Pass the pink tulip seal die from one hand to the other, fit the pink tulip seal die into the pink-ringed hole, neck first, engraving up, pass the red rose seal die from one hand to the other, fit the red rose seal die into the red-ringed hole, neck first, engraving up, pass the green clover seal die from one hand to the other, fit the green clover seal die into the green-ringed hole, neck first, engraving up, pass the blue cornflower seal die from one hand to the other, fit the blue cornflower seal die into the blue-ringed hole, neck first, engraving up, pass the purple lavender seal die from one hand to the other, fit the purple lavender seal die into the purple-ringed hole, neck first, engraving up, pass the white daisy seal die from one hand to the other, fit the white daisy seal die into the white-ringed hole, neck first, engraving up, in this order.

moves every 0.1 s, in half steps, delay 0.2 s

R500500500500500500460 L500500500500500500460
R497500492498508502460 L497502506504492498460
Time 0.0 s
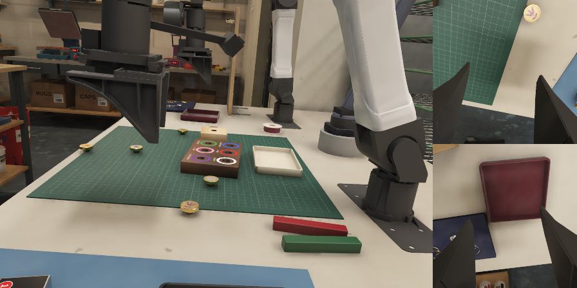C516 R494526502501600499505499400075 L480529355501600501506501400075

R496500480495520507460 L494502517509480495460
R492500469491532511500 L487504526513466494480
R493504459489542511500 L480506535515456492500
R496506452487550512460 L474508539517448492500
R500506448487552512500 L471508542517444490500
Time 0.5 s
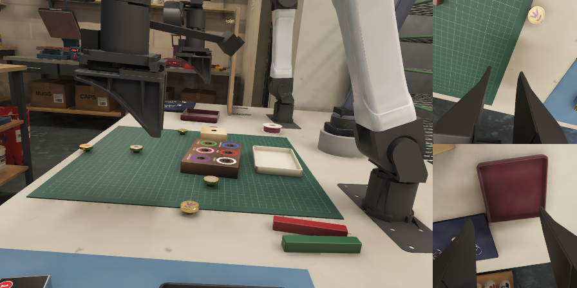C516 R494527501500600498499498400062 L480528356501600503512503401031

R500508446485556512500 L471508542519442490500
R500508446485556510500 L468506540519440488500
R500510446483558510500 L466508540519440488500
R498512446483558510500 L466508540518438486500
R496512446483558508500 L466508540518438484500
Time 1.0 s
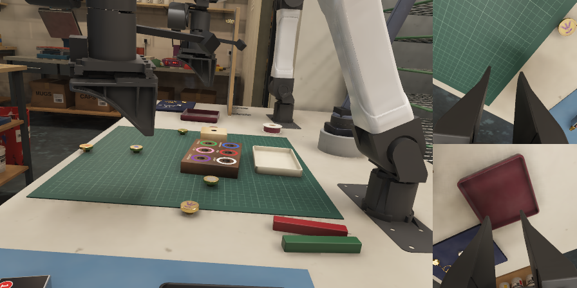C516 R495529495495600494473493404033 L475530362503599512538510408031

R495512444481558508500 L467508542518440484500
R493512442481558506500 L465508546518440482500
R493512442481558506500 L465508548518442482500
R495512442478558505500 L466506550518442480500
R495512444478560505500 L466506550518442478500
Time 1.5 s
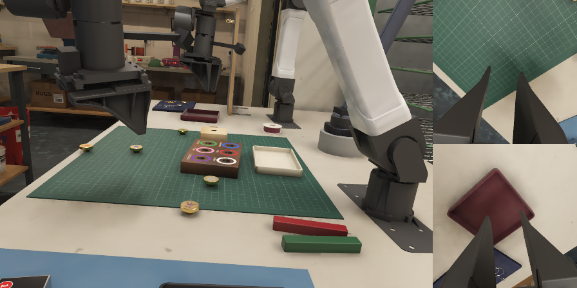C516 R496532487491599489446486417033 L470531369504598521564514424031

R495512444476560505500 L463506549518442478500
R493510442476560503500 L461506549518442478500
R493510442476558503500 L459506549520442478500
R491512441476558501500 L457506549520444480500
R491512441474558499500 L455508550518444480500
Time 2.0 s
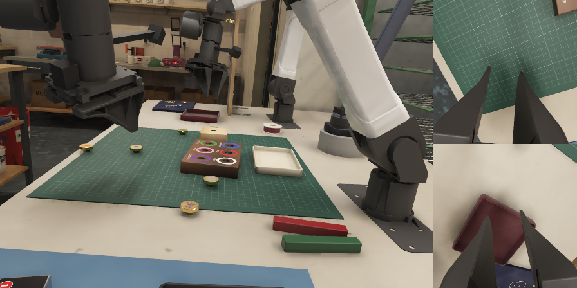C516 R497535480487598484424480438033 L464532375505595530584512447031

R491514441474558499500 L458508551518446478500
R491516441474556499500 L454508552518446478500
R495518440474554499500 L452508552517446476500
R497524442475548497500 L453510550517448476500
R502532447479544492500 L455510548517450476500
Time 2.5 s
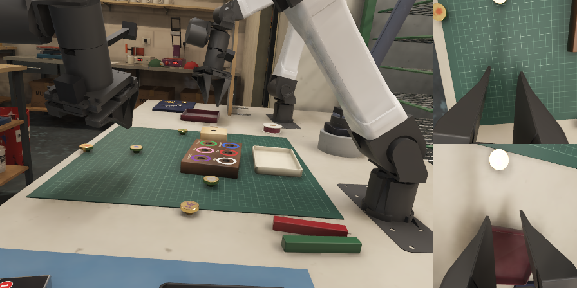C516 R498539472484596479410477464033 L460533381507592539596504474031

R501538458485536492500 L459510545515454476500
R500540468491528493500 L463510543514460478500
R501540476495520495500 L466510538512468482500
R502536484 L469510532511474487500
R503530490 L475508527
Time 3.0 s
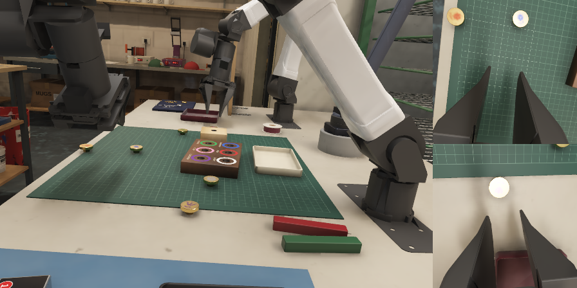C516 R500545465484595475404479484033 L455534387509588547600492498031

L478508521507486493500
hold
hold
L486506514504496500500
R502512498
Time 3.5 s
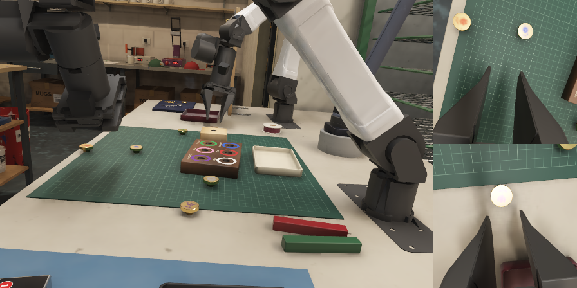C516 R500547463484595474403480488033 L453534389509586550599486506031

hold
hold
R499516490500498502500
R496522480498494504500
R499530478500492504500
R506536479502492500500
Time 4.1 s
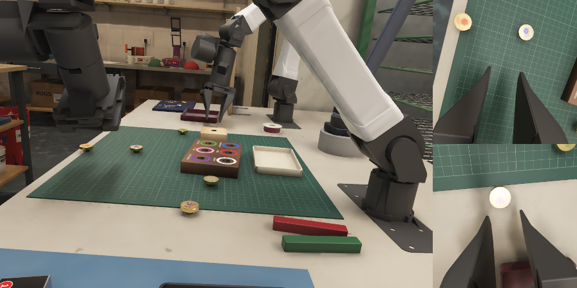C516 R500547463483595474403480488033 L453534389509586550599486507031

R509538489504494498500
R507534495504496496500
R506528499
hold
hold
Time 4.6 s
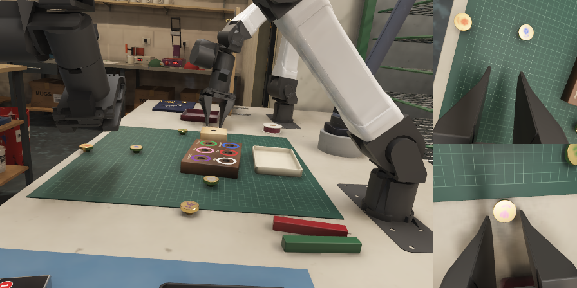C516 R500552460485595474403480484033 L453534389509586550599486507031

hold
R504514502502500500497
hold
hold
R502512502502500500497
hold
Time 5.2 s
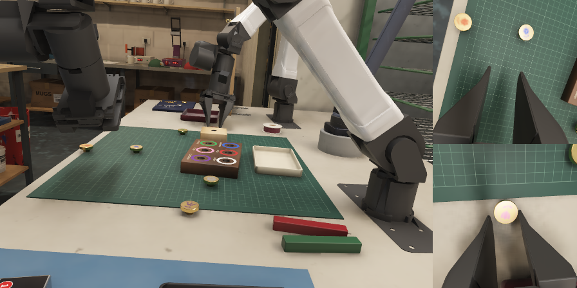C516 R500552460486595474403481484030 L453534389509586550599486507031

R502512502502500500497
hold
R502512502502500500497
hold
hold
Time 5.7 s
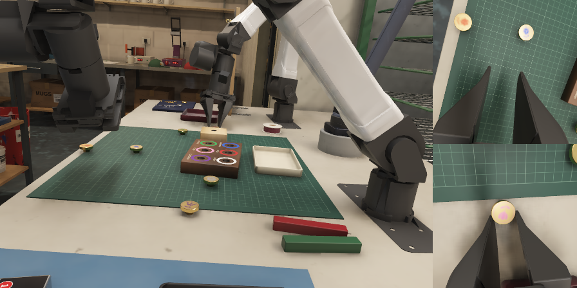C516 R500552460486595474403481484024 L453534389509586550599486507031

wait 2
R498484502
R492460499504504498500
R472448487
R446438470504506498500
R418440451 L485508510502498502500
R406458440504506496500 L481512512500496502500
R404476437 L483518524502492498500
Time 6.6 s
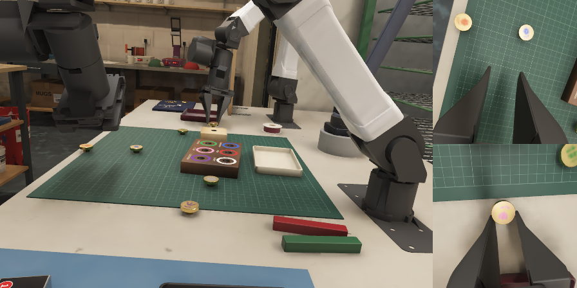C516 R498547459486596474403481484024 L453534389509586550599486507031

R402484437507508491500 L483526544503490494500
R400488433 L484532572
R400490433505508493500 L483536599505492491500
R401498431 L482534621505494493500
R404504433505508495500 L483530631506496497500
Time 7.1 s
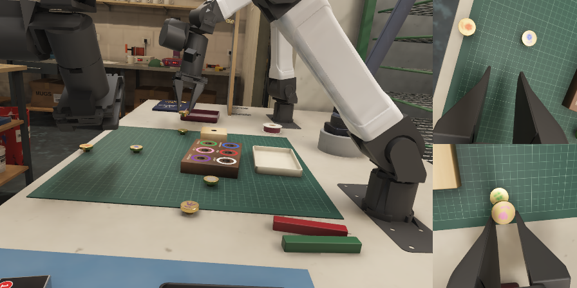C516 R479540447485595474403481486024 L452535392507586550598486510031

R412512434 L494534622502498496500
R420516439504506496500 L502538604498498496500
R437518447504504496500 L506536584498498496500
R457520459504504496500 L503536564
R476518469 L501526542496496498500
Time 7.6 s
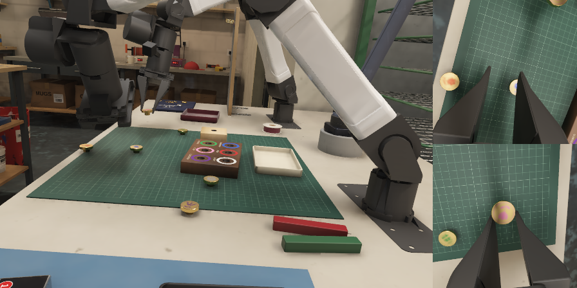C516 R459538434483595474403480489024 L453539412510586550598483508031

R491516477 L499518526496496498500
R498514484 L500516514496496498500
R501512490504502498500
hold
hold
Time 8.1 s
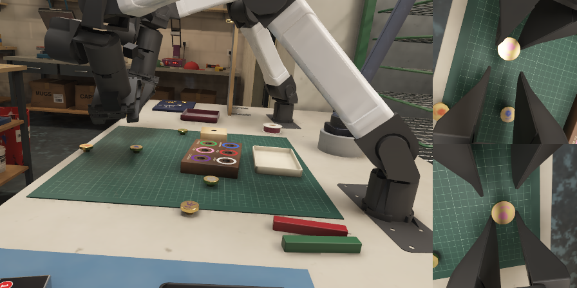C516 R453540428483595474403480490024 L453539421510586550598484508031

hold
L495516511494500503500
L490514517493500507500
L491516525491500509500
L493516529491502509500
L495514527
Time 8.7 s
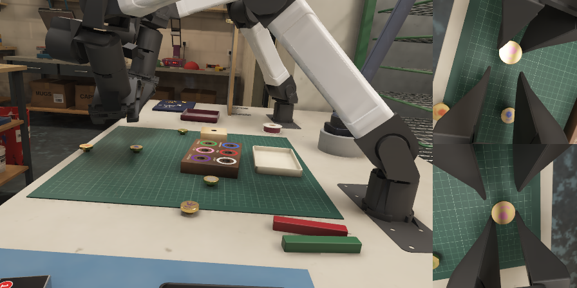C516 R453540428483595474403480490024 L453539421509587549598485509031

L496512519
hold
hold
L494508503496498502500
hold
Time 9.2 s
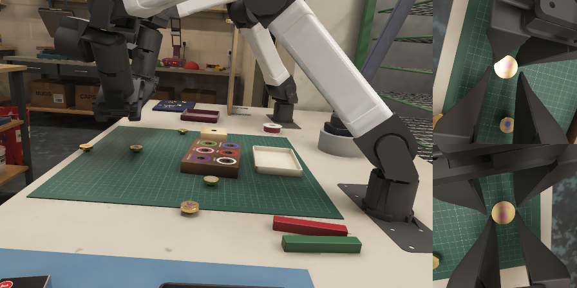C516 R453540428483595474403480490024 L453540425507588547599488508031

hold
L495508505496500502497
hold
L496508504498500502497
hold
L495506505498500502497
hold
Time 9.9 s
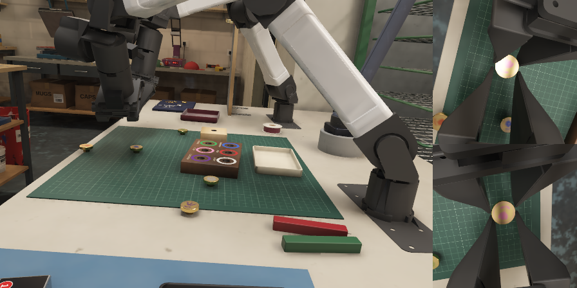C516 R453540428483595474403480490024 L453540425506588546599489508025

hold
L495508505498498502497
hold
hold
R502512496504500498509
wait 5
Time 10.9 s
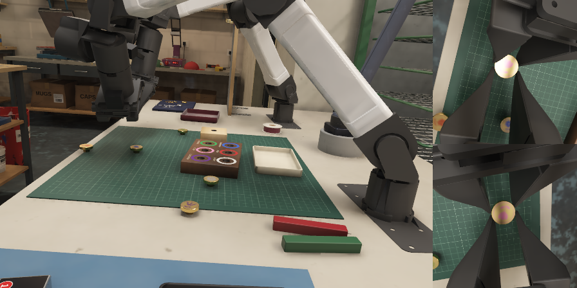C516 R453540428483595474403480490032 L453540425506588546599489508023

R502508500502500498500 L496504500498500502500
R507490511498496502500 L496486486503504508500
R516474530494492503500 L498470464506506513500
R539470562493490495500 L508470431502504516500
R559464588492488483500 L525470400498502518500
R537456588483492476500 L549462384496496519500
R509460573476496469500 L571458385494494519500
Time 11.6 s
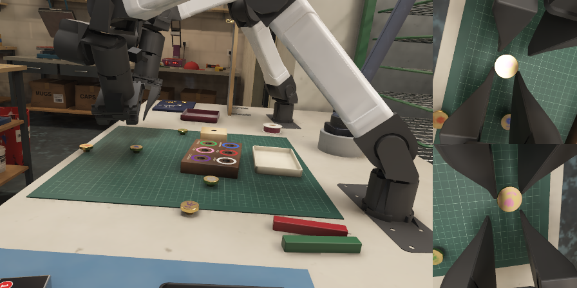C516 R457541433487596474402483488033 L455542419507589546599489507023

R491470545472498463500 L595462400492494519500
R480476518469498461500 L611472418492494517500
R475486497468498466500 L621484429491492513500
R487500491470498467500 L622494437491488511500
R501506494476498469500 L611502447491488511500
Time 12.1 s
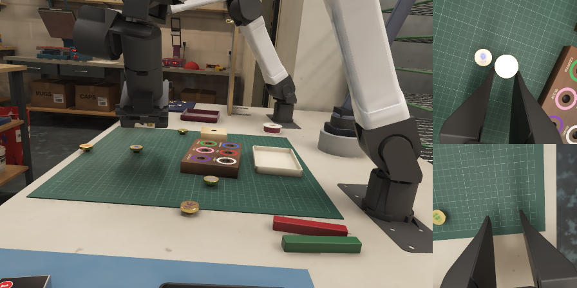C516 R453534444497593464401493491033 L471538402502590543599492513023

R504504496479498474500 L598510456491488511500
R500498496 L578516475
L559522489495494507500
R502500498 L538532500494496503500
L523538503496498498500
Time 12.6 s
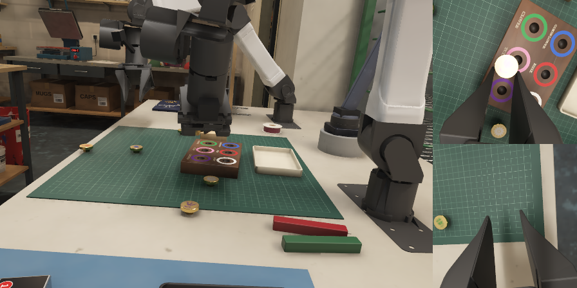C516 R451534443508588454400504491033 L493539394498592540598494518023

L509532505496500498500
hold
R498506498495500495500
hold
hold
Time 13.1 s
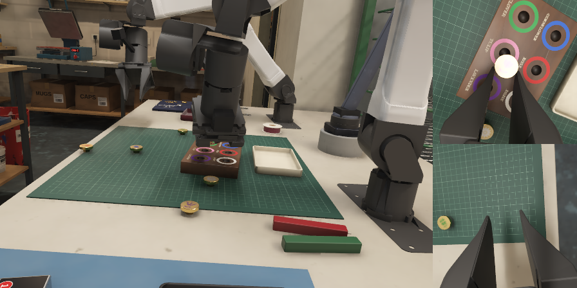C516 R451534443509588453401505491033 L497543395499592538598494518023

R498508500
hold
R498508500
L502514504
L497520508498502500500
L494526515500506504500
L496532519500508504500
L500536518500508502500
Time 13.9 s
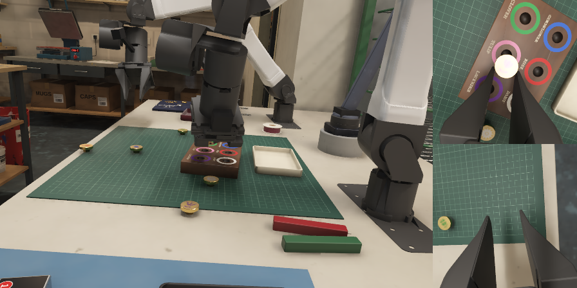C516 R451534443509587452401505491033 L496543395498592538598494517023

L506540513498506498500
L509540509497504494500
L507536505
L506528503497502494500
hold
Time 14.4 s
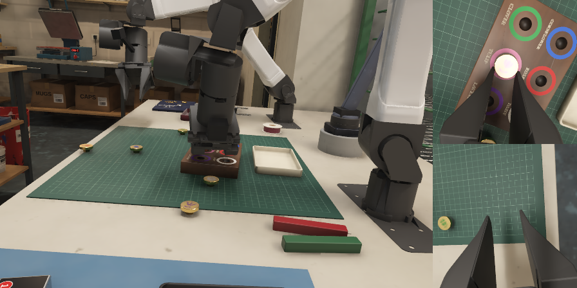C516 R451534443509587452401505491033 L496547397499592539599495514023

hold
L508522499498502496510
hold
hold
hold
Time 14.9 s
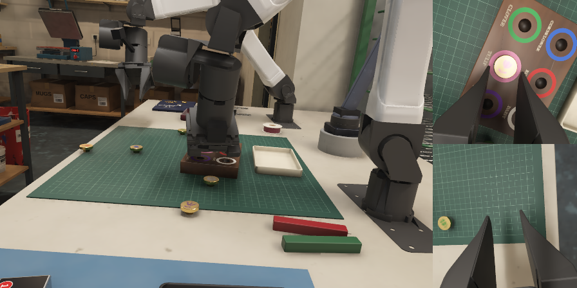C516 R451534443509587452401505491033 L496548398500592539599494514033

L506516497
L501490490494502499500
L492462483492502501500
L465450478490504503500
L433446478489506505500
L397452478487504510500
L379474478485504508500
L375498478482504504500
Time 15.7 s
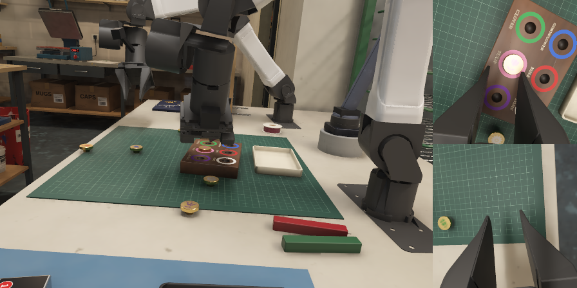C516 R451534443509587452401505491033 L491541396498593537599497513033

L375508480482506504500
L371514479483506506500
L371520481483506506500
L374530491485506506500
L377540500485506506500
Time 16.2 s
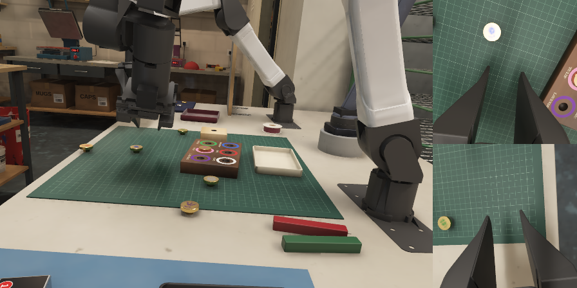C516 R451534443509587452401505491033 L466538395492595531599505512033

L386548507487504506500
L399552512488500503500
L419552512491500505500
L437548513493500505500
L461542515
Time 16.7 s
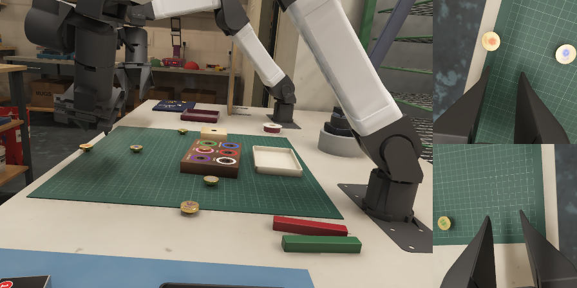C516 R451534443509587452401505491033 L442544397485596525599513510033

L476534517
hold
L485516512
hold
hold
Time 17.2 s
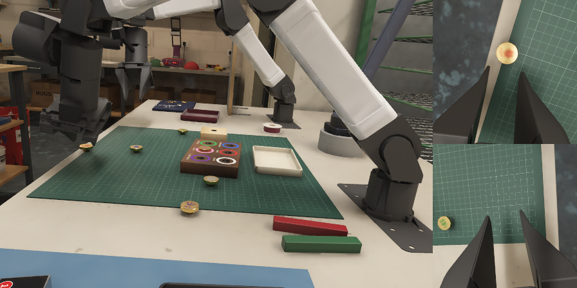C516 R451534443509587452401505491033 L439548398486596524599513509033

hold
L487528514498502502500
L490542519
L493550523500504502500
L497554525
L502556518498504498500
L505558511497502494500
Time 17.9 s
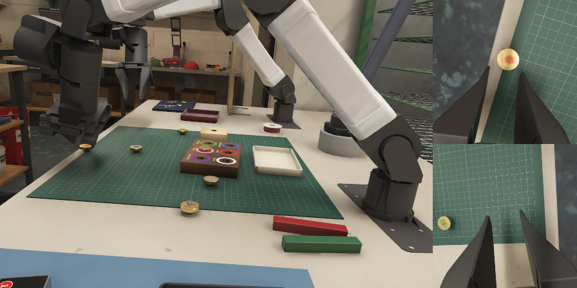C516 R451534443509587452401505491033 L438550399484596524599514508033

L507554507
hold
hold
L507538505497500494497
hold
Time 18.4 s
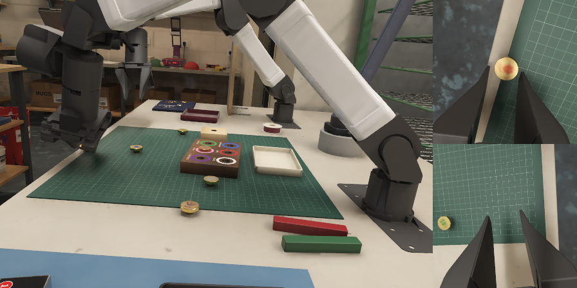C516 R451534443509587452401505491033 L437553401484596524599515507033

hold
L507538505497500494497
hold
L506538503498500496497
hold
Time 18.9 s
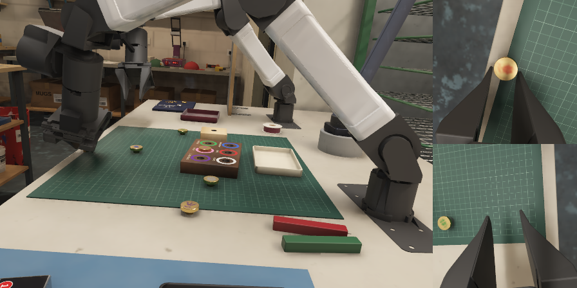C516 R451534443509587452401505491033 L438553401484596524599514507027

L504538504498500496497
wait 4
L505490505498498498500
L507446509498496502500
R492506497496502496500 L518422520498494502500
R487506491494506497500 L534404534
R483510478494508497500 L549392559499496508500
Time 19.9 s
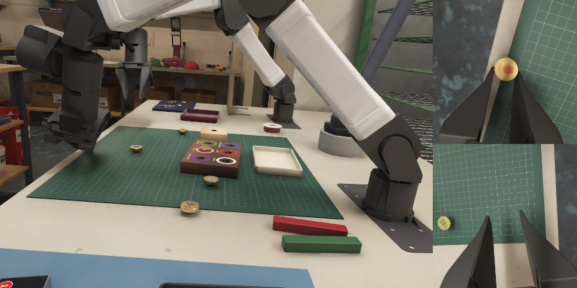C516 R451534443509587452401505491033 L437553401484596525599515507024

R483514460491508495500 L555390578502498514500
R487524439491508495500 L564414585501500512500
R493532424493506495500 L564448581501500506500
R509544418499502492500 L550478567
R521550421503500492500 L534496550498498502500
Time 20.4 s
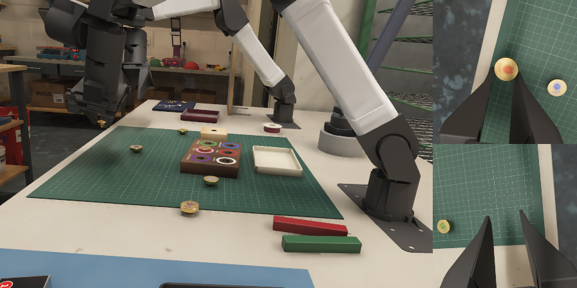C516 R450535441509587451400507494033 L447539411482595525598517506024

R523546435 L514510537498496500500
R516538452504502496500 L497514529498496502500
R510528469 L486510520
R506522481504502498500
R503518490
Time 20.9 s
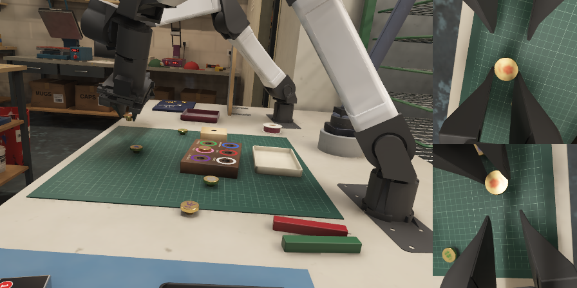C516 R454539429512587451401509492033 L453540420485596524599514505024

hold
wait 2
R496508484498500504500
R493502475495500507500
R492498469495500509500
R496498466495498509500
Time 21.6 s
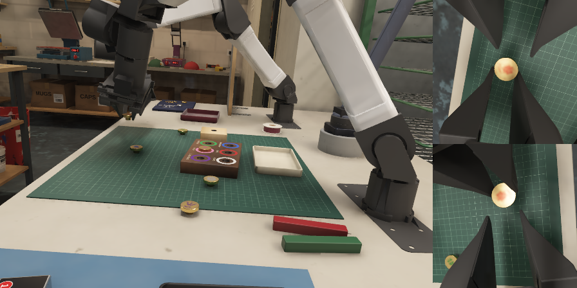C516 R455539427513586451401510492033 L453540420484596524599515506024

R498500470
R499500476
hold
hold
hold
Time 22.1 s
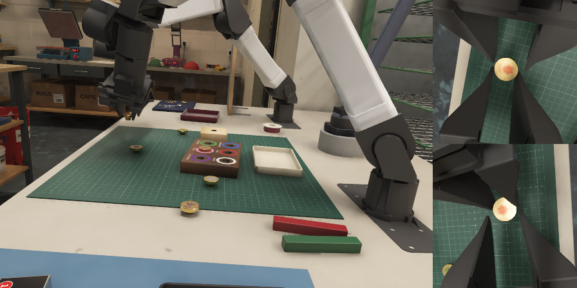C516 R455539423510586450401506491033 L453540420484596524599515506024

R486500502498502504500
R481500508498504504500
R479500509
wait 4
R486498502498502504497
hold
R486498502498502504497
R486498502498502504497
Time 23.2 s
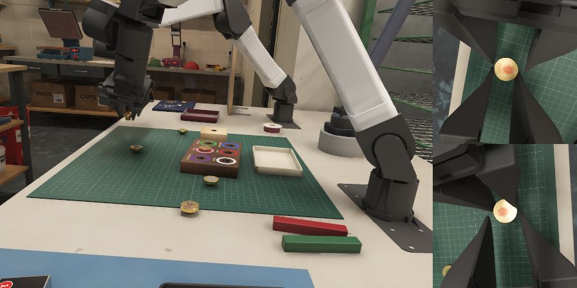C516 R454539424510586450401506492031 L453540420484596524599515506024

R486500502498502504497
R488500501498502502497 L491510507
R488500501498502502497
hold
R488500501498502502497
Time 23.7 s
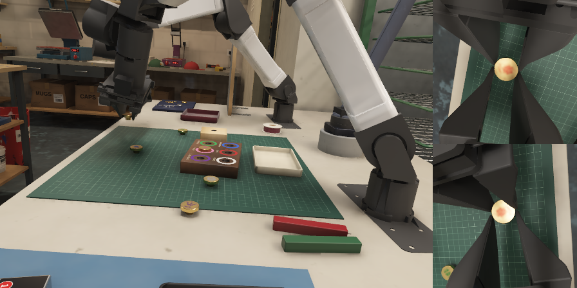C516 R453539424509586450400506492024 L453540420484596524599515506024

R488500501498502502497
R488500501498502502497
hold
R488500501498502502497
L491510507500500502509
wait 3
R490498501 L493508505
R498498502498498500500 L501490492502504504500
R505496505496496500500 L511474475505508505500
R498486520497496506500 L536472445506510499500
R496474533498496514500 L559470419505512493500
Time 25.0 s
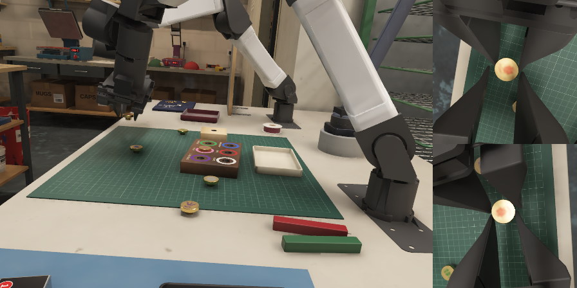C516 R453539424509586450400506492024 L453540420484596524599515506033

R524472531500492516500 L558450395511510489500
R557464522502486518500 L545440388514508484500
R588454494502478520500 L528456398521506475500
R609452465500470520500 L516482414526504465500
R618462442500468518500 L502490433532502462500
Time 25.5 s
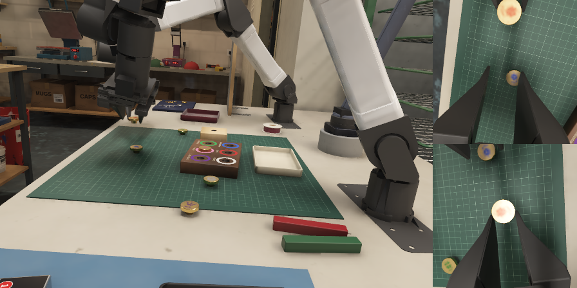C516 R457541428511587451401507490024 L458538407488596526599511504033

R624476427502466516500 L484496453536502466500
R624486425504468514500 L486506465537500470500
R616488426504470514500 L493504475533500474500
R610488425502470516500 L496496482530498480500
R606492423500472516500 L495490489525498487500
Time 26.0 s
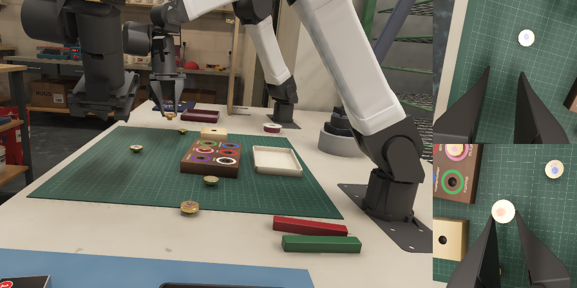C516 R481537418516588456405503470024 L454536392502592540600494507033

R598514426503474512500 L495492495
R589536433505478507500 L496496498513500492500
R568544448506484503500
R548546462506490501500
R530550478
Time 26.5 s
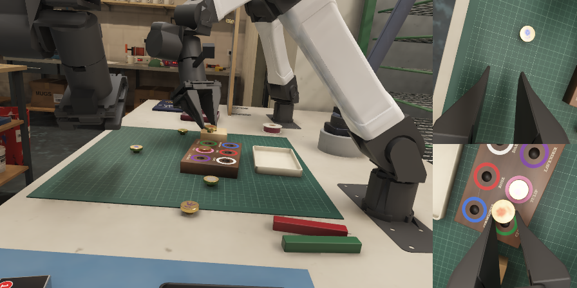C516 R501538404521590461412499452024 L453534389507587549599488508033

R517548490508498499500
R508540497 L498504498
hold
hold
hold
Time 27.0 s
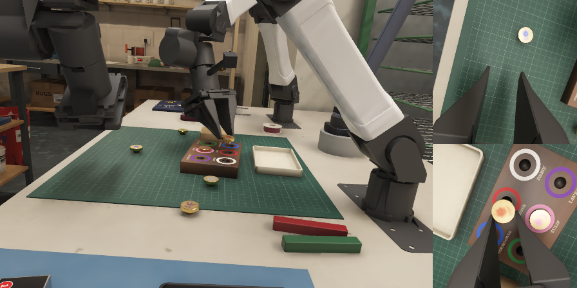C516 R507541401522590463414500448024 L453534390508587550599487508033

R505532491500500502500
R508536485498496502500
R512542484
R514544486500494502500
R511548493502496500500
R510550499506498497500
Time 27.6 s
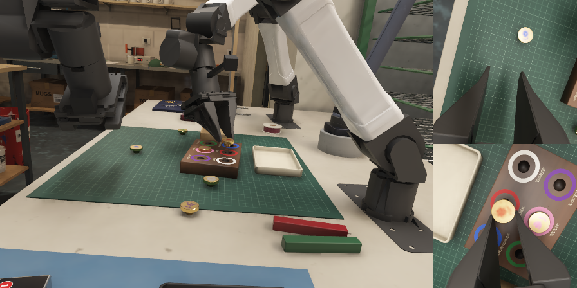C516 R507542400521590462415498448024 L453534390508587550599487508033

R506546501506498497500
hold
hold
hold
R506530503504498498509
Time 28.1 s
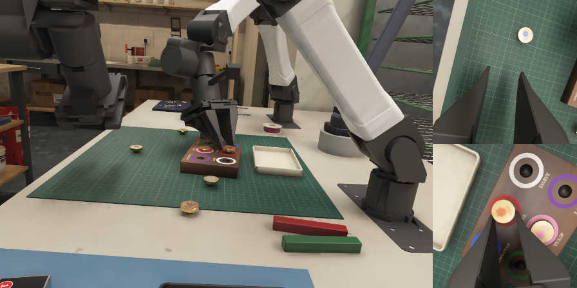C516 R508546398522590462415498447024 L453534390508587550599487508033

hold
hold
hold
R505522505504498500500
R493488511502500504500
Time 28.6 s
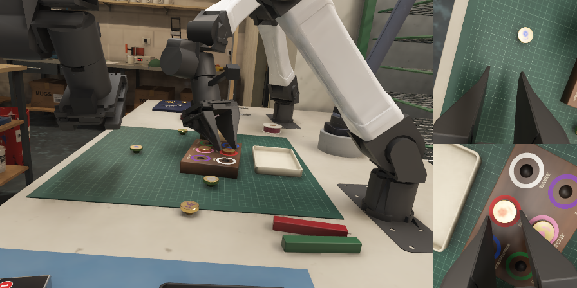C516 R508546398522590462415498447033 L453534390508587550599487508033

R482450522499502510500
R472438550502506514500
R463430577504510518500
R445428601501516524500
R433446619501520526500
R433472629505522526500
R431492631507524525500
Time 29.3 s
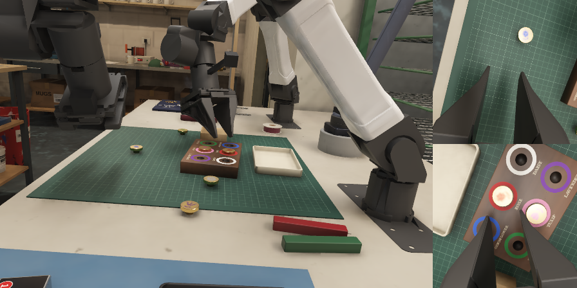C516 R503539404516591461414493450033 L453534390508587550599487508033

R430502627509524525500
R428504625507524527500
R426508621507524527500
R425512620507526527500
R427520613507526525500
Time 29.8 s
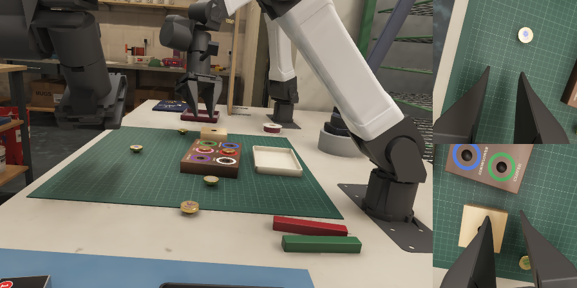C516 R493537427501593464408487464033 L453534390508586550599487508033

R433528602509526521500
R456544574510520513500
R479554543509512505500
R494550517
R500542504506502501500
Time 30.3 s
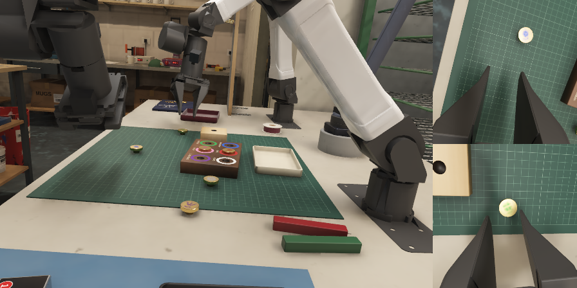C516 R482542447488594470404481480033 L453534390508586550599487508033

hold
R498526500504500500500
hold
hold
hold
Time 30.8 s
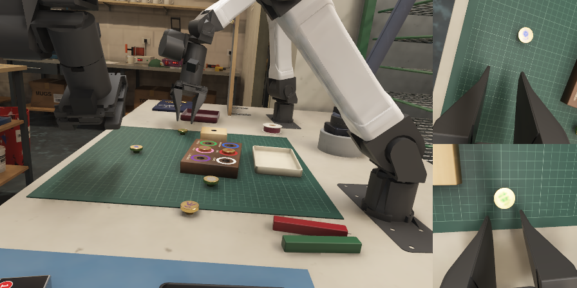C516 R482547449486595472404480481033 L453534390508586550599487508033

hold
R499522492500498502500
R496528484499496506500
R498538482498494504500
R504546483500494502500
R507548487502496498500
R507544493504496496500
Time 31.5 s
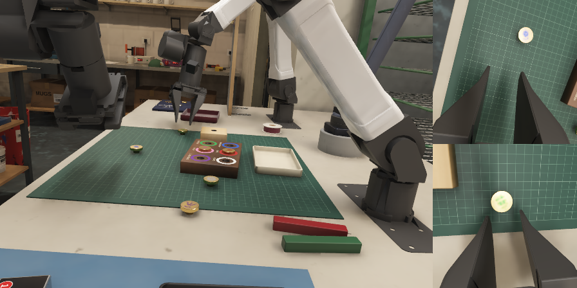C516 R481548448485594471404479481033 L453534390508586550599487508033

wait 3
R500500498498498502500
R496480496497500508500
R495474493495498511500
R495476489
R495486491497498508500
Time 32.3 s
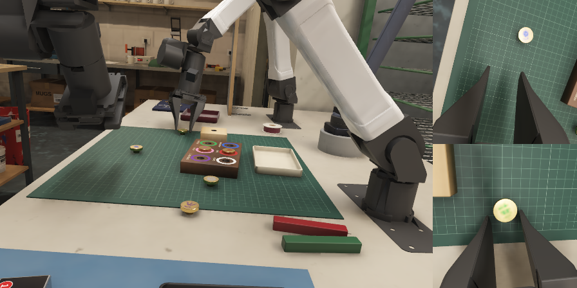C516 R481552447486595471404479479033 L453534390508586550599487508033

R497502494498498502500
R502514496500498500500
R504522498502498498500
hold
hold
hold
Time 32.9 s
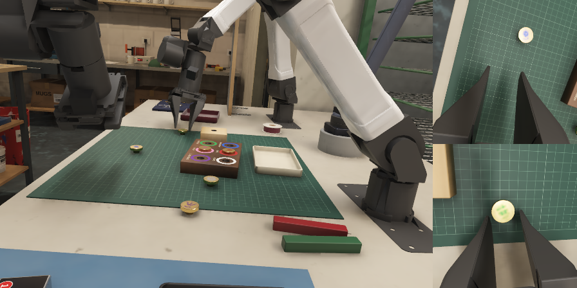C516 R481550446484594470405478479033 L453534390508586550599487508033

R504518498502498498500
hold
hold
hold
hold
hold
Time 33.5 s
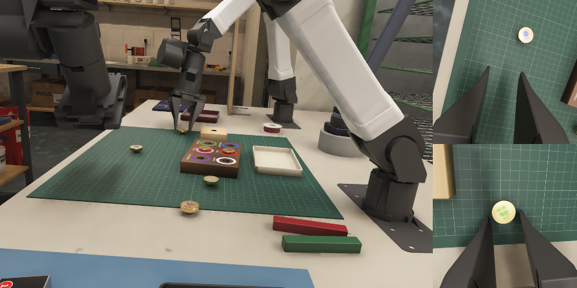C516 R481551446485594470405479479033 L453534390508586550599487508033

R504514498502498498497
hold
R504514498502498498497
hold
R502512498502498498497
hold
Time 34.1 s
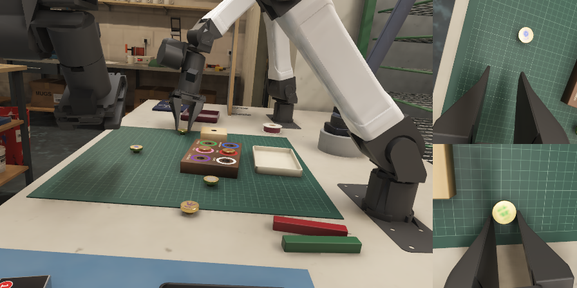C516 R481552446486594470405479479027 L453534390508586550599487508033

R502512498502498498497
hold
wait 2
R504482502504502498500 L490506499504496500497
R502456504505504495500 L482506502504492500497
R487444495507508493500 L476508519
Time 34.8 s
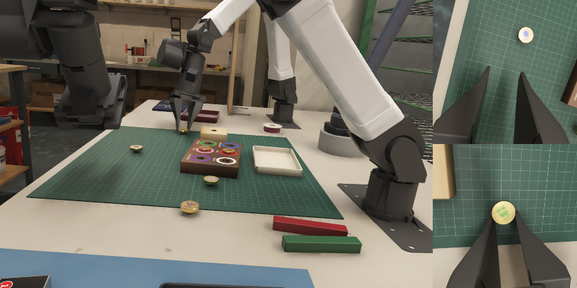C516 R481552446486594470405479479024 L453534390508586550599487508033

R466436484507510493500 L473510541506490497500
R438434465505512495500 L470516572
R420448453504514496500 L469522600506492497500
R413476446505514493500 L479524627506496497500
R413496444507514491500 L488526638506498497500
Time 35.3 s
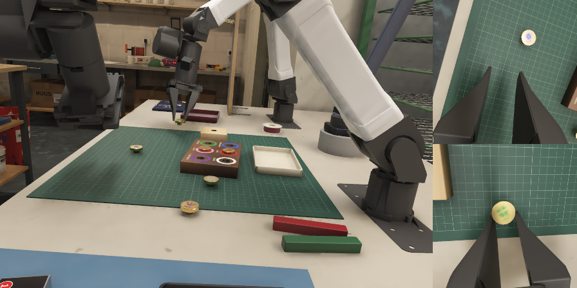C516 R477543444485595472404480481024 L452534391507586550598486511030

R421506443507514491500 L497536625502498496500
R429510442505512495500 L504544602497498494500
R445512446 L505546578495496495500
R462516454 L505544558495496495500
R478518466 L503534540
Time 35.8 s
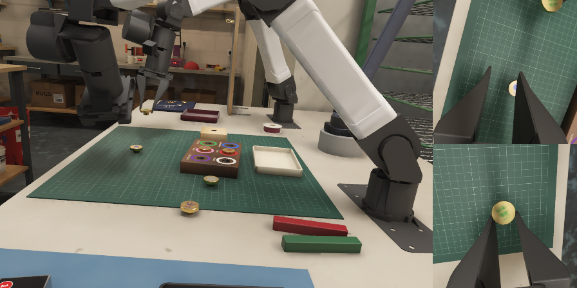C516 R459538433483594472403478487024 L452537413509586550599485508030

R489518477 L503524524496496496500
L502520514
hold
R502512498504502498500 L500520504496498498500
hold
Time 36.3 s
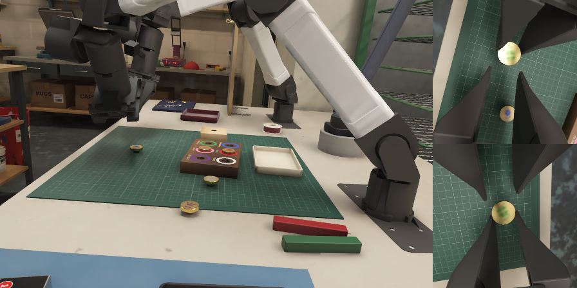C516 R454539427483595472403479489024 L453538421509586550598484509030

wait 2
L499516510494500501500
L496514517493500505500
L497514523491502505500
L497514527491502507500
L497512523
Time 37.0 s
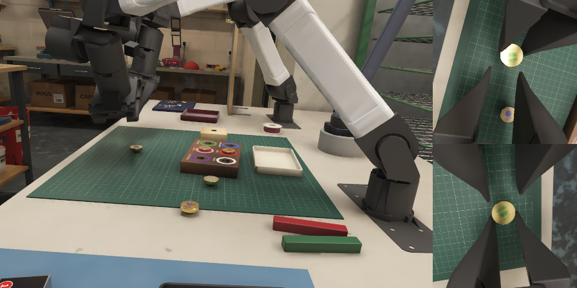C516 R454539427483595473403479489024 L453539421509587549598485509030

L494510517
hold
hold
hold
hold
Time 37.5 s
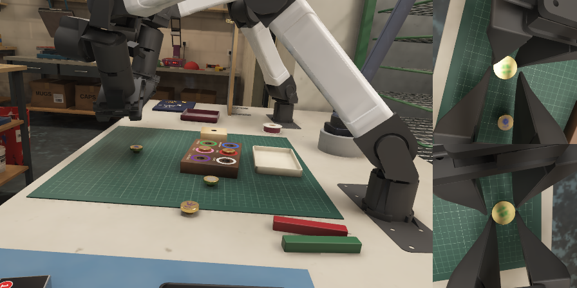C516 R454539427483595473403479489024 L454540424508588547599487508030

L495508505498500502497
hold
L495508505498500502497
hold
L495506505498500502497
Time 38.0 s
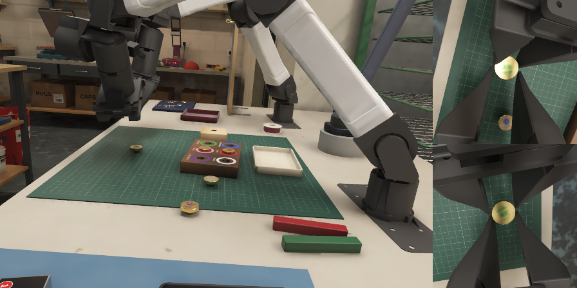C516 R454539427483595473403479489024 L454540424507588547599487508024

hold
L495506505498500502497
L495506505498500502497
L495506505498500502497
hold
hold
R500510496502502498509
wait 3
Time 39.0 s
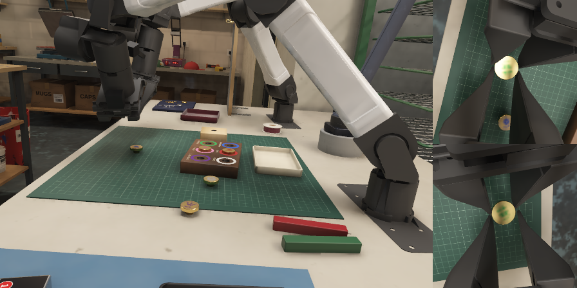C516 R454539427483595473403479489033 L454540424507588547599487508024

R502500504500498500500 L493498495499502506500
R508480517495494505500 L491480475499504512500
R523470544494490501500 L498472450500508516500
R551468577493488489500 L513468426498508518500
R549460593489490479500 L539468407496508519500
R523460590482496470500 L567464402492510519500
R500468566478498464500 L591464421492514519500
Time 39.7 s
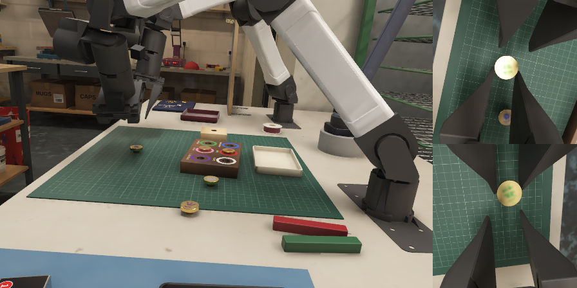C516 R457540432486595472402482487033 L455540420508588546599488506024

R486478538473498461500 L613472447490522519500
R477482511470498463500 L625482465490524517500
R481496496470498465500 L628494475490524517500
R493506495474498467500 L621502484490520515500
R499506494479498472500 L610506497492518515500
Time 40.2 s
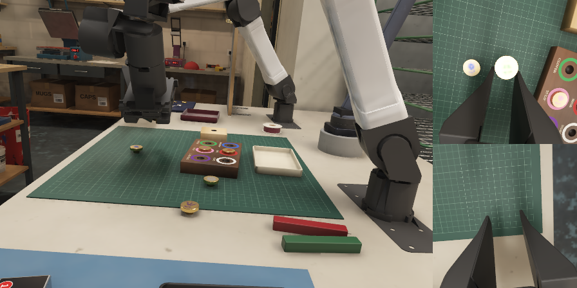C516 R452533443498592462401494491033 L474537407507591542600492500024

R500502496481500478500 L589510508493514513500
R500500496 L568516512495512511500
L548524511495508507500
R502504498 L529536509496506500500
L517536506496502498500
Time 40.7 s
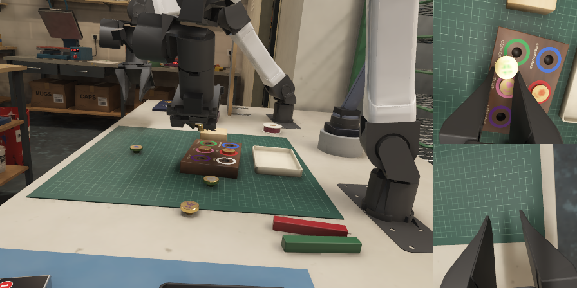C516 R451534443508588453400504491033 L494539406509592537599493492024

hold
hold
hold
hold
hold
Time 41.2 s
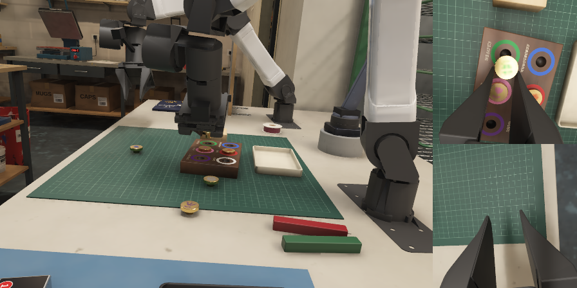C516 R451533443509587452401505491033 L497543406510593536599493490024

hold
L502518514504502500500
L501522524510504501500
L503528530512506501500
L509534529512506497497
L513536525509504493500
L514536516507504491500
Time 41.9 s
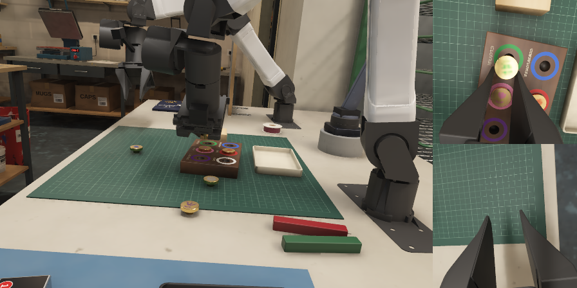C516 R451533443509587452401505491033 L496544408509592538599495489024

L512530513505502491500
hold
hold
L509518507502502496509
hold
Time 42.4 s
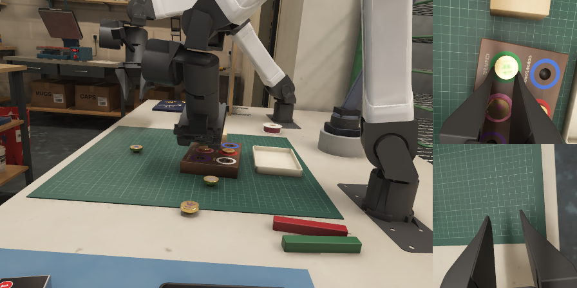C516 R451533443509587452401505491033 L497547410512591540599493488024

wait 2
L508512503
L501486492496500498500
L488458479490498503500
L460446466485492506500
L422440457481484512500
L378446452481478524500
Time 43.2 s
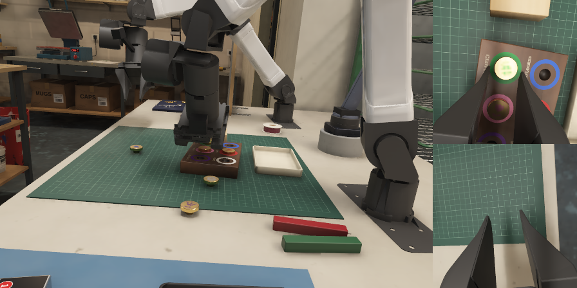C516 R451533443509587452401505491033 L497547409512591540599492488033

L351464447481472530500
L345494448479470531500
L349524451479468525500
L367546461482472520500
L384556473484476518500
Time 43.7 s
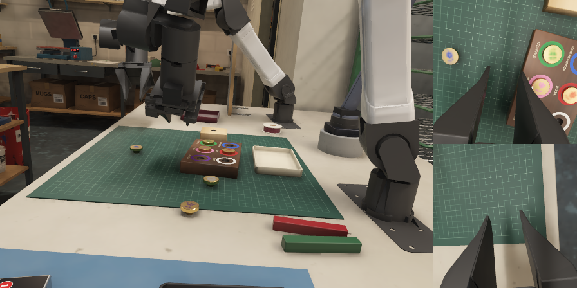C516 R451533443509587452401505491033 L479537404496594534600505498033

L414556492
L442554505491488509500
L467548512495492505500
L483540512496496500500
L493530511
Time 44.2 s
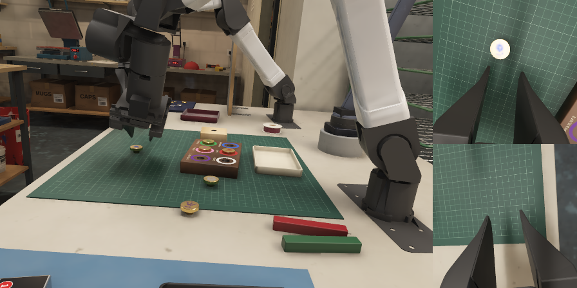C516 R451533443509587452401505491033 L464546400487596525599511508033

hold
hold
hold
hold
L500520502
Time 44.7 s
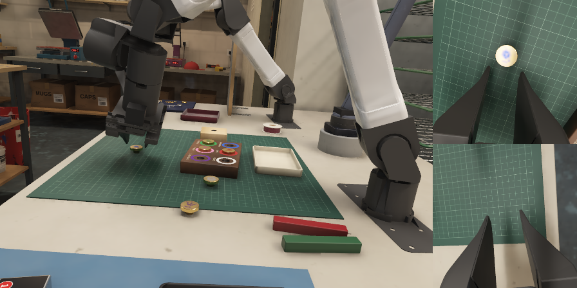C516 R451533443509587452401505491033 L462549401486596524599512509033

L500520504
L497528510498500500500
L496536517500504502500
L496542521
L500548520
L506550515498504496500
L509548511
L509540507497502494500
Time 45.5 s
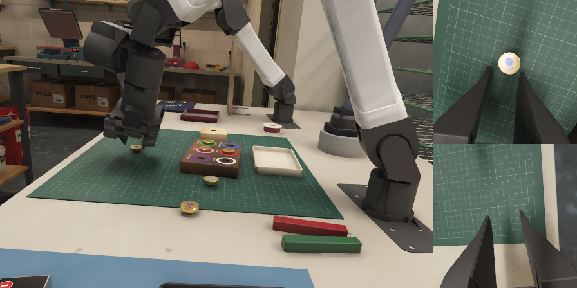C516 R451533443509587452401505491033 L461550403484596525599514508033

hold
hold
L502504504500500502500
L498480502501500506500
L499478492500498504500
L502482484500496500500
L506494481500496496500
L512508484497496492500
L516518486497498490500
L518526486497498488500
L519528488
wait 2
L519528488497498488497
hold
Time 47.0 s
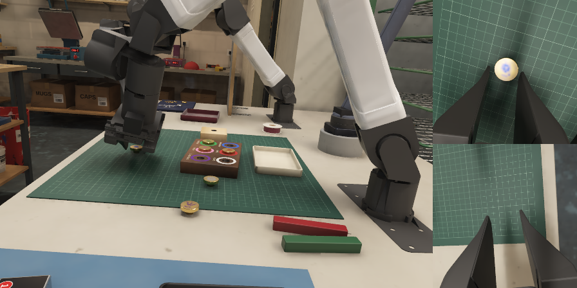C516 R451533443509587452401505491033 L461553403485596525599514508033

hold
L517528488497498488497
hold
L517526488497498488497
hold
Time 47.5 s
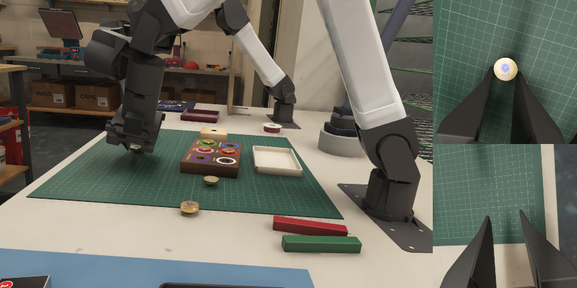C516 R451533443509587452401505491033 L461553403485596524599513508027

L515526488497498490497
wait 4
R492510481493502495500 L513486494497496492500
R483514460491506495500 L511450505495496495500
R487522437491508493500 L499438524495496493500
R493530424 L481430546493498495500
R508542416497504492500 L458428571496500502500
R521550421503502492500 L452446588498502504500
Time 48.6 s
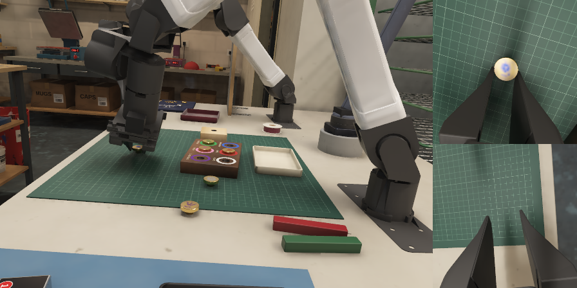C516 R450534441509587451400506493033 L463552403488597523599510508024

R523548435 L465482583498502498500
R520546451505502493500 L482512567495500493500
R513538470 L493524545495498491500
R508530481504502496500 L495522529495498493500
L496514517
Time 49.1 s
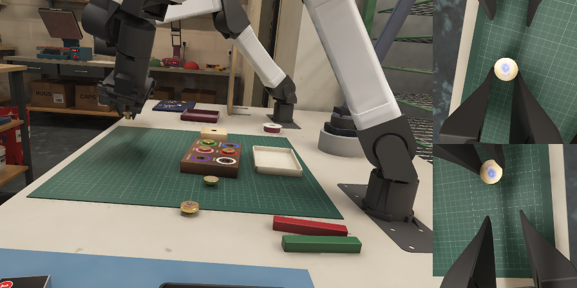C516 R453538429511586451401508492033 L454539417482595525598517505024

hold
hold
hold
hold
R497522490506502503500
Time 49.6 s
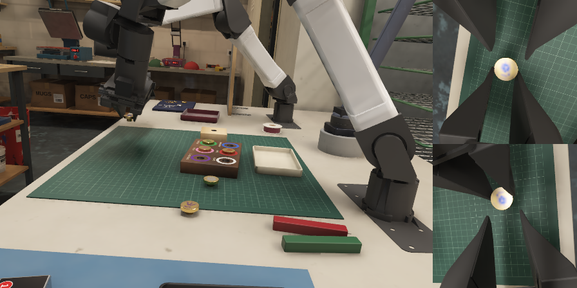C516 R454538427511586451401509492033 L454541420485596524599515505024

R492518485509502509500
R493516479509500511500
R497516476509500511500
R499514478
R498512484
hold
R496510496504502504500
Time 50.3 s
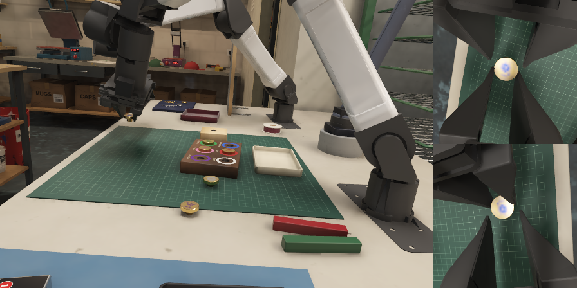C516 R454539424508588453400505492033 L454541420485596524599515505024

hold
hold
R504510504506500499500
R509508507508500497500
hold
R511508507
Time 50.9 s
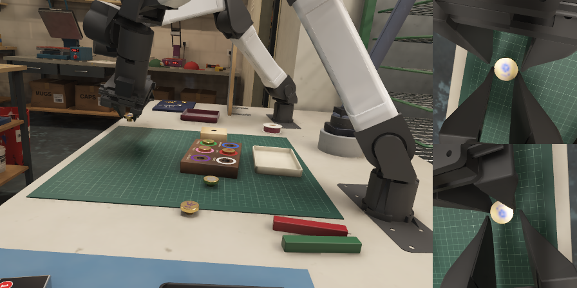C516 R454539423507589454400504492033 L454541420485596524599515505024

hold
hold
hold
R509506505504500498497
hold
R509506505504500498497
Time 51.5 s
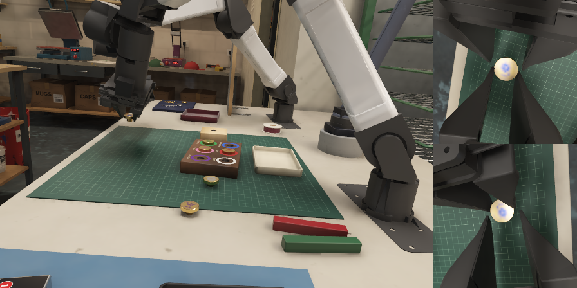C516 R454539423507589455400504492032 L453541420485596524599515505024

hold
R508506503504500498497
hold
R508506503504500498497
hold
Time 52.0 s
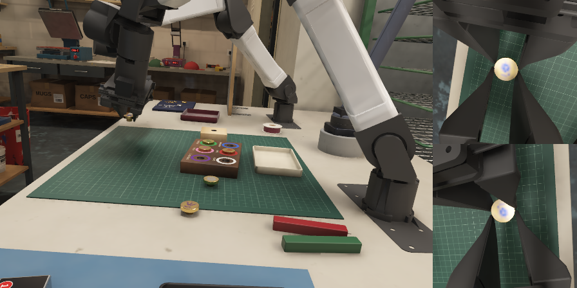C516 R454539424507589455400504492025 L453541420484596524599515505024

hold
hold
L499508506498498498509
hold
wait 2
R508504503502498498500 L500498498500502502500
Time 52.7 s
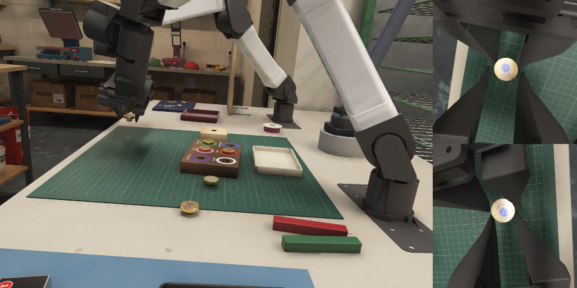C516 R455539423507589455400504492024 L453541420484596524599515505033

R510500499498496498500 L504480483505506507500
R506490503494494503500 L515472460507508511500
R496474519491494509500 L534468432507510511500
R508466531493492513500 L551464403
R532462536496490517500 L557460385505504511500
R562454533498486518500 L558466378505500511500
R592448513500480518500 L562478380503496510500
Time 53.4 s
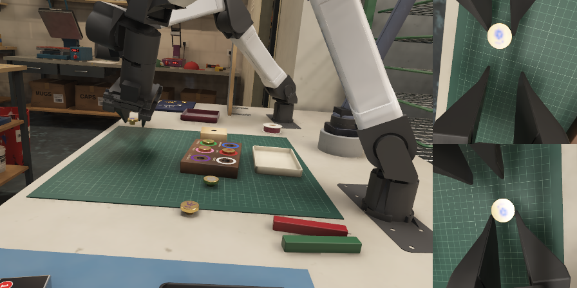C516 R456541426509589456401505490024 L459541411485596525599514504033

R609454489500476518500 L565486382503488508500
R615466468500474516500 L567492383503480506500
R623480453502472514500 L566492379503470506500
R623488451502472514500 L566492375499462506500
R617490452500472514500 L564494376497456506500
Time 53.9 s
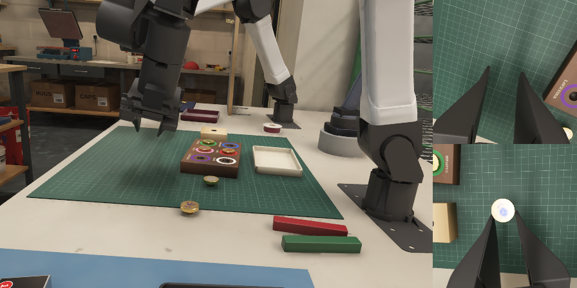C516 R474536428511590458402503481024 L471540388482596523598515513033

R613490452500474514500 L562500380497452506500
R607492449498476514500 L559508384498450504500
R596496446498478514500 L555514389498448504500
R581512452499482510500 L552520393498446504500
R560534463502488504500 L549520402498446504500
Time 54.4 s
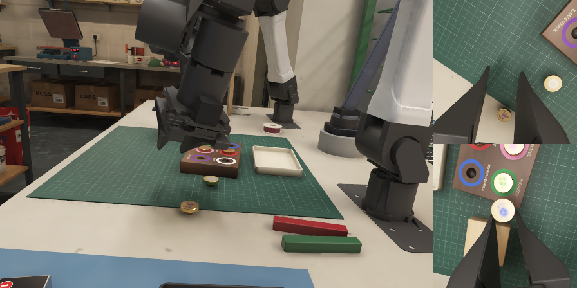C516 R497537419516591462407501463024 L483540366476596517591516538033

R539542475504494502500 L544520408497446506500
R522540485504498502500 L534518413497448506500
R509536493 L526524432498456504500
L518534462500470500500
R500528498504502500500 L513540486502482496500
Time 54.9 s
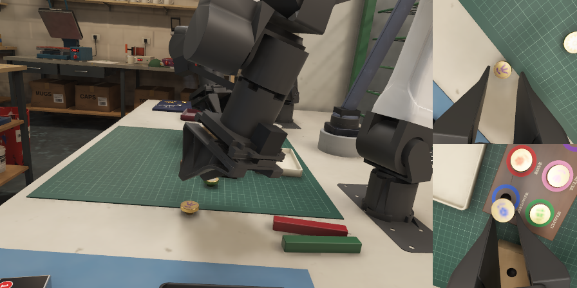C516 R508541413518591464411500454024 L493544350472596509575516564033

L508538499
R502524500 L504530502500494496500
hold
hold
hold
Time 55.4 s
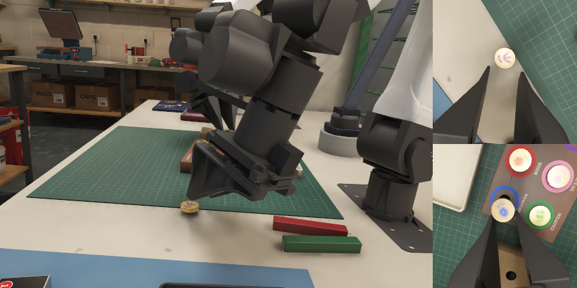C516 R508542413518592464411500455024 L495548348473596508569514571033

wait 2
R503526492500498502500
R506530485498496502500
R510536483498494502500
R514542486
R515546492502496500500
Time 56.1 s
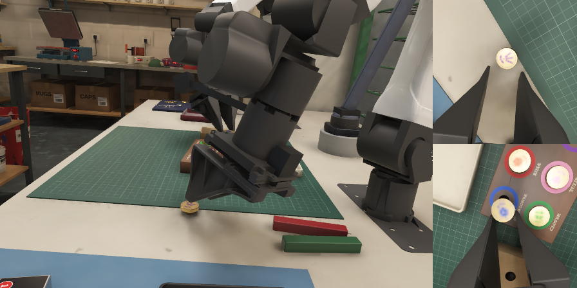C516 R508542412517591463411498454024 L495549347472596507569515571033

R512548499504496498500
R508542499
R506534499504498498500
hold
hold
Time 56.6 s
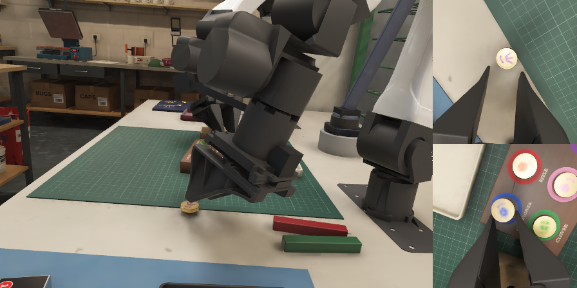C516 R509546411518591463412498453024 L495549347472596507569515571033

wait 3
R503526512507502495500
R498524520509504495500
R497524523511504493500
R499526522
R502526518
R505526511507500495500
hold
hold
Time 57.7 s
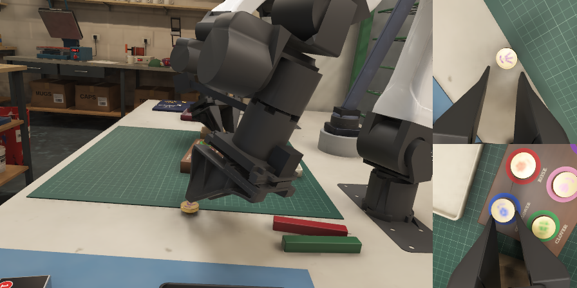C516 R508546411518591463411499454024 L495549347472596507569515571033

hold
R505524509507500495507
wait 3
R503500512505500495500
R499460512500498496500
R482428520498500496500
R456408533493504495500
R423406543491510495500
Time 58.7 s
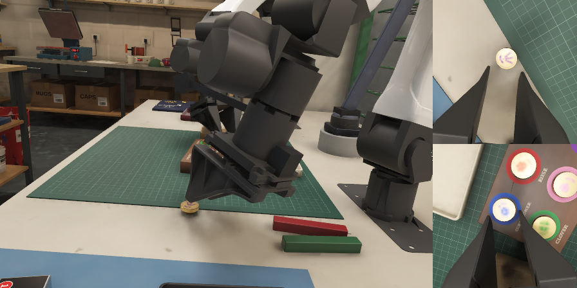C516 R508546411518591463411499453031 L495549347472596507569515571033

R400428558493516491500
R391454569497520488500
R390474573498522486500
R390490573498522482500
R390502571498522482500
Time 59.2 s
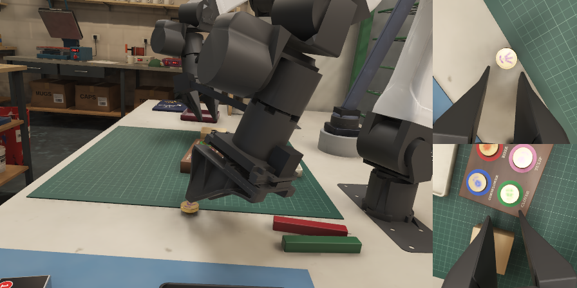C516 R494536419516590460408500461031 L495549347473596507569515571033

R386504572496522482500 L498516502500500498500
R383502570494524485500 L488520503498502502500
R387500566492522487500 L487528506498504502500
R392504561493522489500 L489534507498504500500
R410508553493518489500 L495536507500504498500
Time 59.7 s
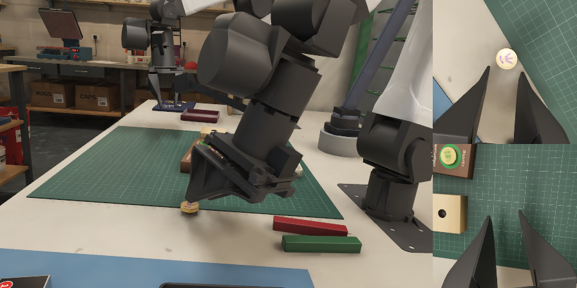C516 R471534432514589457403504477031 L495549347473596507569515571033

R428510543493514491500 L501536506501502494500
R451510530 L504530504
R470506516495504493500
R485504506
R494504501495500495500 L504514504
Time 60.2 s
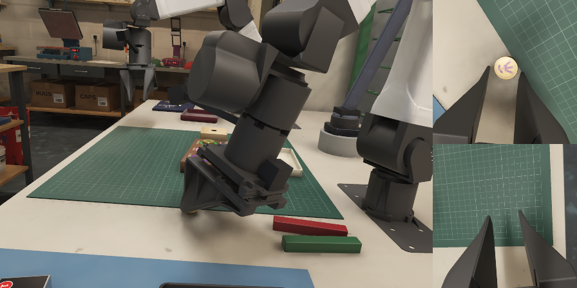C516 R453534442509588453401505490031 L493553348474596508570514570033

hold
hold
L504514504500500498497
L504514504500500498496
L504514504
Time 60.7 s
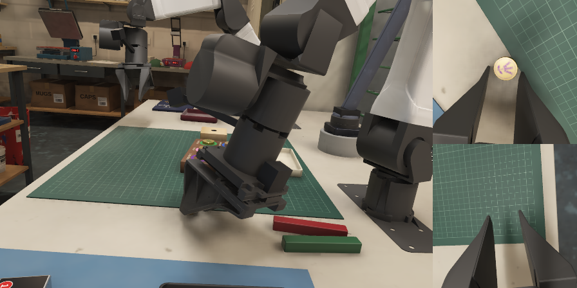C516 R451534443509587452401505491031 L493553348474596508571513570033

L504514504500500498497
hold
L504514504500500498497
hold
L504514504500500496497
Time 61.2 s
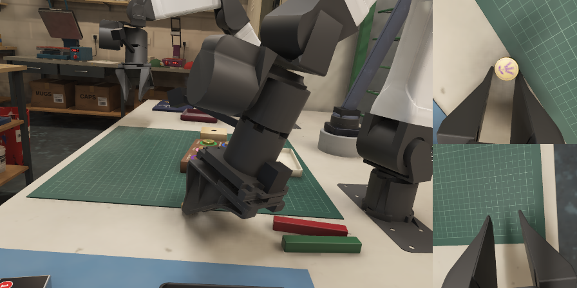C516 R451534443509587452401505491031 L493554348474596508571513570024

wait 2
L499484506
L492460515
L478446537500508496500
L459438561500516498500
L438434592504528502500
L431442613506536501500
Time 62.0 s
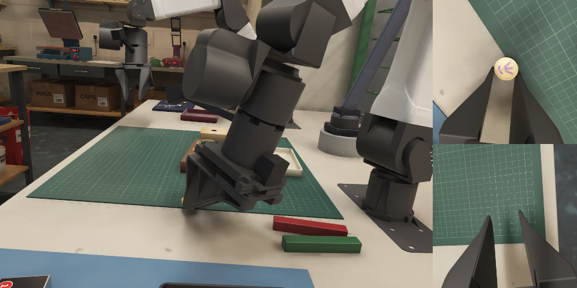C516 R451534443509587452401505491031 L492551350476597509572512568024

L432460623508538499500
L432476627505540495500
L436486624503538494500
L436490622499536494500
R502506498497502492500 L434490621497534494500
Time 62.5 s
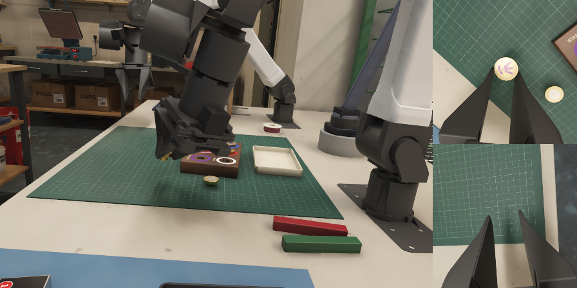C516 R451534443509587452401505491031 L479542372477596516588513546024

R499506494495506491500 L434492621496532496500
R491510479493506493500 L438498620496534496500
R485516461491508493500 L444502621495534495500
R487524441 L446506625497534494500
R491532425493506495500 L446506627501534494500
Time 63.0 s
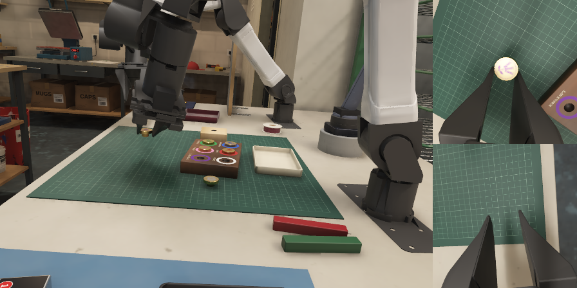C516 R451534443509587451400506492031 L467540392481596520595514527024

R508542416499502494500 L452508620502532496500
R521548419503500494500 L458508608502528496500
R520540431504500496500 L468510590502524496500
R516532450 L480510571502518496500
R508526469504502498500 L490512550
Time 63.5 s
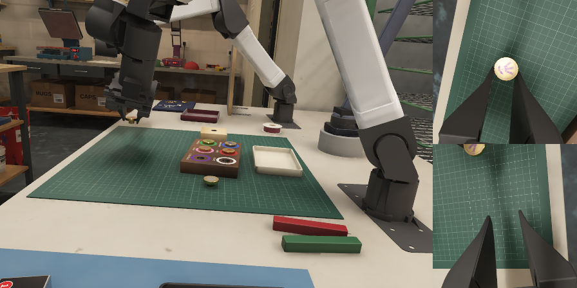C516 R453538431512586451401509492031 L455540415484596524598515509024

R504524483 L498512532500506496500
R501522492 L502510520499502494500
hold
R500522498504502500500
hold
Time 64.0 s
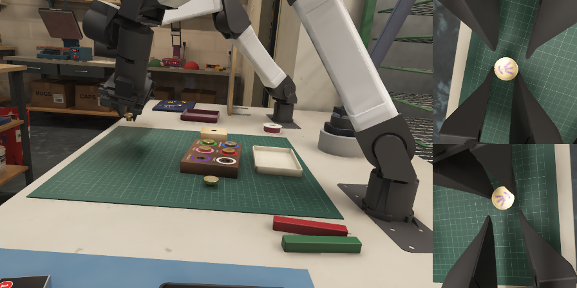C516 R455538427512586451401509492031 L453541420485596525599514505024

hold
hold
R497516492504502504500 L499508510
R494510485505500507500
R496510480507500509500
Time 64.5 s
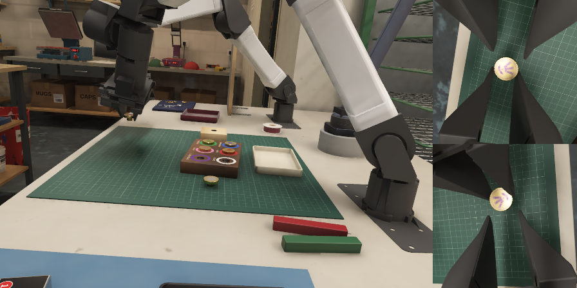C516 R454538427512586451401509492031 L454541421485596524599514505024

R499510476507498509500
R499510478
R496508482
hold
R491506493503502506500
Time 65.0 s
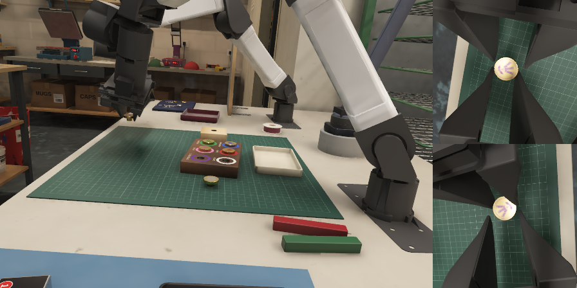C516 R455539424510587453401506491031 L453541421485596524599514505024

hold
hold
hold
hold
R495506495502502504497
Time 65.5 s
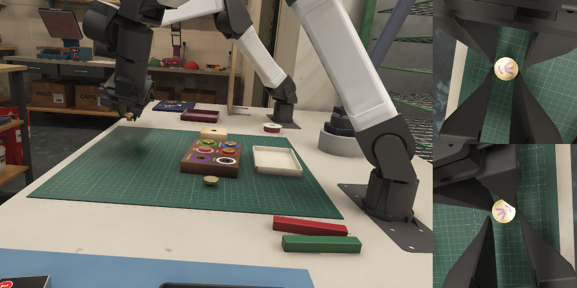C516 R455539423509588453401505491031 L454541421485596524599514505024

hold
R495506495502502502497
hold
R496504496500500502497
hold
R496504496500500502497
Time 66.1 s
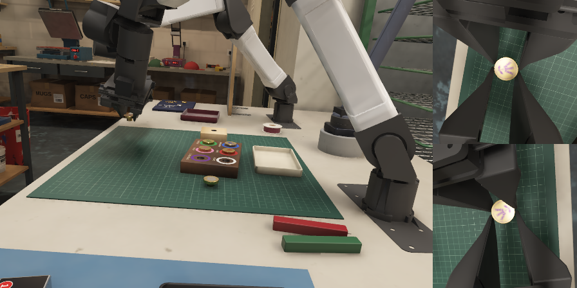C516 R454539423508588453400505491025 L453541421485596524599514505024

R496504496500500502497
R496504496502500502497
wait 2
L501506510500500498509
hold
R496504496500500502497 L501504506
L505490493504504504500
R498504496 L509474475507508507500
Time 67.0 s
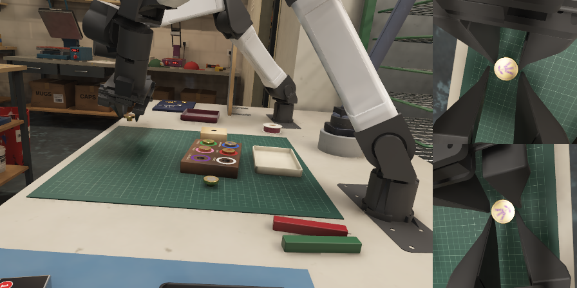C516 R454539423508588453400505491024 L454541421485596524599514505033

R505502495498496500500 L520468449
R512500499498494498500 L533464424505510507500
R509490521500494502500 L544458394504508504500
R511480541503496506500 L548460380502508502500
R539476526505488505500 L546464378
R572466496505478507500 L544470378502510498500
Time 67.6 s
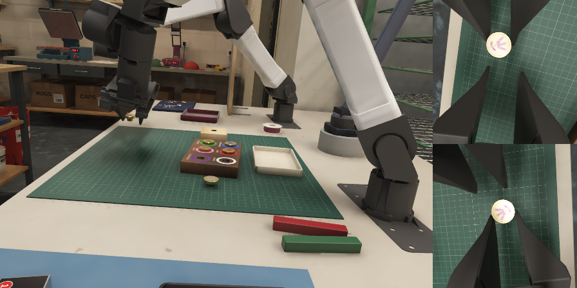C516 R455539424509588453401505491024 L457540412486596525599513504033

R587448454502468514500 L538474381504508498500
R599442414500462518500 L533474383
R612472392503456512500 L519468389504506504500
R620506389509456505500 L510464398505504505500
R614522394510458503500 L507478419506504503500
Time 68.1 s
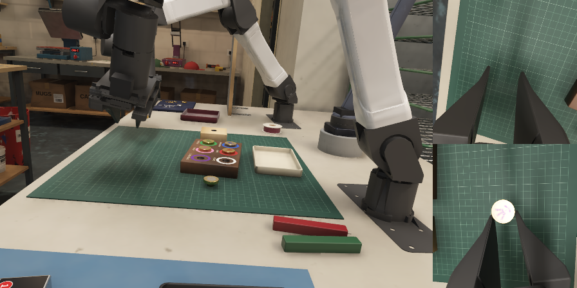C516 R465537420512589456402503479024 L461536387485596525599514505033

R601522400508462503500 L507494439506504499500
R584532406508468503500 L506500461506504497500
R572540413508474501500 L503500477
R554542427506480503500 L503500490
R537540441502486504500 L502500496
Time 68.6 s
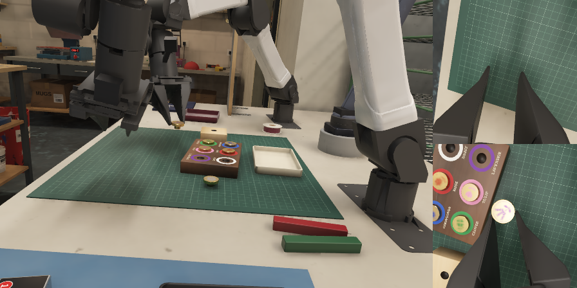C516 R484537401519590461410501457024 L461535373484595526599514507033

R526544465504492502500
R516546484506496499500
R505540493506500499500
hold
hold
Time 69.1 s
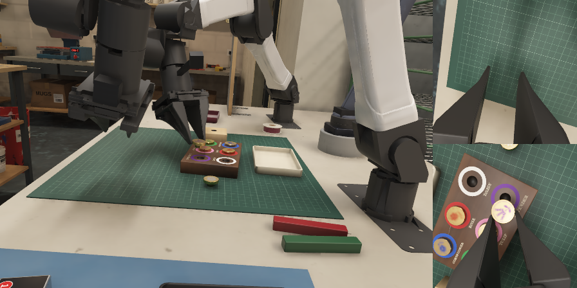C516 R493542391523591464415501448024 L462535372485595526599514506033

hold
R503534492500498502500
R508538483498496502500
R512544480
R516548482498494502500
R516550484502496500500
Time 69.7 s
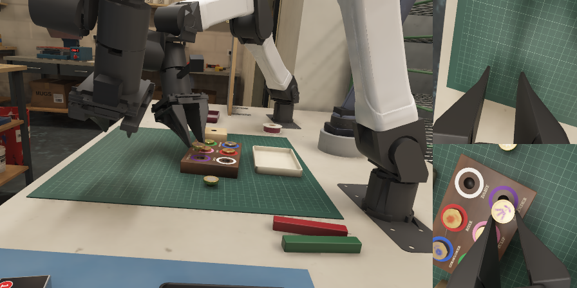C516 R493543390522590464415500448024 L462535372485595526599514506033

R513554492504496498500
R509550495
R506544499
hold
hold
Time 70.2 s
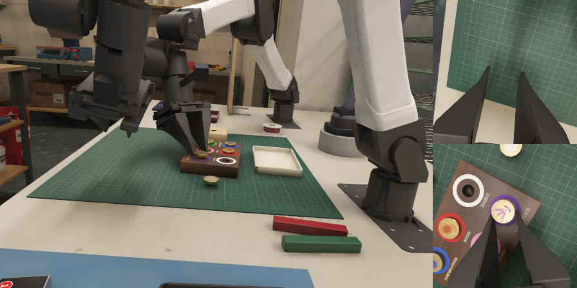C516 R495546388522590463416499446024 L462535372485595526599514506033

R506538501506498497507
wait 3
R502512504502500498500
R499466510496500498500
R489436525494502499500 L489500493502498502500
R476418551496506496500 L478502486498494504500
R461408577495512495500 L482498482497488508500
R439404600493518495500 L500492482495482511500
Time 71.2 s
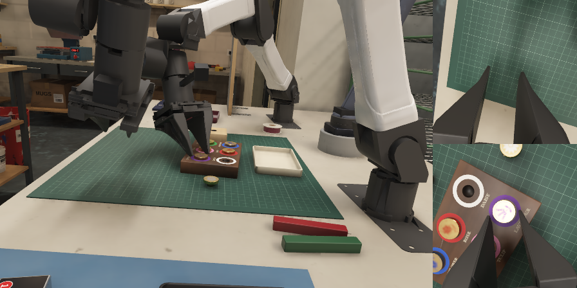C516 R494546388522590463416499446031 L461535372485595526599514506033

R429416613493524495500 L528492479495476511500
R429438617495524493500 L565496474495468509500
R433458615497524490500 L597496470495464507500
R434472610497522490500 L609502465495458507500
R434474608495522491500 L615514464495456507500
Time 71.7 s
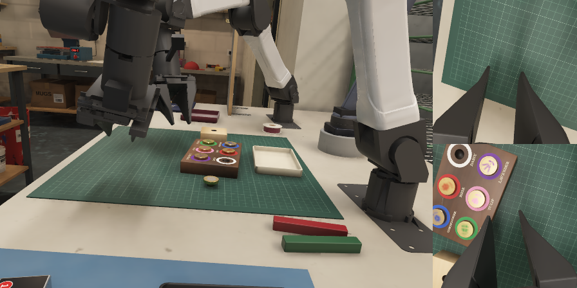C516 R482534403518589459410499457031 L465537371483595525598515512033

R432470609493524493500 L619526466497454506500
R428474609493524493500 L613534469497456506500
R422488608493526491500 L598538474497458506500
R425498601495524491500 L575540485497466506500
R430502591493522493500 L550542498
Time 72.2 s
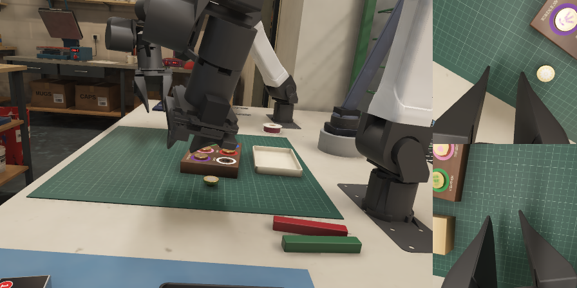C516 R467534423516589456404504473031 L489540367478596519594515532033

R438502574493518495500 L533542504498486502500
R450506556493514495500 L519540506500492498500
R466510538495508493500 L507532505500496496500
R478510523495504493500
R489506509 L498518502
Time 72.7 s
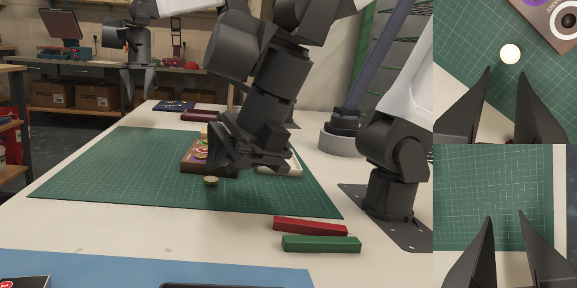C516 R454533440509588453401504489031 L501547367477596516589515543033

hold
hold
hold
hold
hold
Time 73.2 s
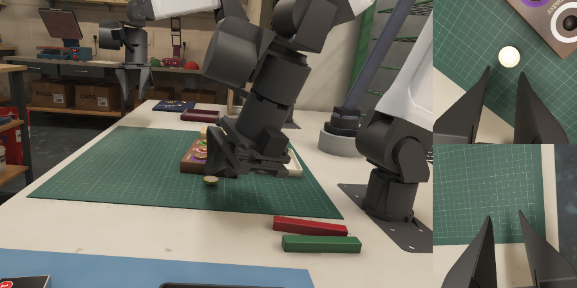C516 R451534443509587452401505491031 L501548367476596516589515543033

L497518506498502500500
L489522511498506502500
L492530515
L496536515500506498500
L503536510500504496500
L507532505499502492500
hold
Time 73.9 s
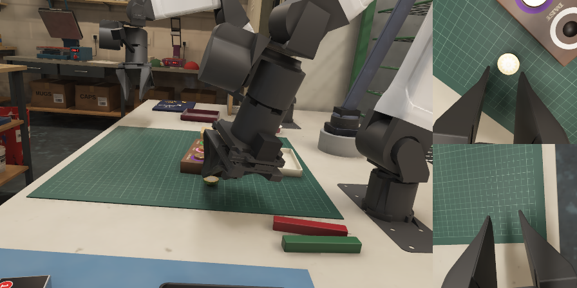C516 R451534443510587452401506491031 L500550369476596517590515541033

hold
L504514502
hold
hold
L502512502500500498497
hold
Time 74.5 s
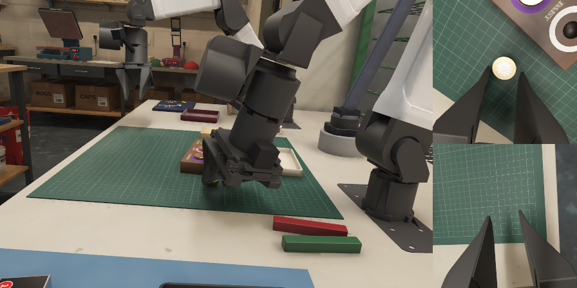C516 R451534443510587452401506491031 L500553369479596517591513540033

L502512502500500498497
hold
L502512502500500498497
hold
L502510500498500500497
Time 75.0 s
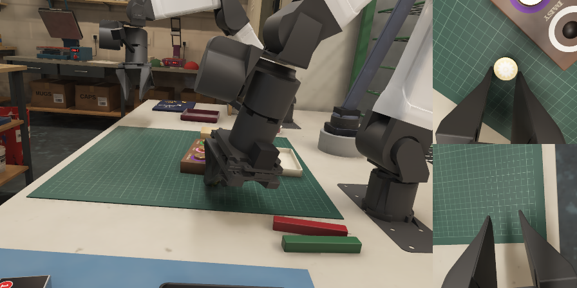C516 R451534443510587452401506491031 L500553370479596518591512540024

hold
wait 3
L502484502498498496500
L497460506498496496500
L480442522497498494500
L456428539498504496500
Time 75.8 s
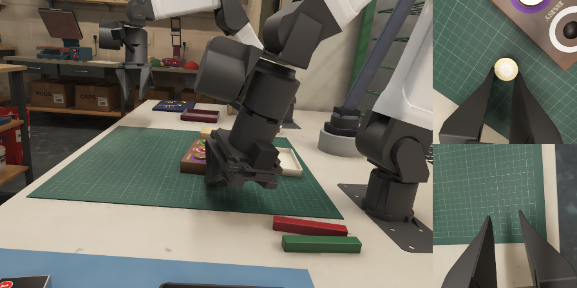C516 R451534443509587452401506491031 L500553369479596517591512540024

L429426561498510500500
L418438576498514500500
L416462590500516496500
R498508498498500496500 L417478596497518494500
R494506497496502496500 L413488599497518494500
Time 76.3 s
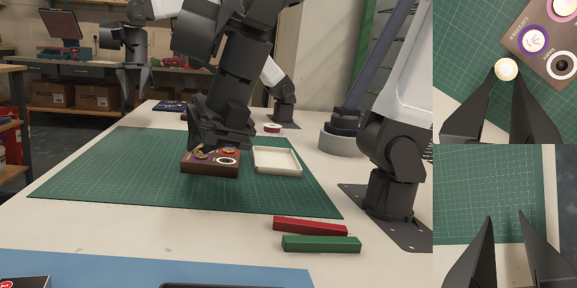C516 R451534443510587452401506491031 L491542379479596518593514533024

R487504491494506497500 L407494602498520496500
R484508480494508497500 L407498603498522496500
R482514464491508495500 L412502605500524496500
R483522442491508495500 L416506609502524496500
R489532425493506495500 L420510608504522496500
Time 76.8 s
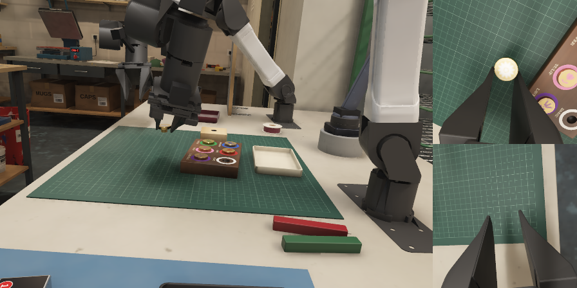C516 R451534443510587452401506492031 L474539397483596521597513519024

R506544417497502494500 L425514601504520496500
R521552419503500494500 L434514592502518496500
R522546433 L444516575500512498500
R518540452504502496500 L458516555
R513534470 L474516537496504496500
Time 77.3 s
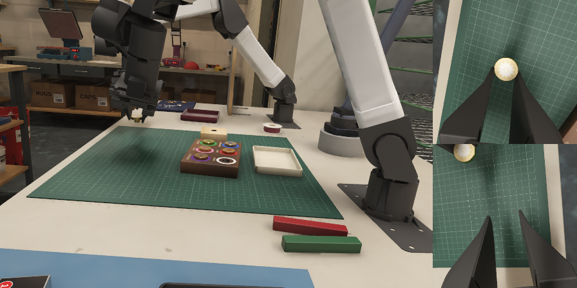C516 R452537432511586451401508492031 L458540415484596524599514508024

R506526481 L487516524
hold
R497518494504502500500
hold
hold
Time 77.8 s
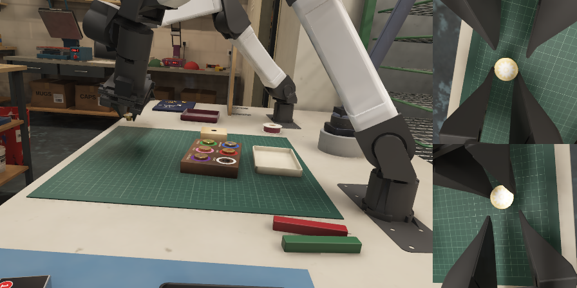C516 R454539427512586451401510493031 L453541421485596524599515505024

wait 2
R495514489502500504500
R494508483503500508500
R493508477503500510500
R495508474503498510500
R497508476
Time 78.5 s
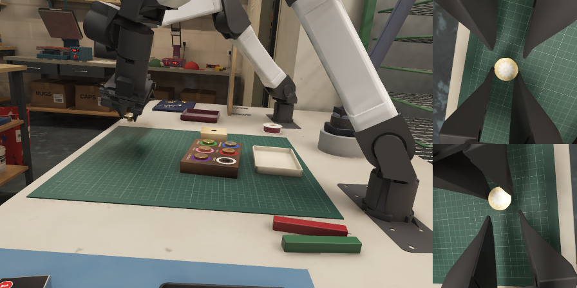C516 R454539427511586451401509493031 L454541421485596524599514505024

hold
R495508489
hold
hold
hold
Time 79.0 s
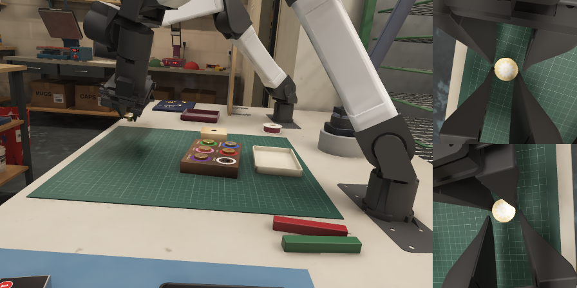C516 R455539424510587451401506491031 L454541421485596524599514505024

R493508495502502504497
hold
R495508495502500504497
hold
R496508496502500504497
hold
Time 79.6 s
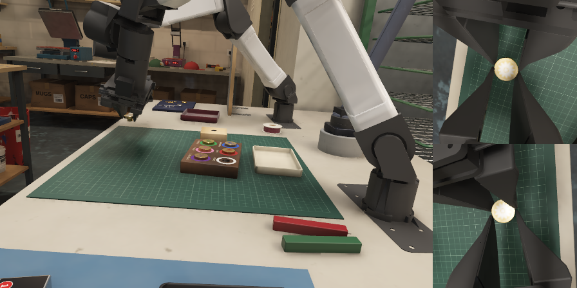C516 R455539423510587451401506491025 L453541421485596524599514505024

hold
hold
L499508506500500498509
hold
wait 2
L502498498500502502500
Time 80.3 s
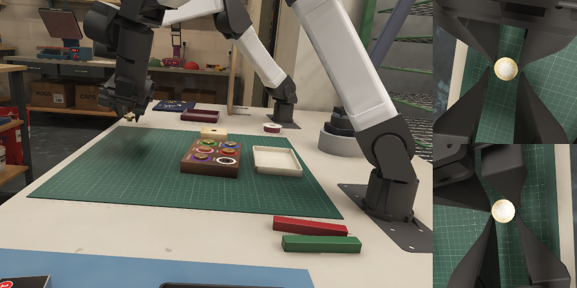C516 R455539424509587452401506491024 L454541421485596524599514505033

L508480481505506505500
R497504492500498502500 L523470457505510507500
R503498488494494503500 L544468426504512504500
R502490500495494505500 L552458395504510502500
R495478525497496510500 L550452373504506500500
R511472529500494514500 L537454371504504500500
R548468511502486514500 L528460380506504499500
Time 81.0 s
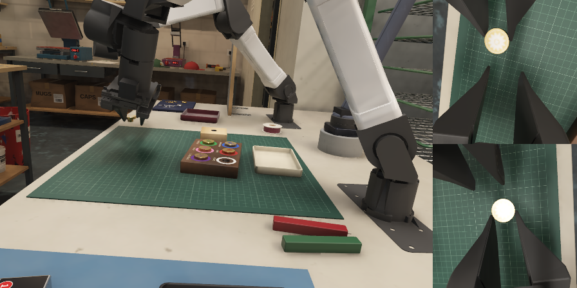C516 R455539424509587452401506491024 L458540411486596524599514503033

R581460484502478514500 L518466397506504499500
R601452448500468518500 L507470421506504501500
R614454422500460518500 L501478443506504501500
R628468406504456514500 L502492466506504497500
R626488405507456509500 L502498482
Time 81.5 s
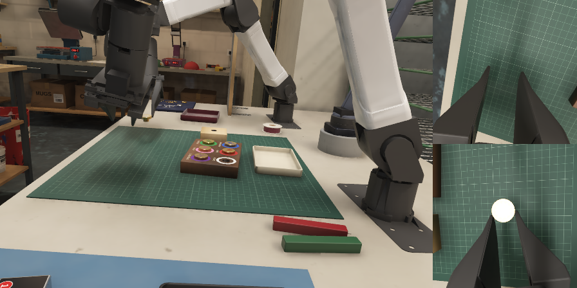C516 R467537422513588455402504480024 L458536389484596525599514507033

R616510410509460507500 L501500492
R611520413509464505500 L502500498504504498500
R604522407509466505500
R593522402507470507500
R579524400503472510500 L500500498
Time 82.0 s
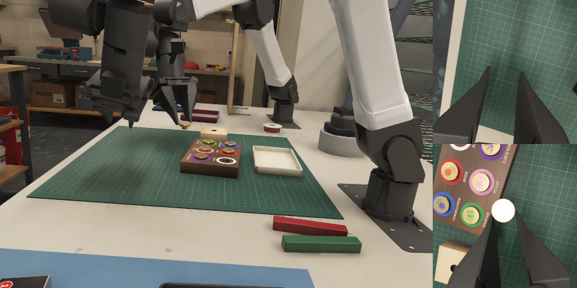C516 R487537406520590460409502459024 L459535387485595526599514506033

R564528414501478510500
R549530434501484506500
R533536456502490504500
R522542477506496501500
R511542491508500499500
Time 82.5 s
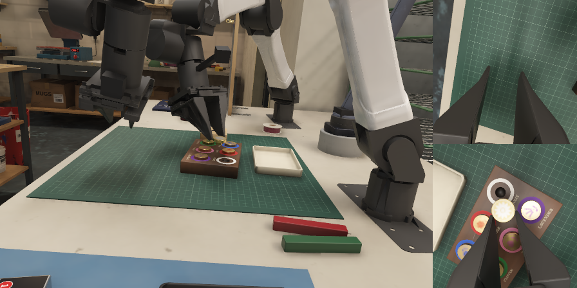C516 R503539389523590464418499443024 L459535387485595526599514506033

R502536496
R498530498
hold
hold
R507526487496498498500
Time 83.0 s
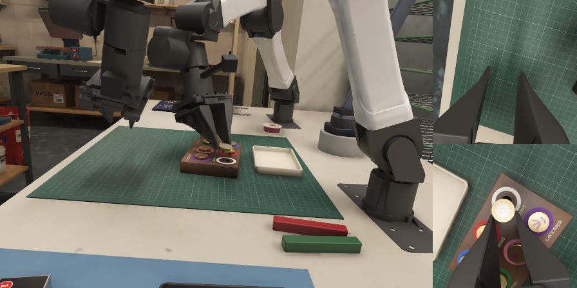C516 R505542389524591466419500442024 L459535387485595526599514506033

R512528479490496497500
R516534478489496495500
R520540482491496493500
R520542486495496491500
R519544488499496490500
hold
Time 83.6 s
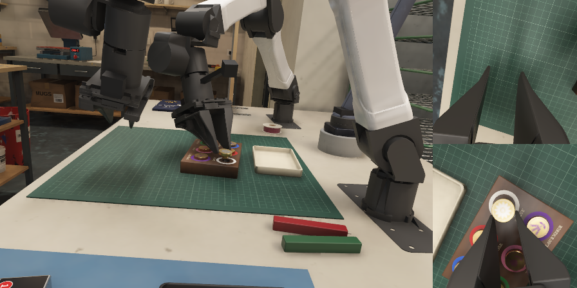C516 R505544387524590464419498441024 L459535387485595526599514506033

hold
hold
hold
R511528495501498494509
hold
hold
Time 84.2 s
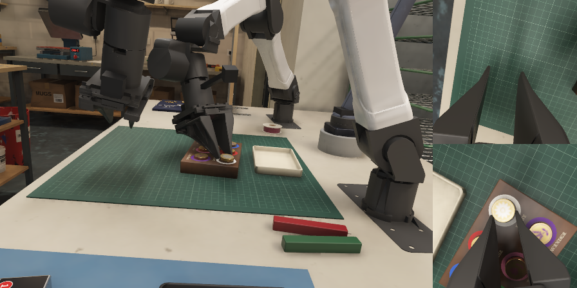C516 R506546386526589463419499441024 L459535387485595526599514506033

hold
R504506502502498500500
R491464509499498506500
R483438528501500510500
R476428557503502512500
R472418584506506515500
R460410607504510518500
R455424630506512517500
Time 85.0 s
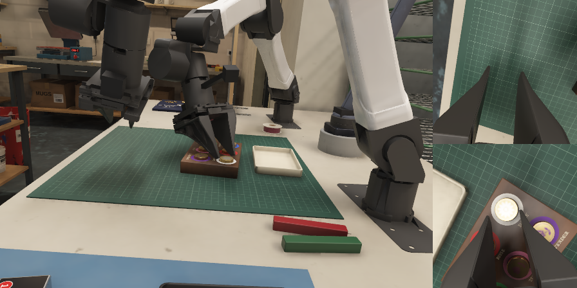C516 R505544389525590464419499441033 L459535387485595526599514506033

R452446641510512515500
R456468642512512513500
R460484642514510513500
R464488641515510510500
R464486637513510511500
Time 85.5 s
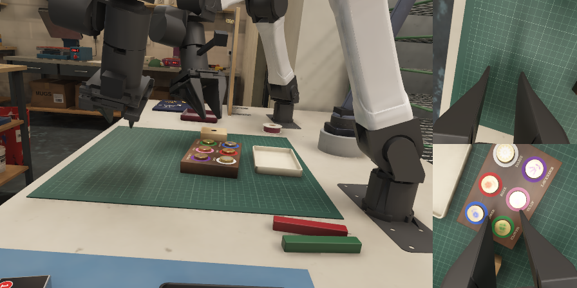C516 R498532407516592463415493448033 L459535387485595526599514506033

R465484627511510511500
R467484617511510511500
R475488600509508509500
R482490583509506507500
R489494564
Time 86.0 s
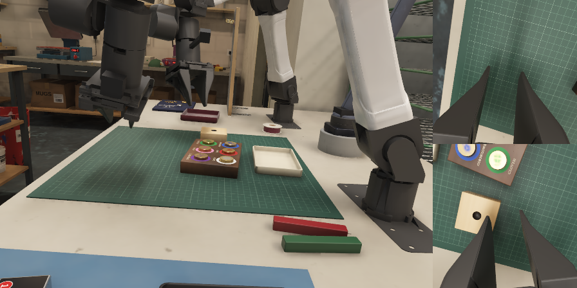C516 R490531429508594468411493456033 L459535387485595526599514506033

R495494547506502503500
R502496534
hold
hold
hold
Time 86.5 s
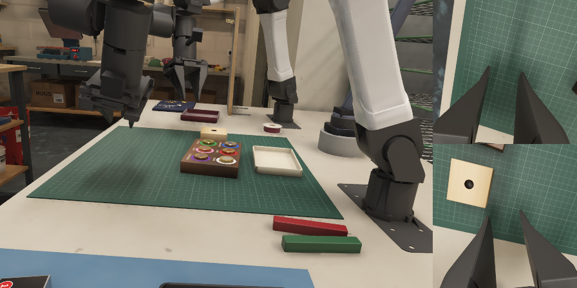C516 R486530438505595470409492459033 L459535387485595526599514506033

R506492515
hold
hold
hold
hold
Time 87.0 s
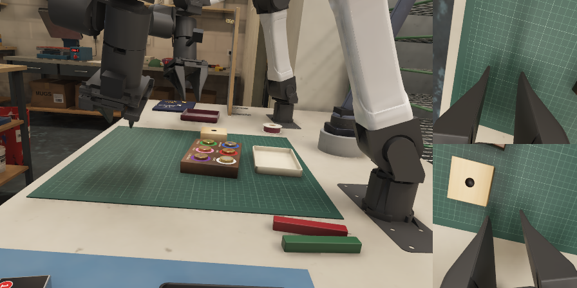C516 R486531439505595470409492459033 L459535387485595526599514506033

hold
hold
hold
hold
hold
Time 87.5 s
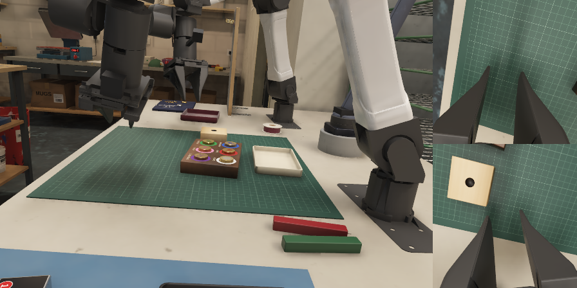C516 R486531439505595470409492459033 L459535387485595526599514506033

done
